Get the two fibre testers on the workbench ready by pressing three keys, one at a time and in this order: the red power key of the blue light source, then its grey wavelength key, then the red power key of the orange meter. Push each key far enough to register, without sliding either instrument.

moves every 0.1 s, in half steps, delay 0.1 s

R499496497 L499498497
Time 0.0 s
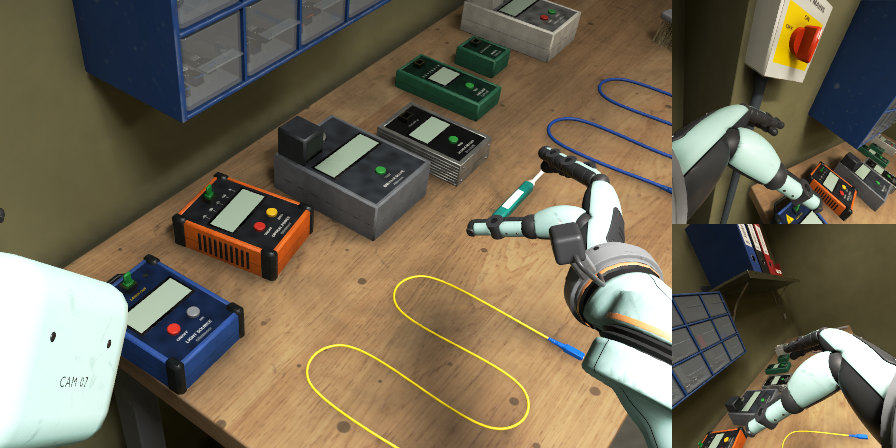C541 R544599377437534570568481571080t513490603i518589604m503590605e589636282 L428609386573541554558504419081t513510603i518411604m503411605e343625340

Rt506503501i500503499m500501500
Rt531522501i501508497m500508499
Rt549548489i503521488m500519496
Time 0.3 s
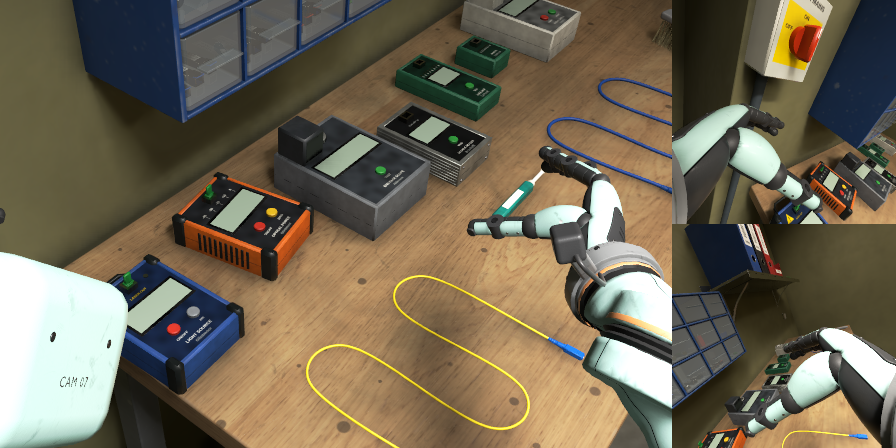C541 R544599377437534570568481571080t513490603i518589604m503590605e589636282 L428609386573541554558504419081t513510603i518411604m503411605e343625340

Rt544570472i504527481m500530487
Rt512577460i504524481m500530483
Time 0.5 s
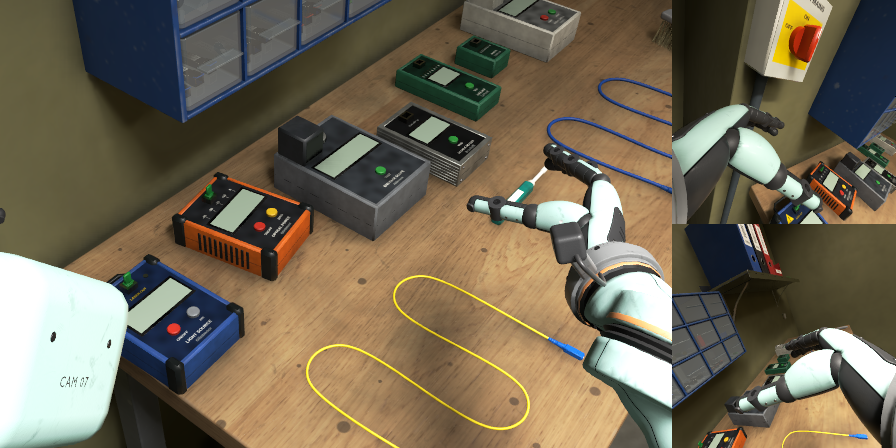C541 R544599377437534570568481571078t540506605i519596601m503597605e589636282 L428609386573541554558504418081t513510603i518411604m503411605e343625340

Rt489558466i502515486m500517489
Rt485532480i501503497m500508493
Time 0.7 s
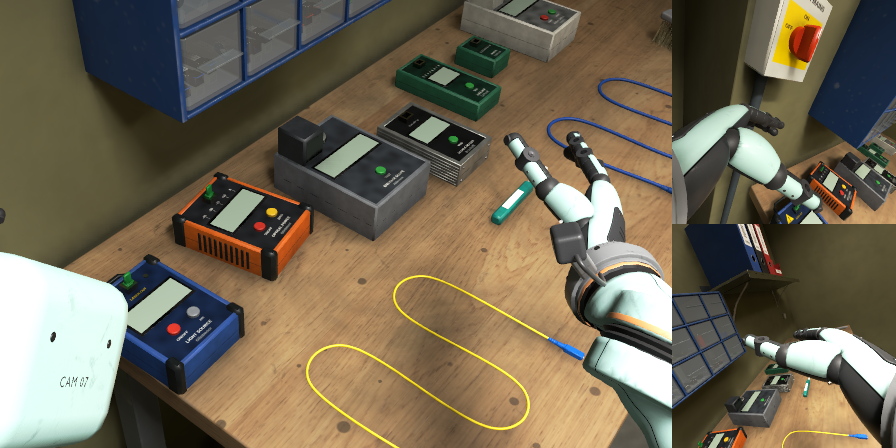C541 R544599377437534570568481571051t566553583i521615588m503618595e589636282 L428609386573541554558504418081t513510603i518411604m503411605e343625340

Rt491511492i499497503
Rt496495504i494477518m500482511
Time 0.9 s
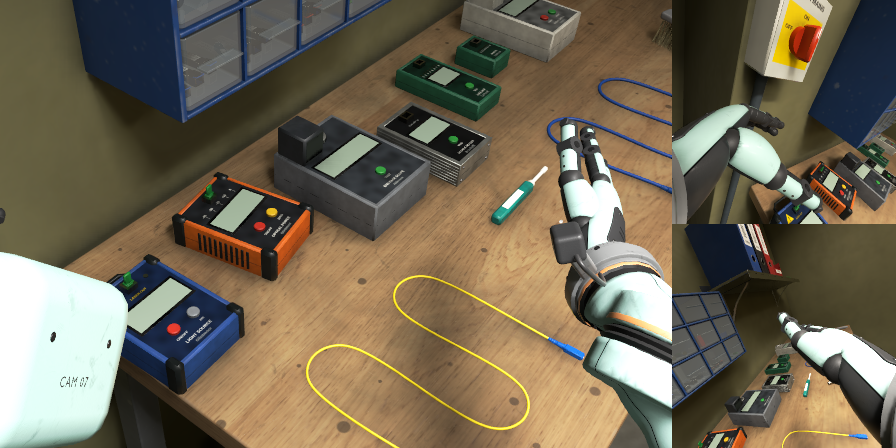C541 R544599377437534570568481571027t554582565i522620583m503625590e589636282 L428609386573541554558504418081t513510603i518411604m503411605e343625340

Rt492481511i492450524m500437512
Rt483469511i493432518m501415484
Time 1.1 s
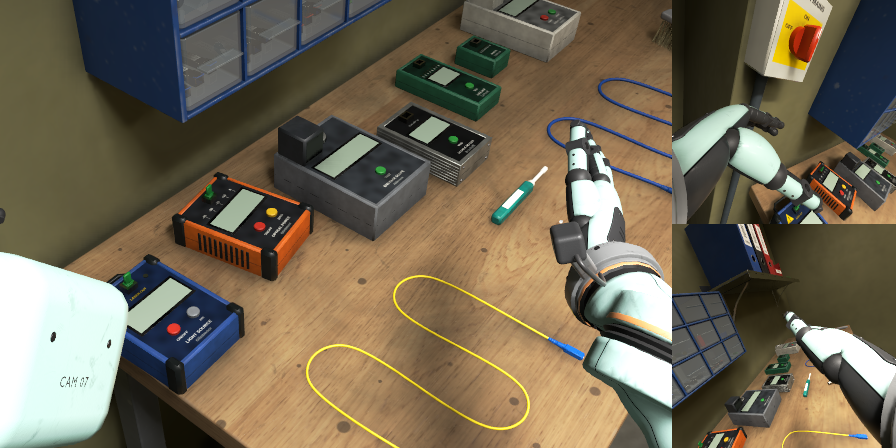C541 R544599377437534570568481571022t551584564i521614589m503623591e589636282 L428609386573541554558504418081t513510603i518411604m503411605e343625340

Rt472462501i497445507m502433465
Rt475471495m502468464
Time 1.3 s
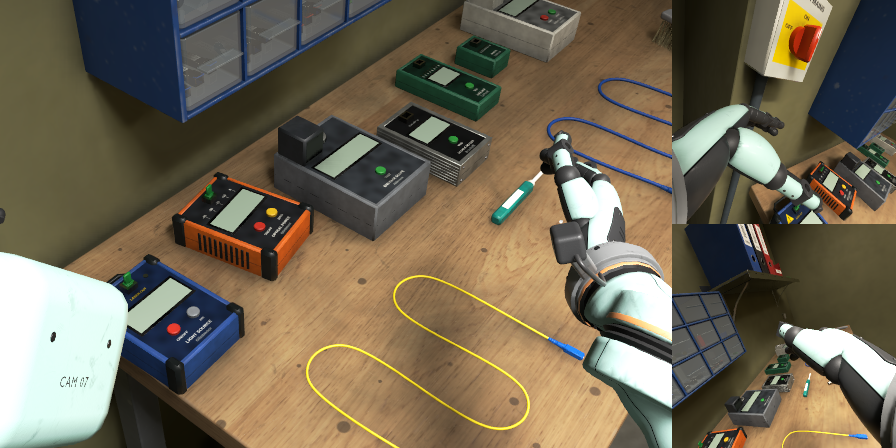C541 R544599377437534570568481571000t544569574i514577607m503569602e589636282 L428609386573541554558504418081t513510603i518411604m503411605e343625340

Rt484480494m501493483
Rt492490496i500497499m500498494
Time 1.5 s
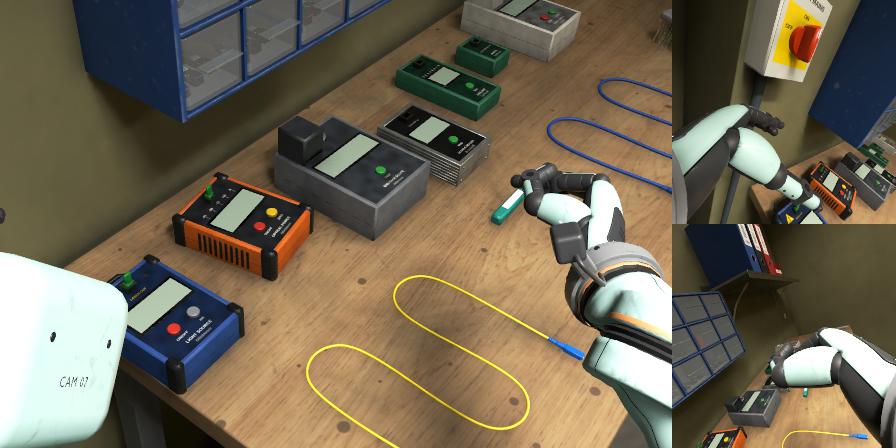C541 R544599377437534570568481571000t527548572i514548607m505539571e589636282 L428609386573541554558504418081t513510603i518411604m503411605e343625340

Rt496496498i500498499m500499495
R491502511501494498500t497497498i500495498
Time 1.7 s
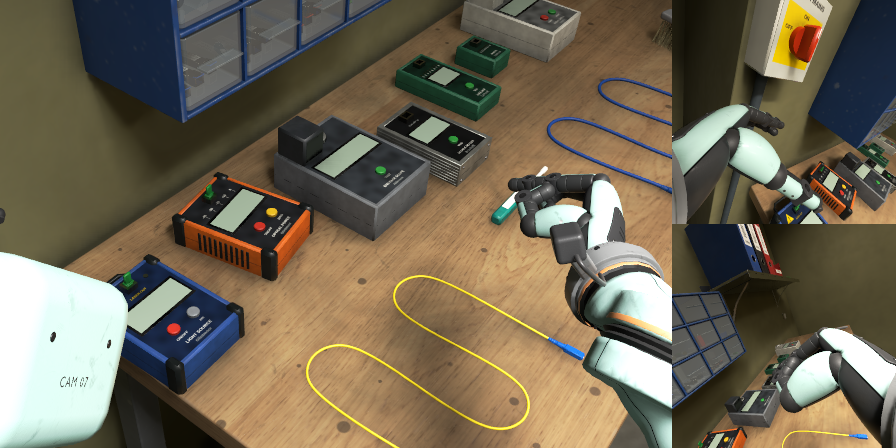C541 R544599377437534570568481571000t520540569i514546606m505537567e589636282 L428609386573541554558504418081t513510603i518411604m503411605e343625340

R478510534503486497500i500496499
R462520555506478496500t499499499
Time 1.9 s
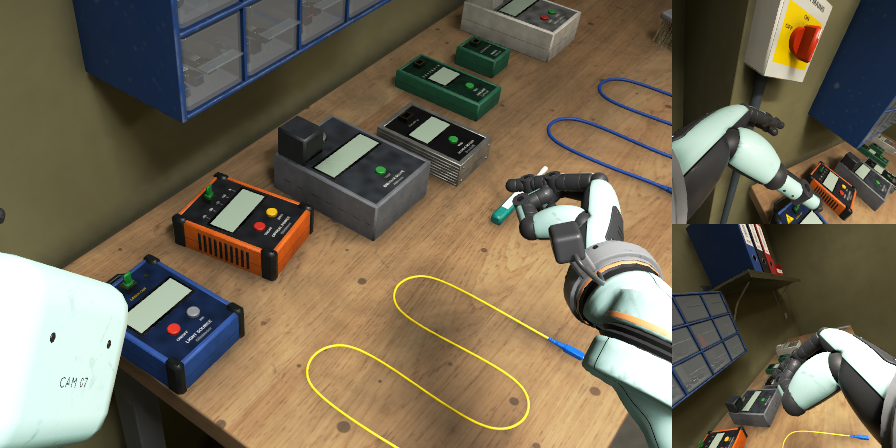C541 R543600378436534569567480572000t518538568i514544605m505537563e589636283 L428609386573541554558504419081t513510603i518411604m503411605e343625340

R449530569507470494500
R441536567510466492500
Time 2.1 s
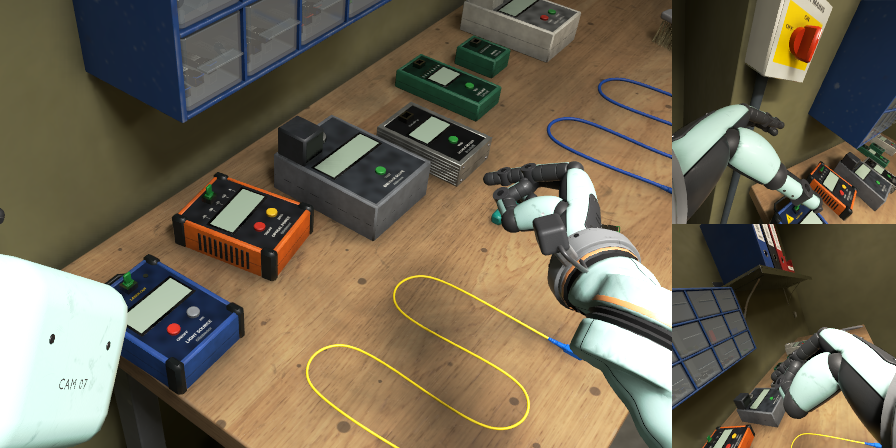C541 R539602384431533564560478577000t517537567i514542605m505537563e589636288 L428609386573541554558504419081t513510603i518411604m503411605e343625340

R434540558511464490500i500499500
R430542547511464490500
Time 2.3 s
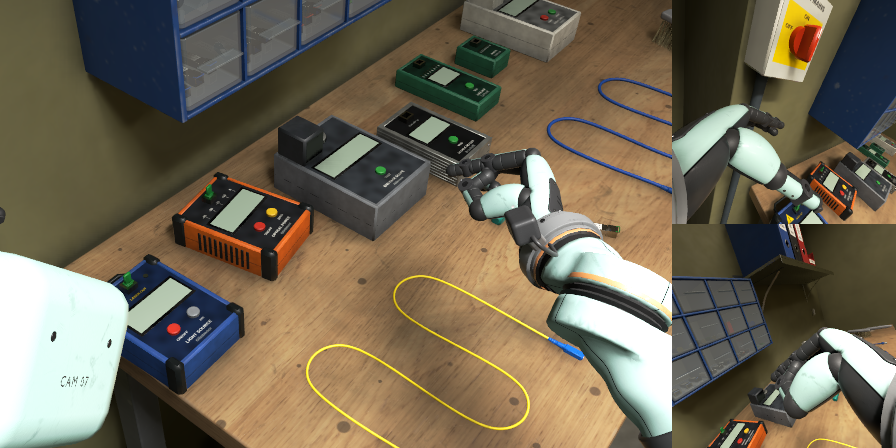C541 R532606392424533556549473583000t517537567i514541605m505537563e590635294 L428609386573542554558504419081t513510603i518411604m503411605e343625340

R427546535513466491500
R422550526514468489500
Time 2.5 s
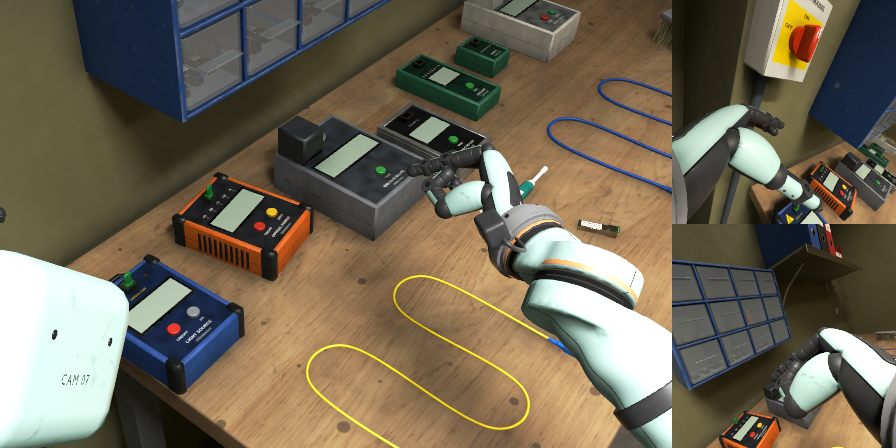C541 R524612397418534546536468588000t517537567i514540605m505537563e590634300 L428609386573542554558504419081t513510603i518411604m503411605e343625340

R421552519515470487500
R419554509516470485500
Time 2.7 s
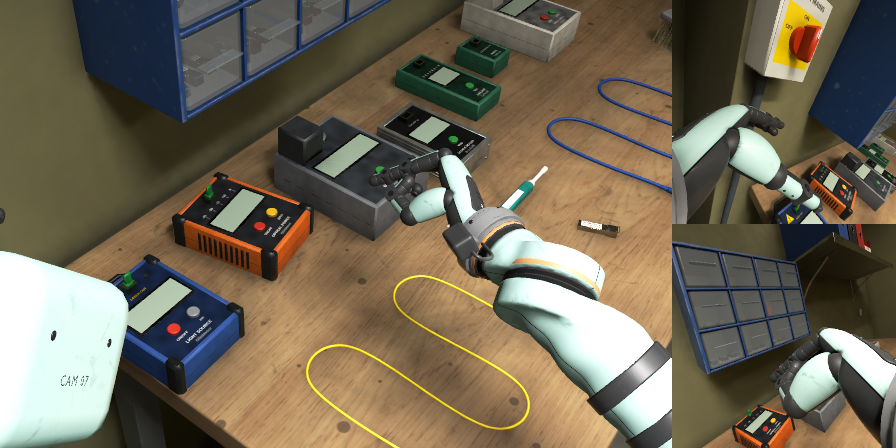C541 R516617400414535538524462589000t517537567i515540604m505537563e590633306 L428609386573541554558504419081t513510603i518411604m503411605e343625340

R418558502516470483500
R417560495515470481500
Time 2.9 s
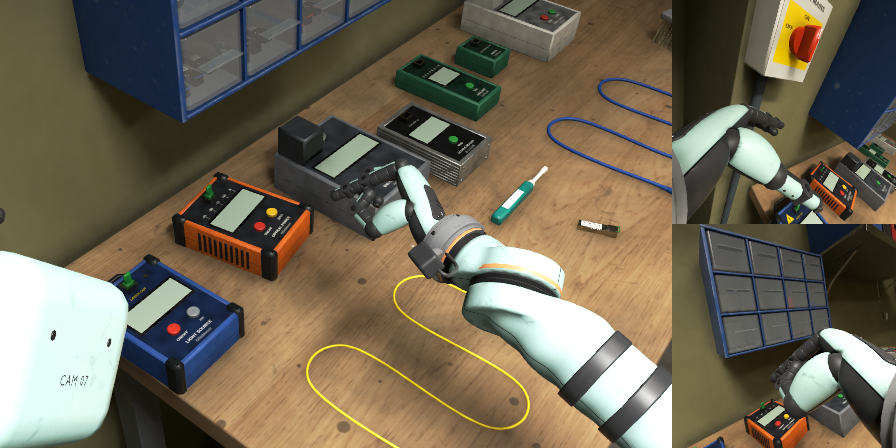C541 R507624401412538530512456589000t517537567i515540604m505537563e589633312 L428609386573542554558504419081t513510603i518411604m503411605e343625340

R415560490516472479500
R416558486516474479500
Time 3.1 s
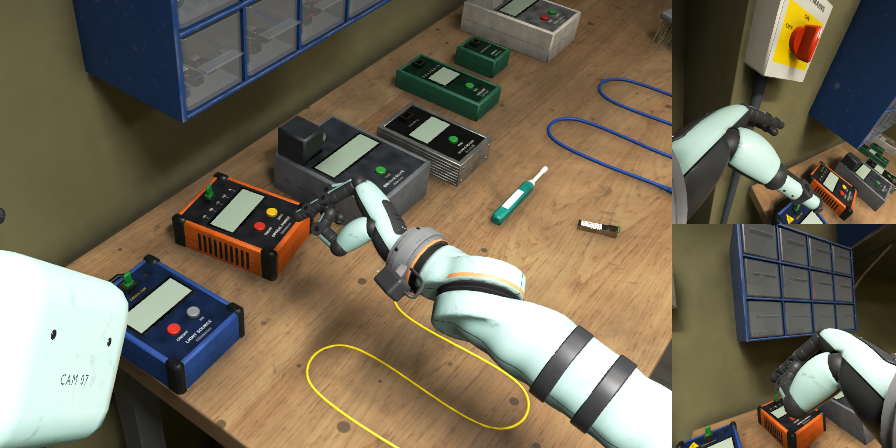C541 R498631401412542523498450587000t517537567i515540604m505537563e587634319 L428609386573542554558504419081t513510603i518411604m503411605e343625340

R419558485515474476500
R421558486516476474500
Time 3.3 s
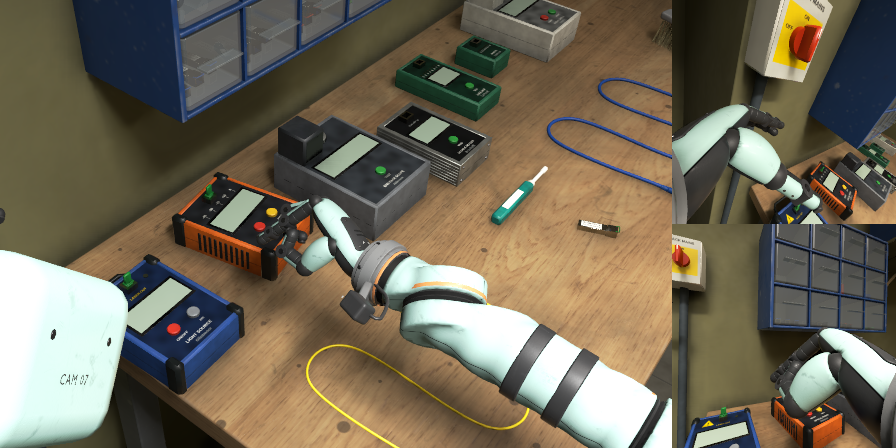C541 R488638400414548517486445582000t517537567i515540604m505537563e585636325 L428609386573541554558504419081t513510603i518411604m503411605e343625340

R424558487517478473500
R436550491515482472500
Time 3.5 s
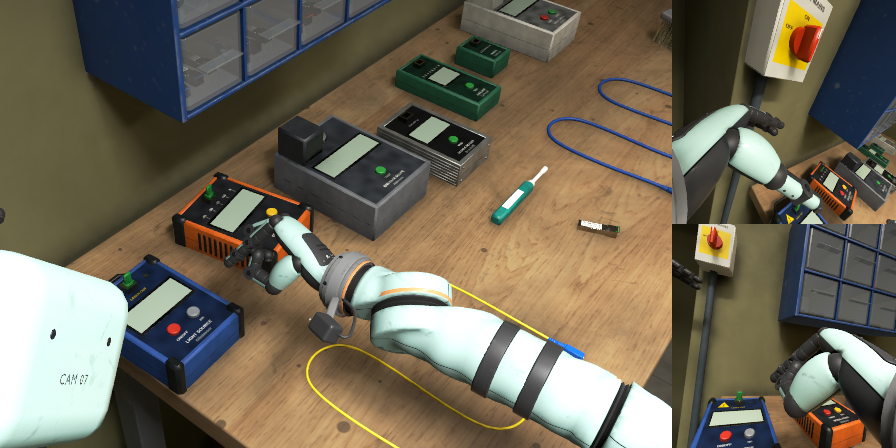C541 R480645398417555513474442577000t517537567i515540604m505537563e581637332 L428609386573541554558504419081t513510603i518411604m503411605e343625340

R447540496512486475500
R460530497507490479500
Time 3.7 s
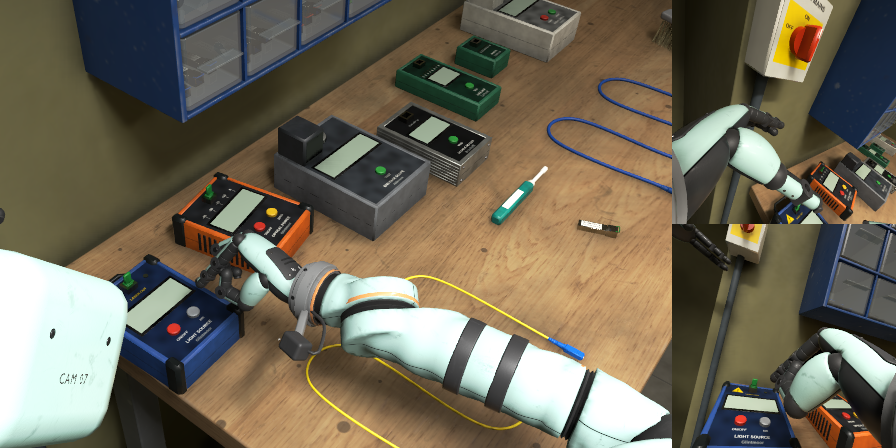C541 R473652398423562511462441571000t517537567i515540604m505537563e578639338 L428609386573541554558504419081t513510603i518411604m503411605e343625340

R474518499505492485500
R487508499
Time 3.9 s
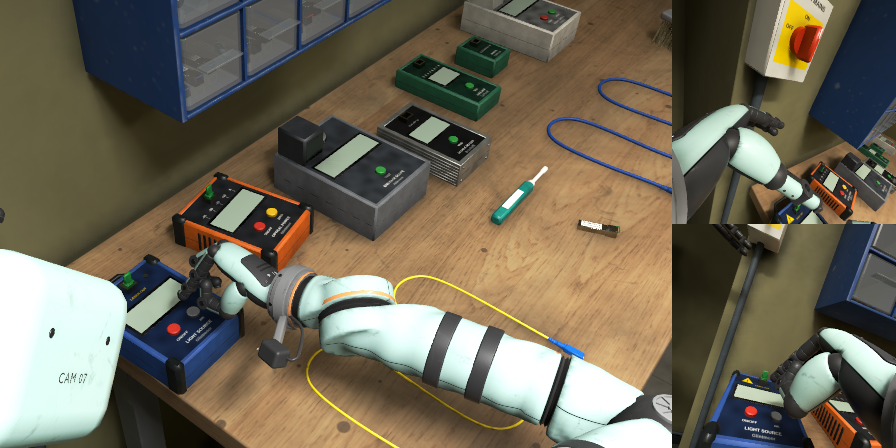C541 R468656398427568510455442568000t517537567i515540604m505537563e575639342 L428609386573541554558504419081t513510603i518411604m503411605e343625340

hold
R499498497501500498500
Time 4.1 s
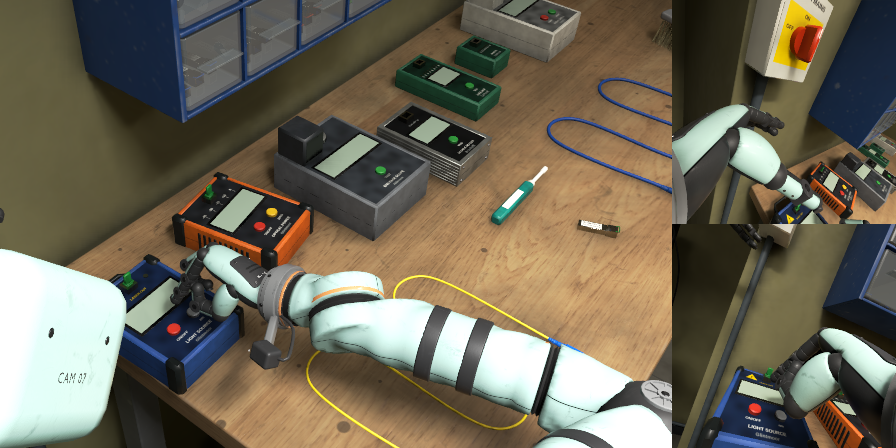C541 R467657398429570509452442566000t517537567i515540604m505537563e574638344 L428609386573541554558504419081t513510603i518411604m503411605e343625340

hold
L499496497
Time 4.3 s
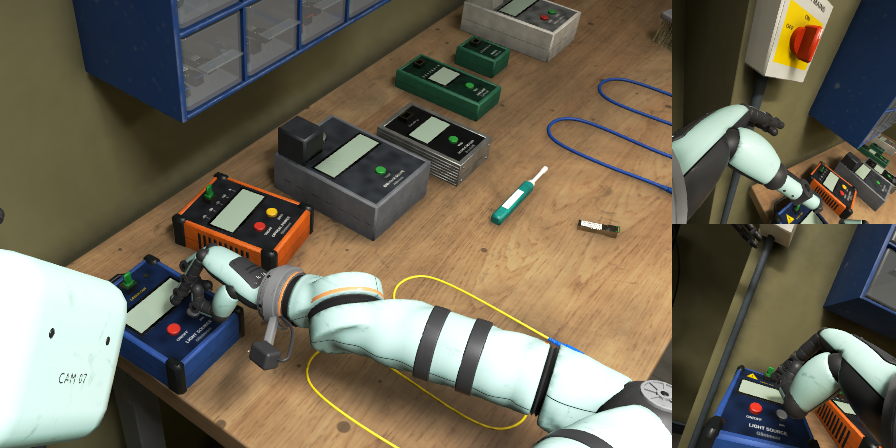C541 R467658398430570509451443566000t517537567i515540604m505537563e574638344 L428609386573541554558504419081t513510603i518411604m503411605e343625340

R499512493
R497532488
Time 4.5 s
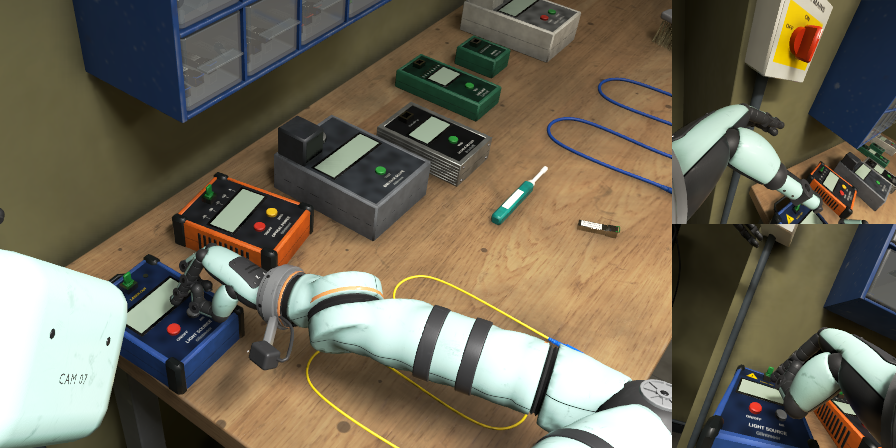C541 R467658398430571510451443566000t517537567i515540604m505537563e574638345 L428609386573541554558504419081t513510603i518411604m503411605e343625340

R497538488
R499532493
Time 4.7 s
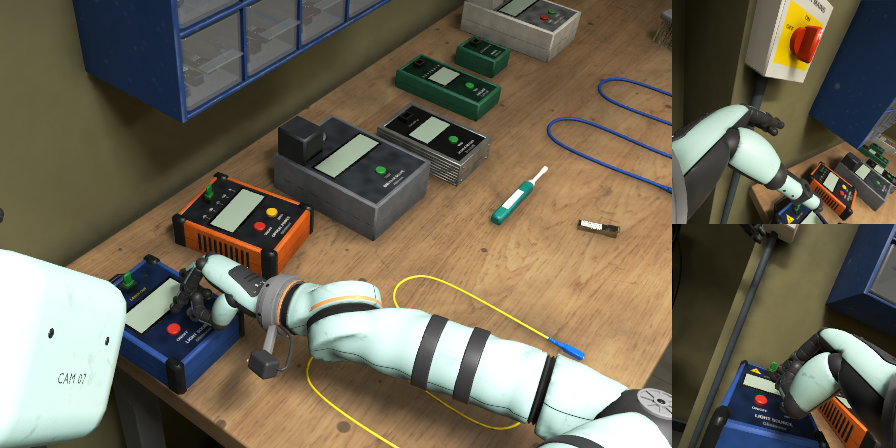C541 R467663396430571509451443566000t517537567i515540604m505537563e573643343 L428609386573541554558504419081t513510603i518411604m503411605e343625340

R499522497
R499514497
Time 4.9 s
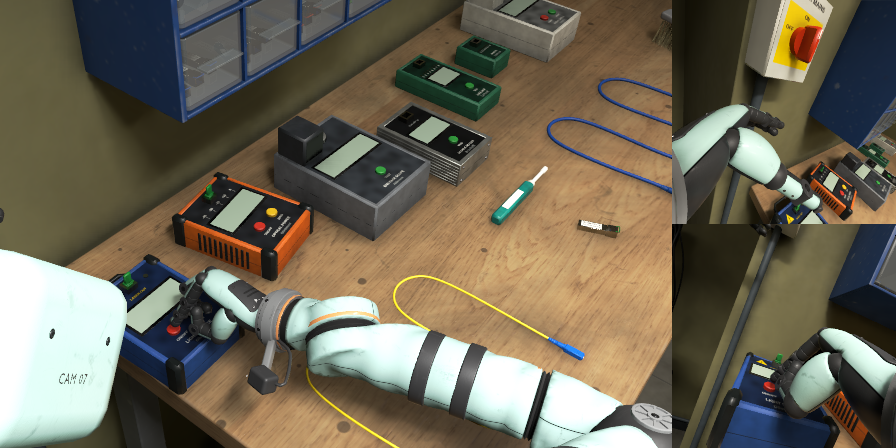C541 R467665396430570509451443566000t517537567i515540604m505537563e573644342 L428609386573541554558504419081t513510603i518411604m503411605e343625340

R499508497
hold
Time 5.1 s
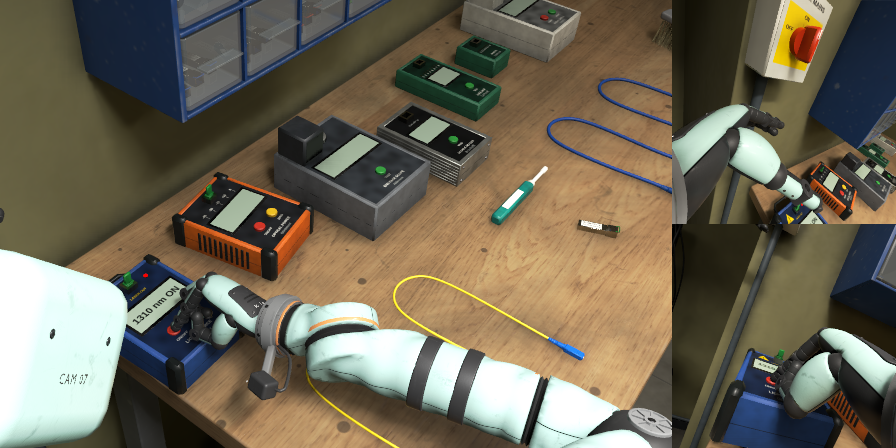C541 R467667396430570510451442566000t517537567i514540605m505537563e573645342 L428609386573541554558504419081t513510603i518411604m503411605e343625340

hold
hold
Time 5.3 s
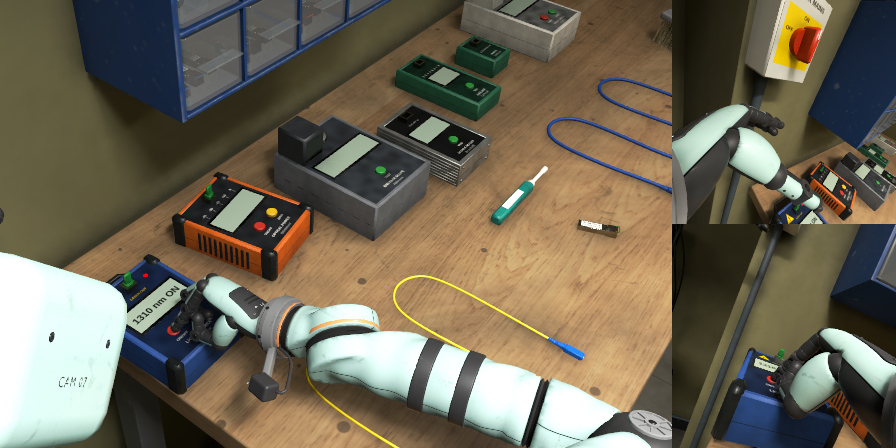C541 R467667396430570510451442566000t517537567i514541605m505537563e573645342 L428609386573541554558504419081t513510603i518411604m503411605e343625340

R497490501
R501476503
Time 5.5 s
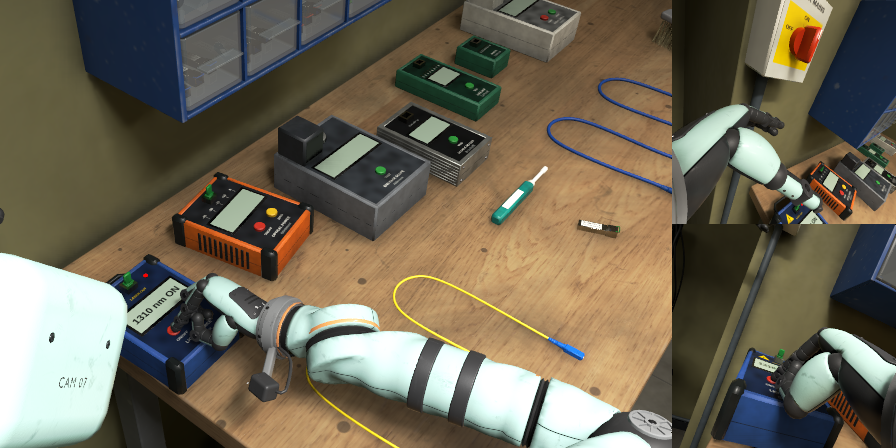C541 R467667396430570510451442566000t517537567i514541605m505537563e573645342 L428609386573541554558504419081t513510603i518411604m503411605e343625340

R509472513
R516478523
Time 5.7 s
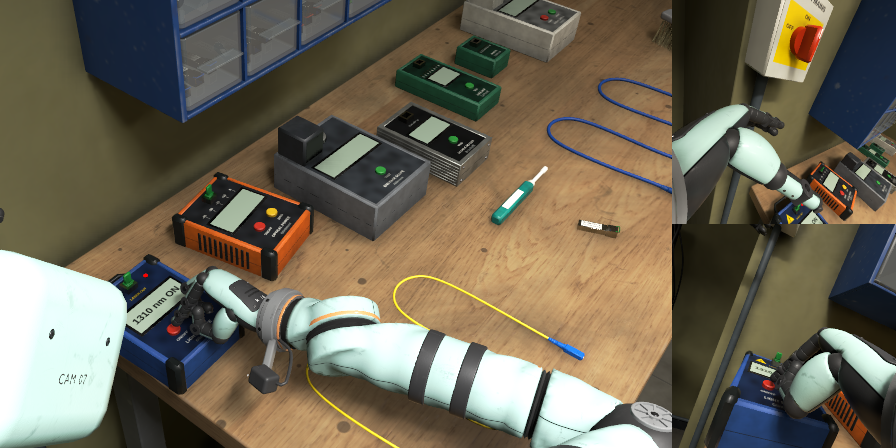C541 R467664397430571509451443566000t517537567i514540604m505537563e573643343 L428609386573541554558504419081t513510603i518411604m503411605e343625340

R518492524
R516504523
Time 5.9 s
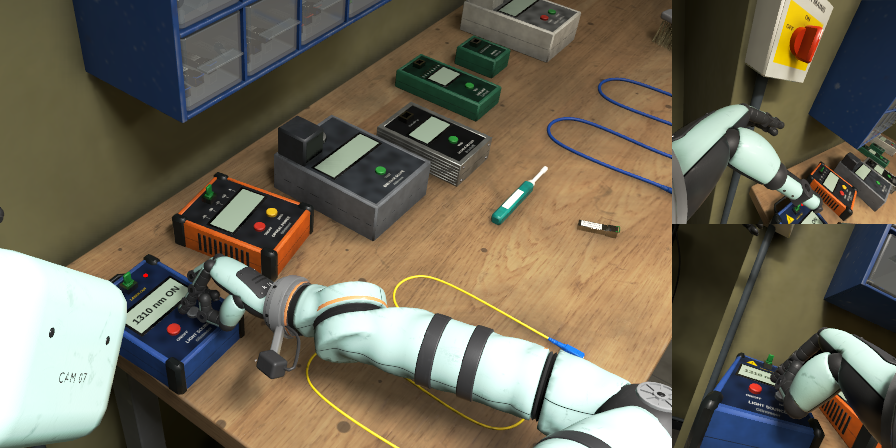C541 R469663400430571509451443566000t517537567i514540604m505537563e574638344 L428609386573541554558504419081t513510603i518411604m503411605e343625340

R509514513
R503518503
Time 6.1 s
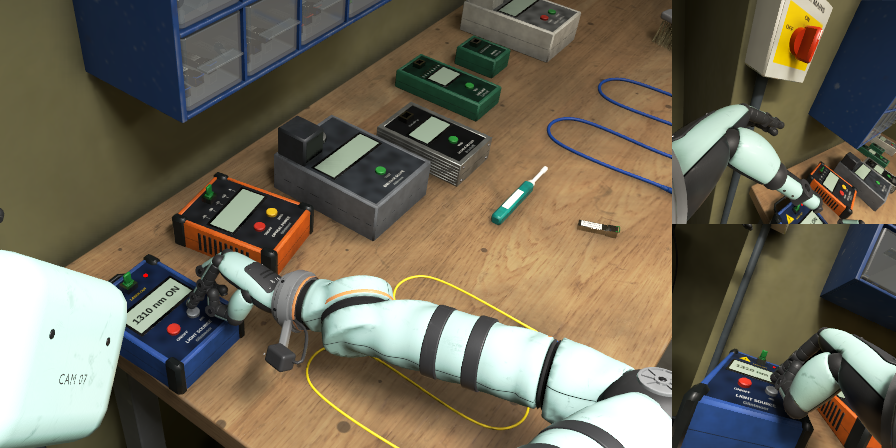C541 R471664403430570510451443566000t517537567i514540604m505537563e574635345 L428609386573541554558504419081t513510603i518411604m503411605e343625340

R501514498
R499510497
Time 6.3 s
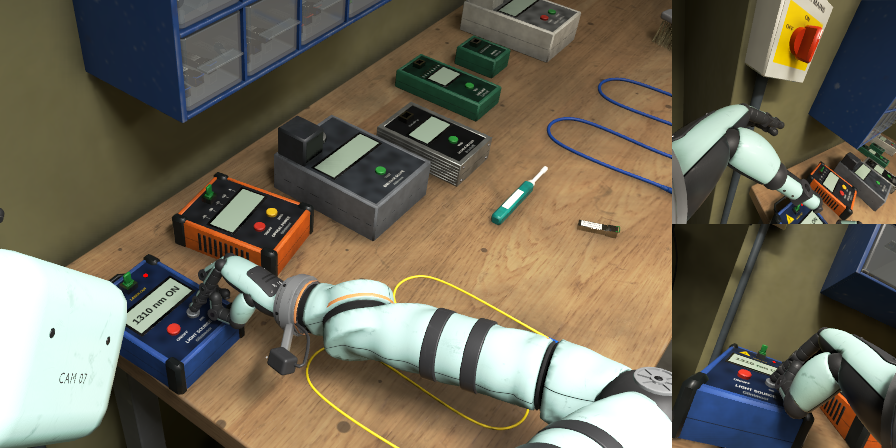C541 R471666403430570509451443566000t517537567i514540605m505537563e574635346 L428609386573541554558504419081t513510603i518411604m503411605e343625340

R499506497
hold
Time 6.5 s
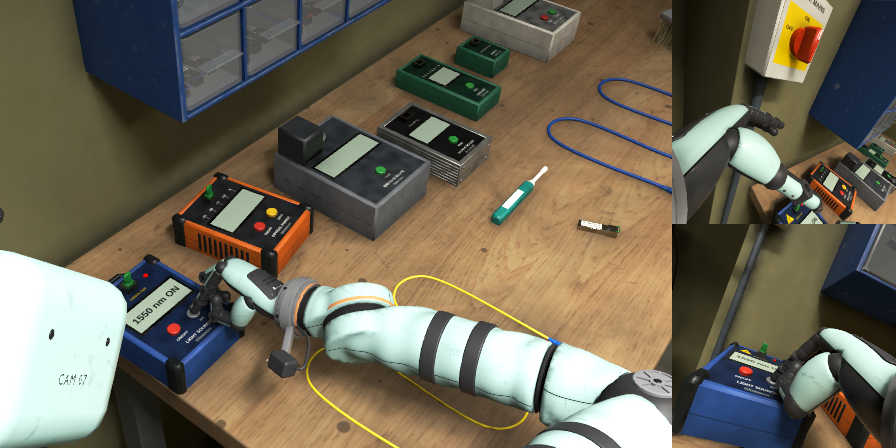C541 R471667403430570510451442566000t517537567i514541605m505537563e574636345 L428609386573541554558504419081t513510603i518411604m503411605e343625340

hold
R498490499
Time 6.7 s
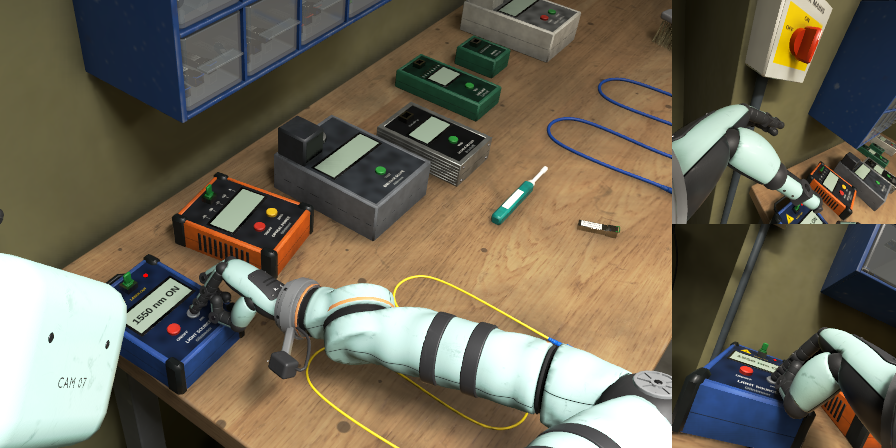C541 R471667403430570510451442566000t517537567i514541605m505537563e574636345 L428609386573541554558504419081t513510603i518411604m503411605e343625340

R500474500
R508456506499506502500i500499500
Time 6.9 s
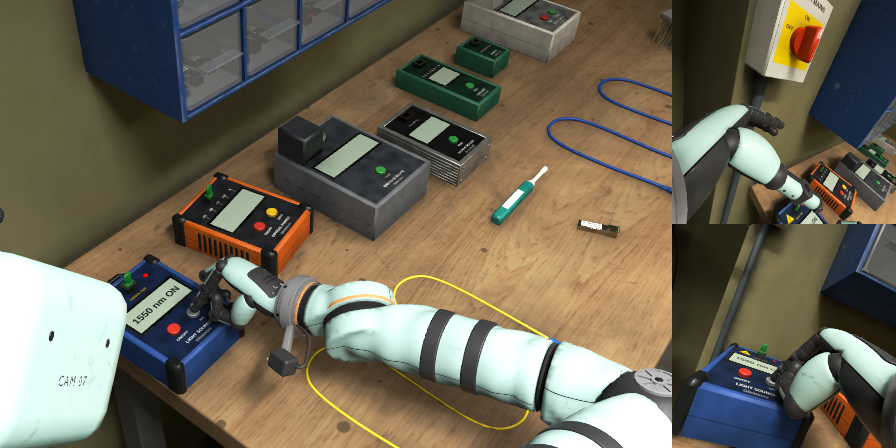C541 R471666403430571510451443566000t517537567i514540605m505537563e574635346 L428609386573541554558504419081t513510603i518411604m503411605e343625340

R518446515501514503500
R528448535502518501500
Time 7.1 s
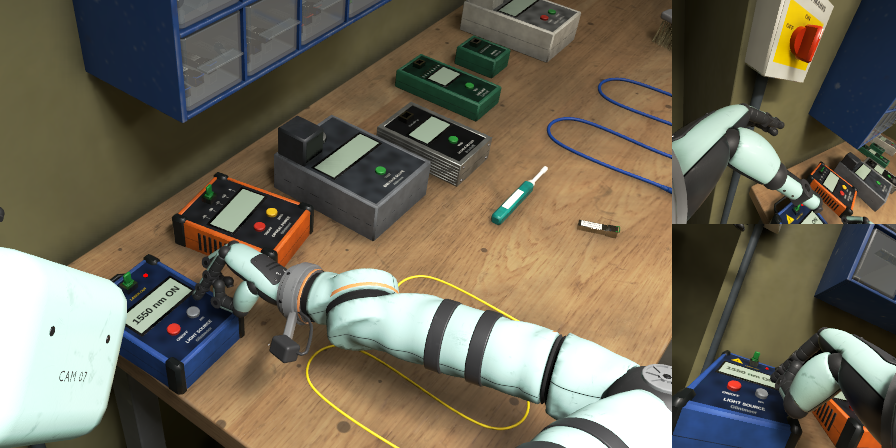C541 R472661405430570512454443568000t517537567i515540604m505537563e575634345 L428609386573541554558504418081t513510603i518411604m503411605e343625340

R537456554501520503500
R539474568501522503500
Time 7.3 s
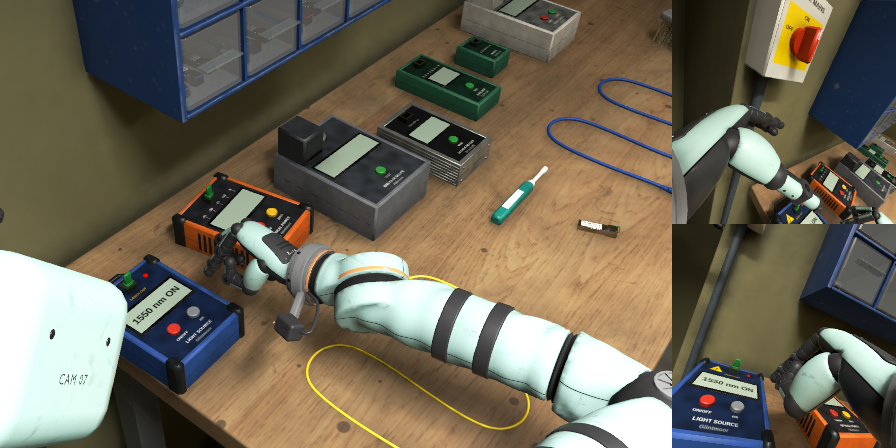C541 R476655410430570517459442571000t517537567i515540604m505537563e576634344 L428609386573541554558504419081t513510603i518411604m503411605e343625340

R538490577502520501500
R534500579501520503500
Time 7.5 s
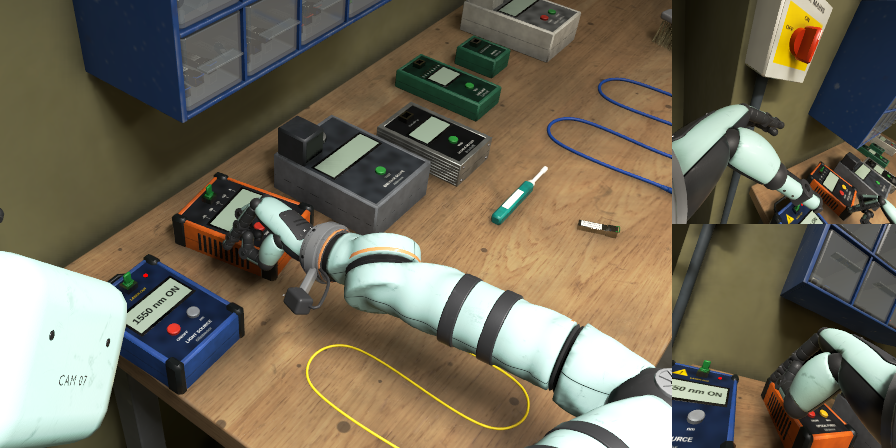C541 R480654418431569523466442573000t517537567i515540604m505537563e575633344 L428609386573541554558504419081t513510603i518411604m503411605e343625340

R531510578501520503500
R522516567502518501500
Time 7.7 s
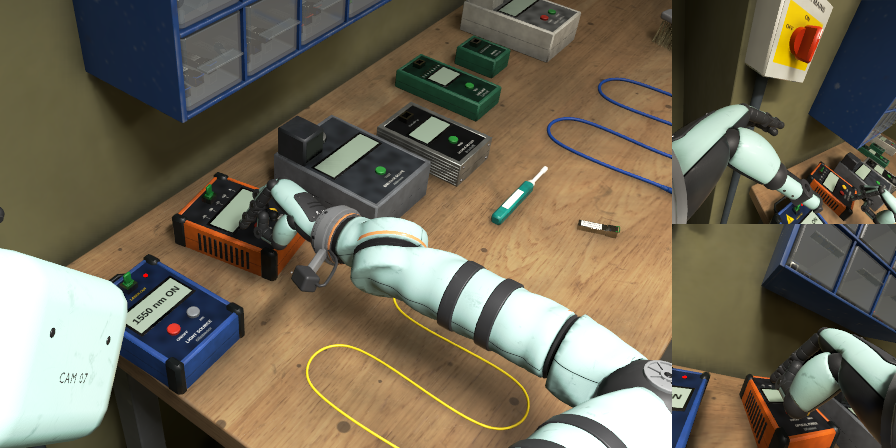C541 R484654427432568528472441576000t517537567i515540604m505537563e574633346 L428609386573541554558504419081t513510603i518411604m503411605e343625340

R513520554502516501500
R507518538502512501500
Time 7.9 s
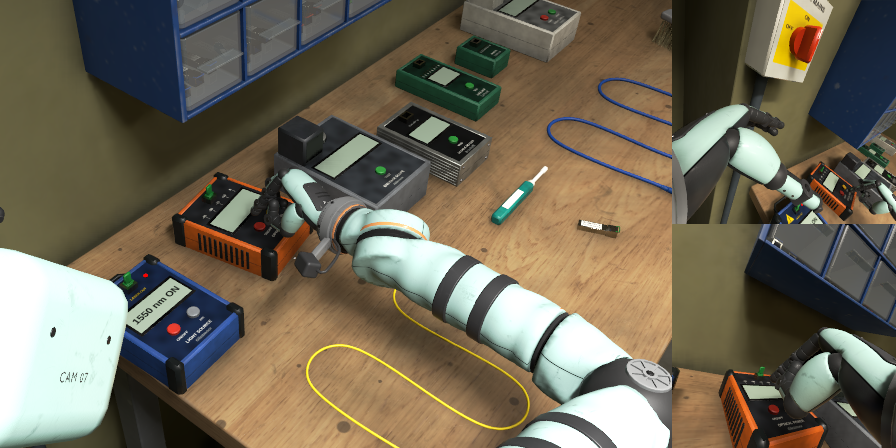C541 R486656435434568532477441577000t517537567i515540604m505537563e571636349 L428609386573541554558504419081t513510603i518411604m503411605e343625340

R502514525500510500500
R499506511
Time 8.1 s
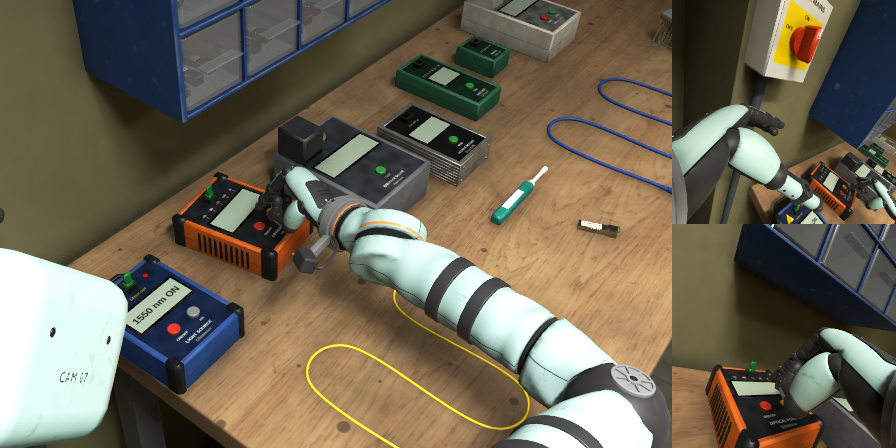C541 R487659439435568535480441578000t517537567i515540604m505537563e569640350 L428609386573541554558504419081t513510603i518411604m503411605e343625340

hold
hold
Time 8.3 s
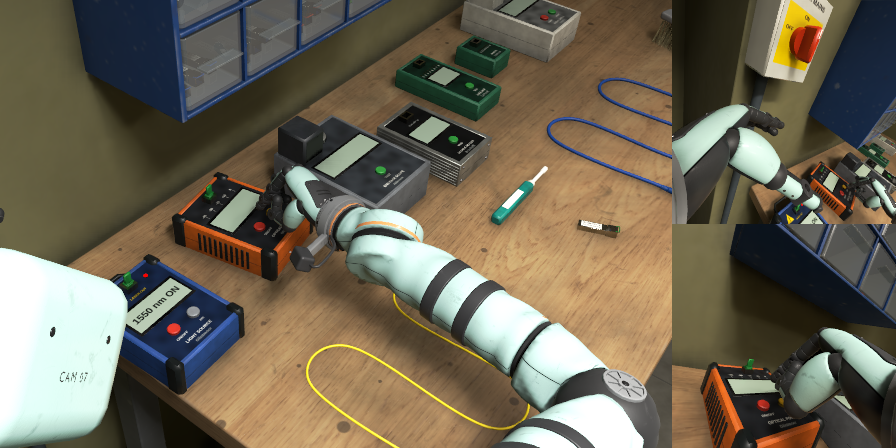C541 R487659440436568535481441578000t517537567i515540604m505537563e567642350 L428609386573541554558504419081t513510603i518411604m503411605e343625340

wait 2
R497496497
R498494495
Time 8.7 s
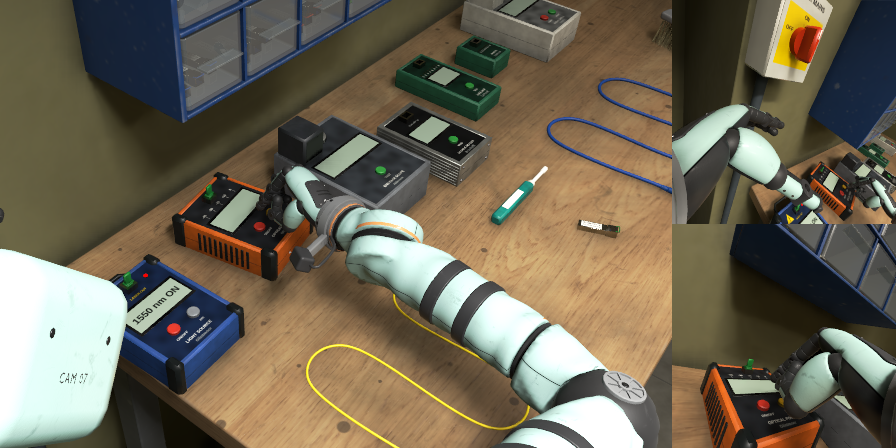C541 R487659440436568536481441578000t517537567i515540604m505537563e567642350 L428609386573541554558504419081t513510603i518411604m503411605e343625340

hold
hold
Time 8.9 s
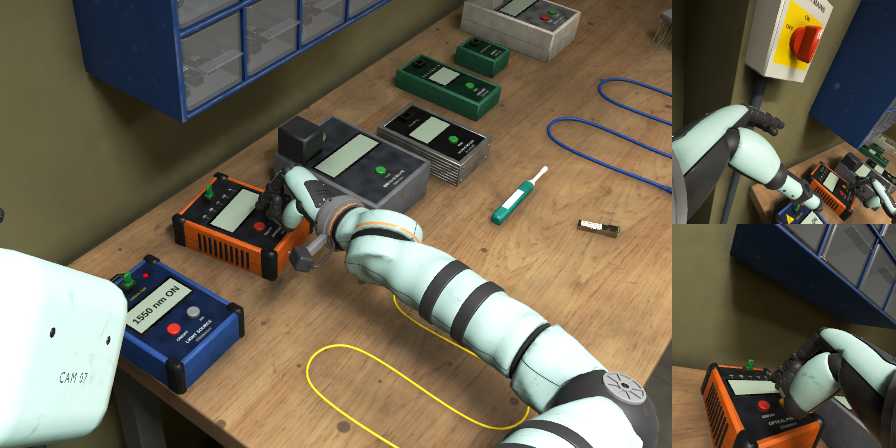C541 R487659440436568536481441578000t517537567i515540604m505537563e567643350 L428609386573541554558504419081t513510603i518411604m503411605e343625340

hold
R500516500503500499500
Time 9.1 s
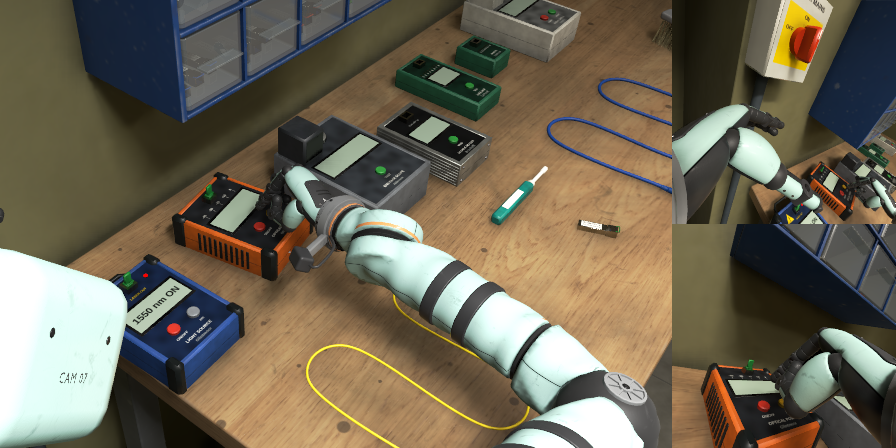C541 R487659440436568536481441578000t517537567i515540604m505537563e567642350 L428609386573541554558504419081t513510603i518411604m503411605e343625340

R500532500
R498532499
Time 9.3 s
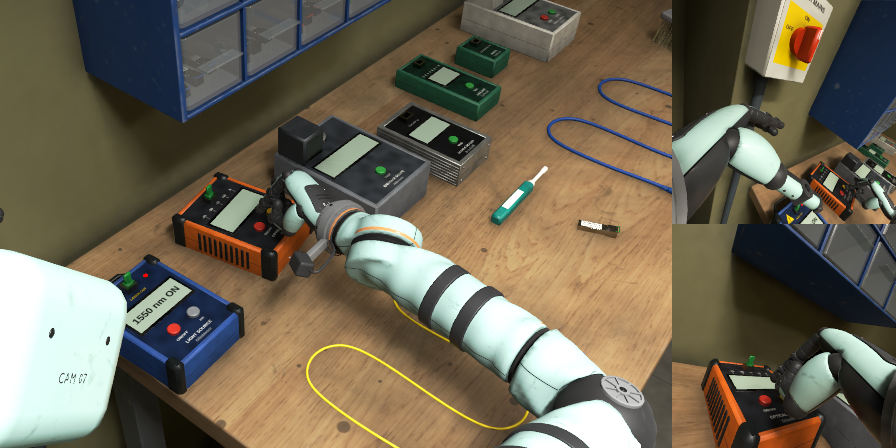C541 R487662440436568536481440578000t517537567i515540604m505537563e567644350 L428609386573541554558504419081t513510603i518411604m503411605e343625340

R499526497
R499518497
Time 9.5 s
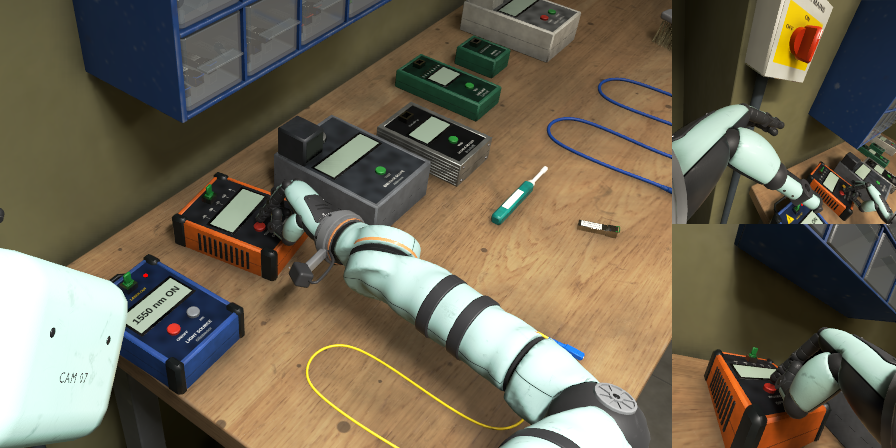C541 R487666440436568536481440578000t517537567i515540604m505537563e566646350 L428609386573541554558504419081t513510603i518411604m503411605e343625340

R499510497
R499506497
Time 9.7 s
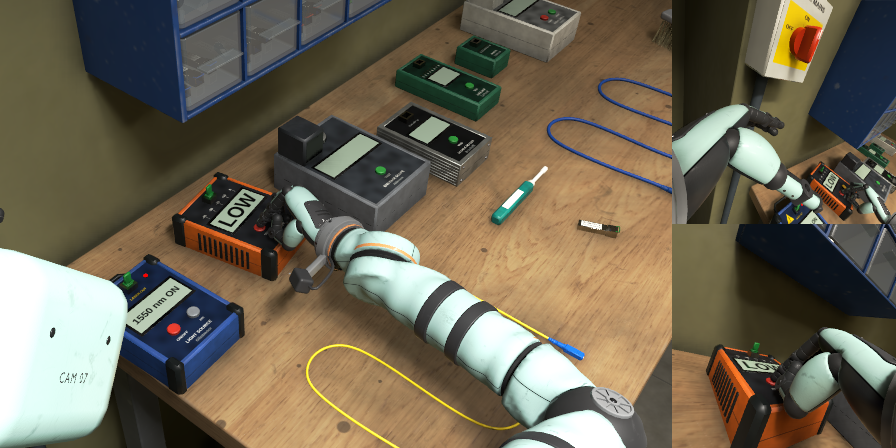C541 R487667440436567537481440578000t517537567i514541605m505537563e566647349 L428609386573541554558504419081t513510603i518411604m503411605e343625340

Ri500499500
hold
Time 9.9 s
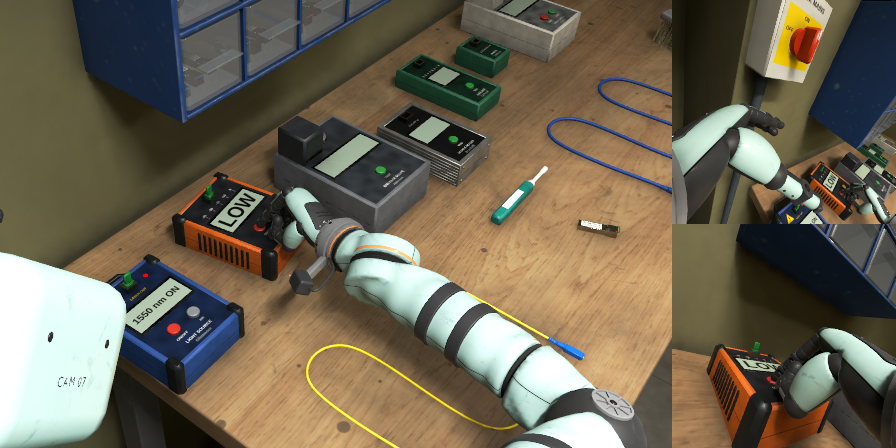C541 R487667440436567537481440577000t517537567i514542605m505537563e566648349 L428609385573541554558504419081t513510603i518411604m503411605e343625340

Ri500498499
R498500499i500498499
R498490499
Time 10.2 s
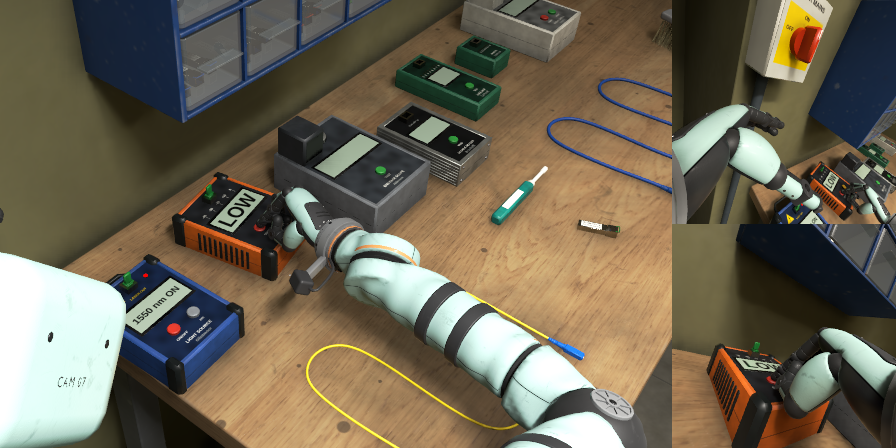C541 R487667440436567537481440578000t517537567i514541605m505537563e566648349 L428609386573541554558504419081t513510603i518411604m503411605e343625340

R499474497i500498500
R505454489
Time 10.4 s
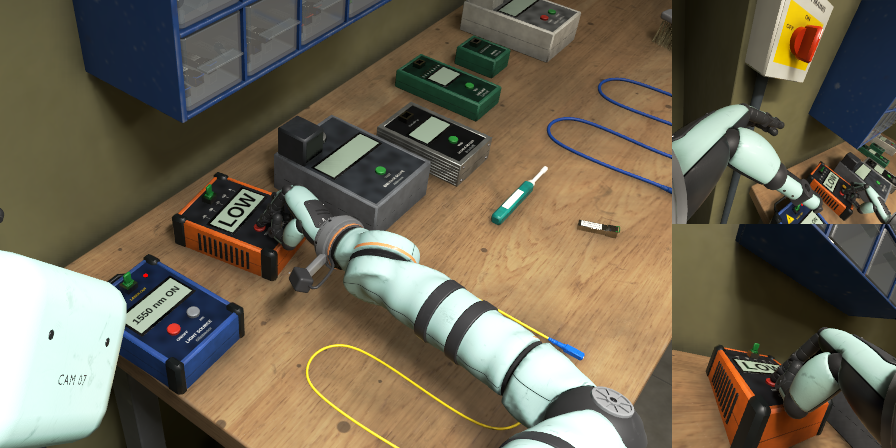C541 R487666440436568536481440578000t517537567i515539604m505537563e566647350 L428609386573541554558504419081t513510603i518411604m503411605e343625340

R511442476
R522438457i500502501
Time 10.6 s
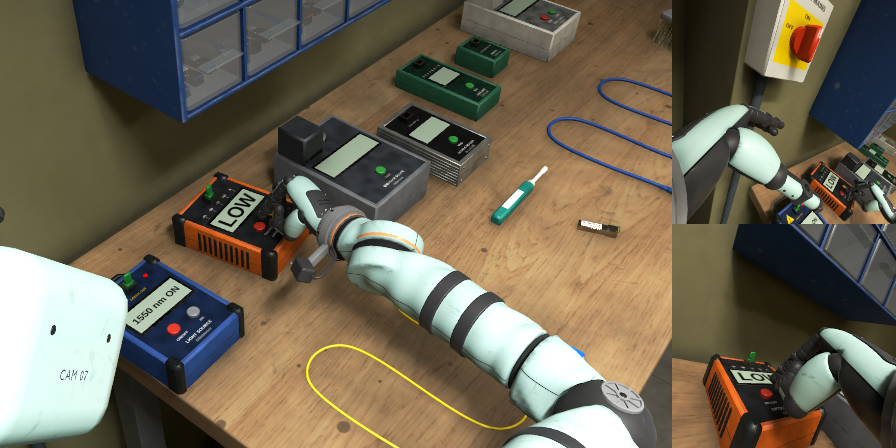C541 R488661439436568536481440578000t517537567i515538604m505537563e567645349 L428609386573541554558504418081t513510603i518411604m503411605e343625340

R533440442
R539448434
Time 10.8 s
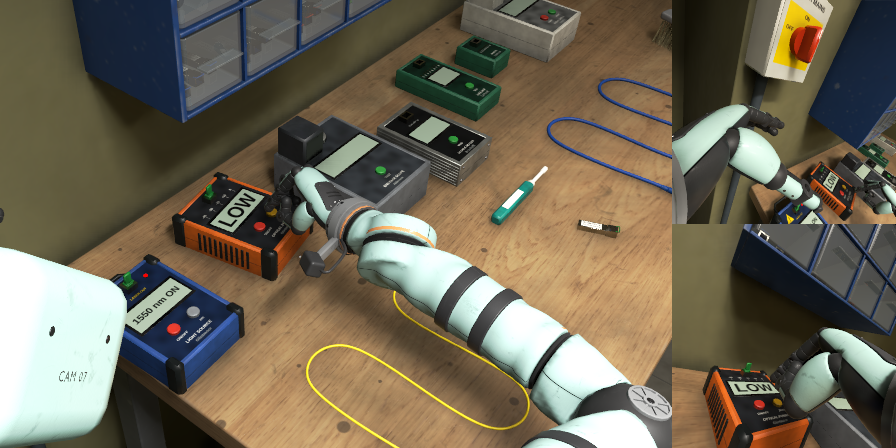C541 R491654434436568537481440578000t517537567i515540604m505537563e571642346 L428609386573541554558504418081t513510603i518411604m503411605e343625340

R540456431
R541460429
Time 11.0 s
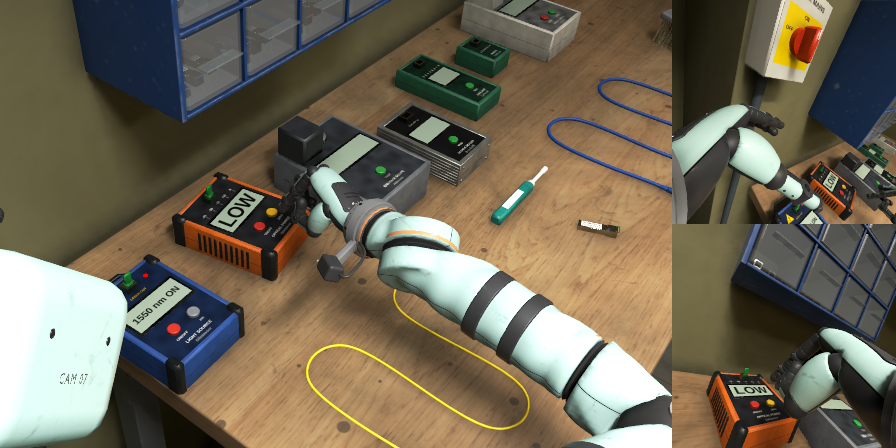C541 R496649427436568537481440578000t517537567i515540605m505537563e577637340 L428609386573541554558504418081t513510603i518411604m503411605e343625340

R541464429
R532474440
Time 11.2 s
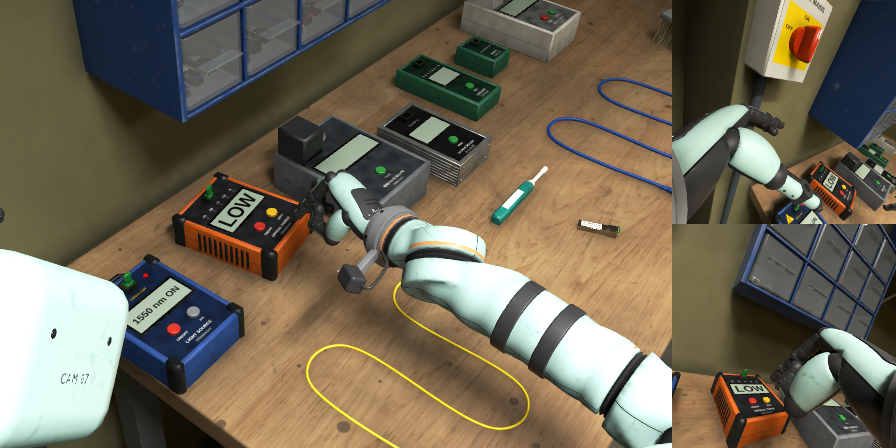C541 R501645419436568537481440578000t517537567i515540605m505537563e582633333 L428609386573541554558504418081t513510603i518411604m503411605e343625340

R522482457
R511490476
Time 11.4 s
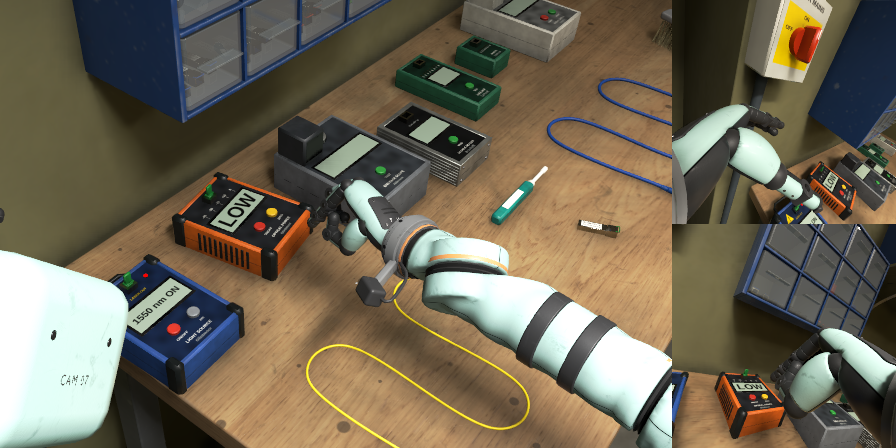C541 R504643413436568537481440578000t517537567i515540605m505537563e586628326 L428609386573541554558504418081t513510603i518411604m503411605e343625340

hold
hold
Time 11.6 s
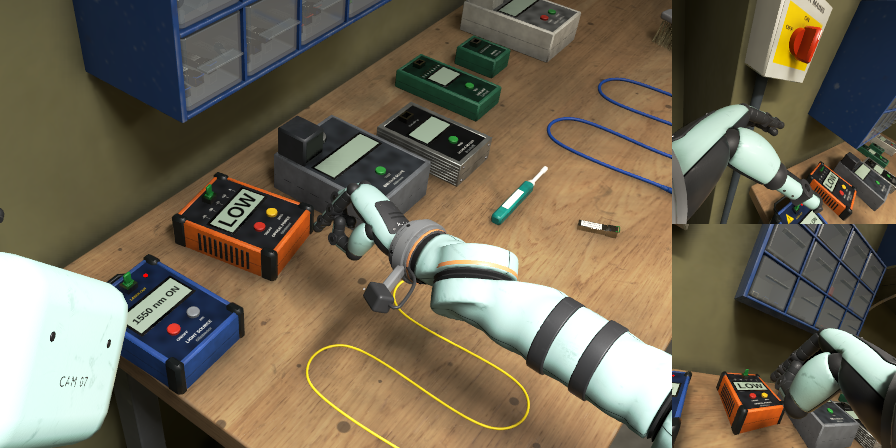C541 R505642411436568537481440578000t517537567i515540605m505537563e587625323 L428609386573541554558504418081t513510603i518411604m503411605e343625340

R499496497
hold
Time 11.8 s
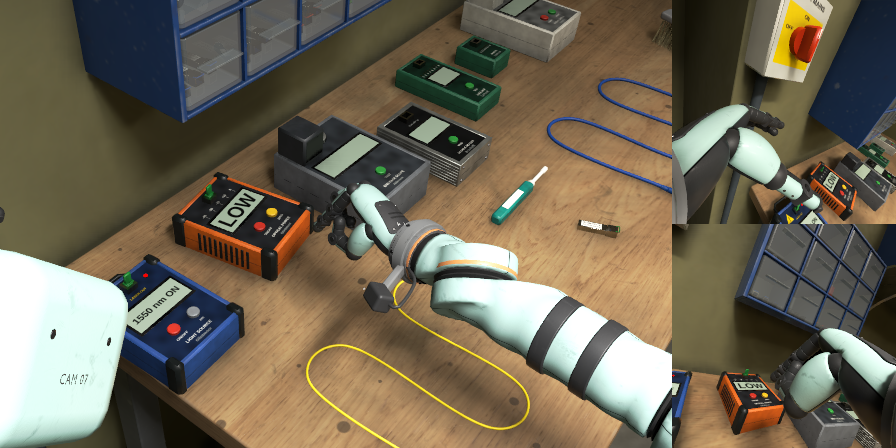C541 R505642412436568536481440578000t517537567i515540605m505537563e587625323 L428609386573541554558504419081t513510603i518411604m503411605e343625340

Rt500500507i499507502m500500503
Rt499493525i499523504m499501517
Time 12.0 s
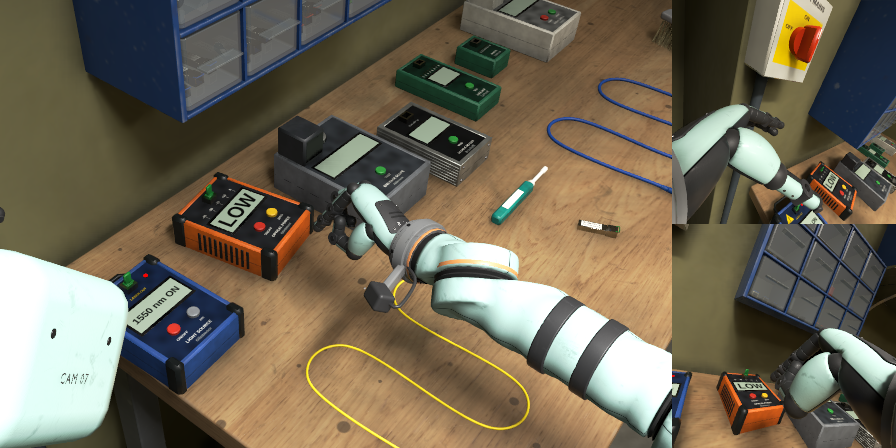C541 R505642412436568536481440578000t517537567i515540605m505536563e587625323 L428609386573541554558504418081t513510603i518411604m503411605e343625340

Rt497473536i501538502m498519535
Rt496457529i502537499m498546538
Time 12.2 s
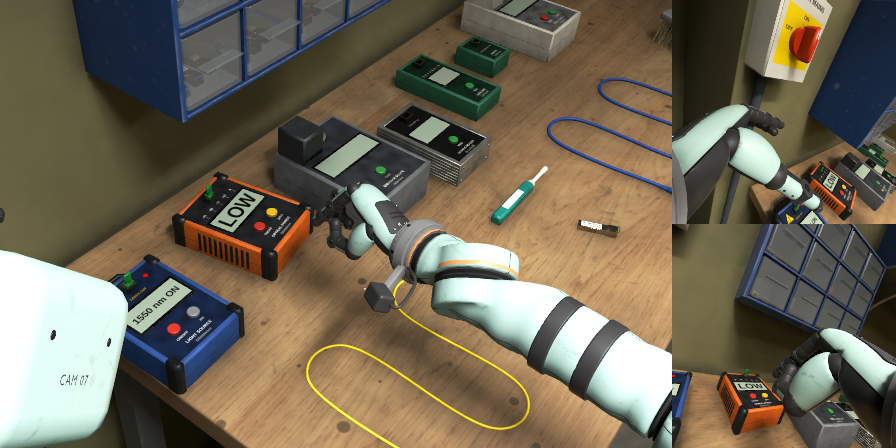C541 R505642411436568536481440578000t517536581i514553608m505536572e587625323 L428609386573541554558504418081t513510603i518411604m503411605e343625340

Rt497460515i504530496m499546526
Rt498474502m500534509
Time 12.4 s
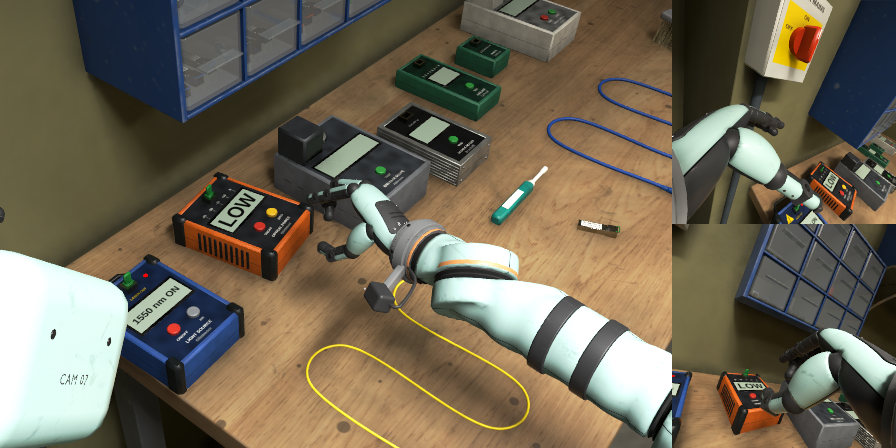C541 R505642412436568536481440578048t514509604i515577607m503562602e587625323 L428609386573541554558504419081t513510603i518411604m503411605e343625340

Rt499488499m500519501
Rt500495499
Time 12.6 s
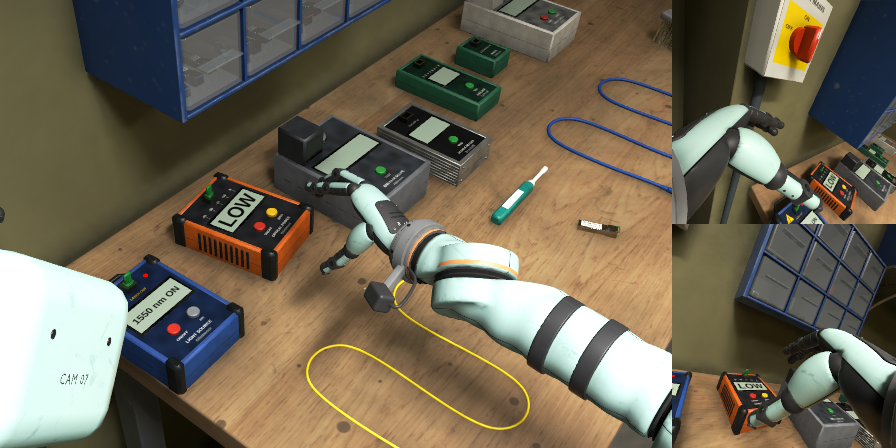C541 R505642412436568536481440578079t513493604i517587605m503582605e587625323 L428609386573541554558504419081t513510603i518411604m503411605e343625340

Rt500497499
hold
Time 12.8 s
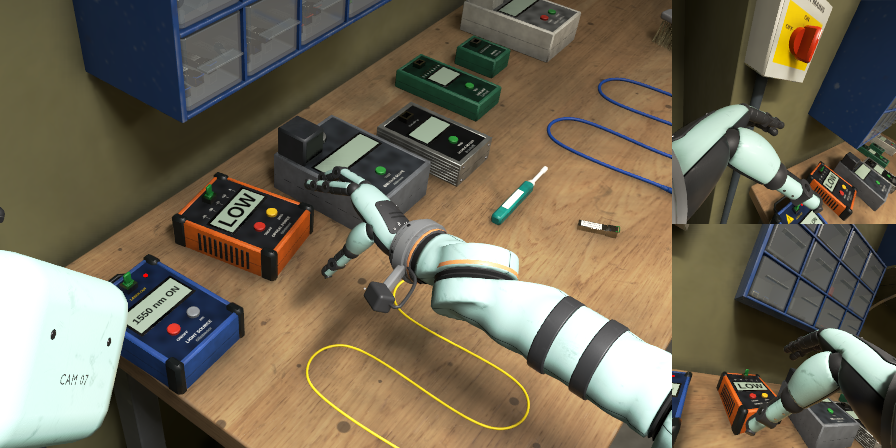C541 R505642412436568536481440578080t513490604i518589604m503589606e587625323 L428609386573541554558504418081t513510603i518411604m503411605e343625340

hold
hold
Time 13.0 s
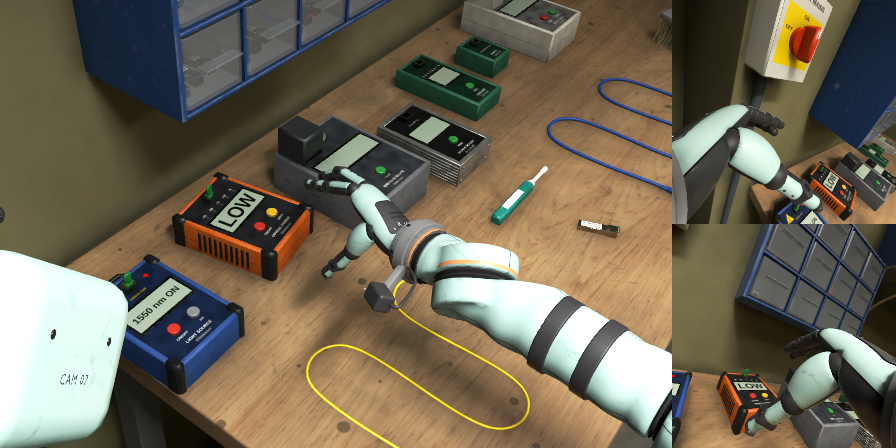C541 R505642412436568536481440578080t513490603i518589604m503590606e587625323 L428609386573541554558504419081t513510603i518411604m503411605e343625340

hold
hold
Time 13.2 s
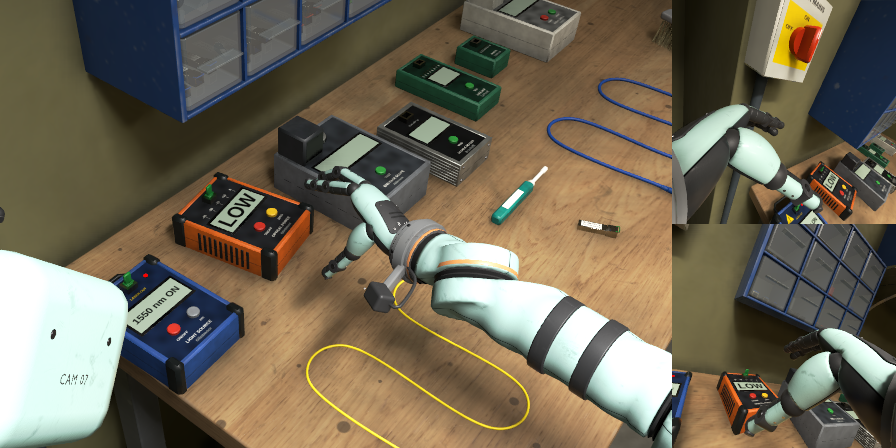C541 R505642412436568536481440578080t513490603i518589604m503590606e587625323 L428609386573541554558504419081t513510603i518411604m503411605e343625340

hold
hold
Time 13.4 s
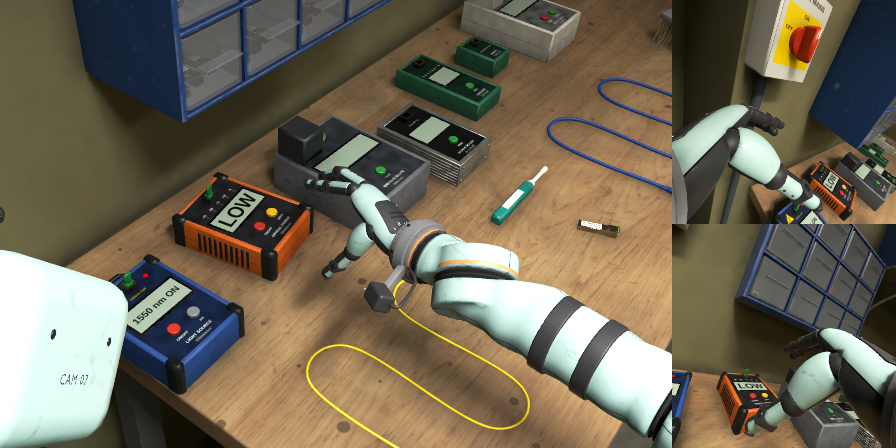C541 R505642412436568536481440578080t513489603i518589604m503590606e587625323 L428609386573541554558504419081t513510603i518411604m503411605e343625340

hold
hold
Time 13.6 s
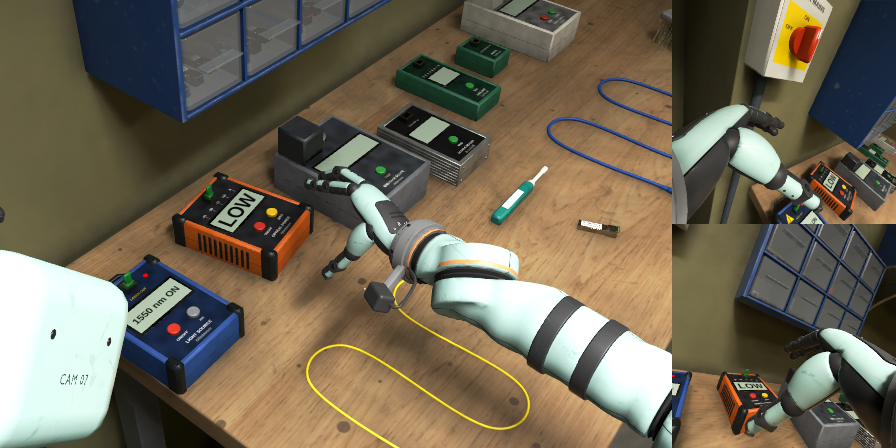C541 R505642412436568536481440578080t513490603i518589604m503590606e587625323 L428609386573541554558504419081t513510603i518411604m503411605e343625340

done
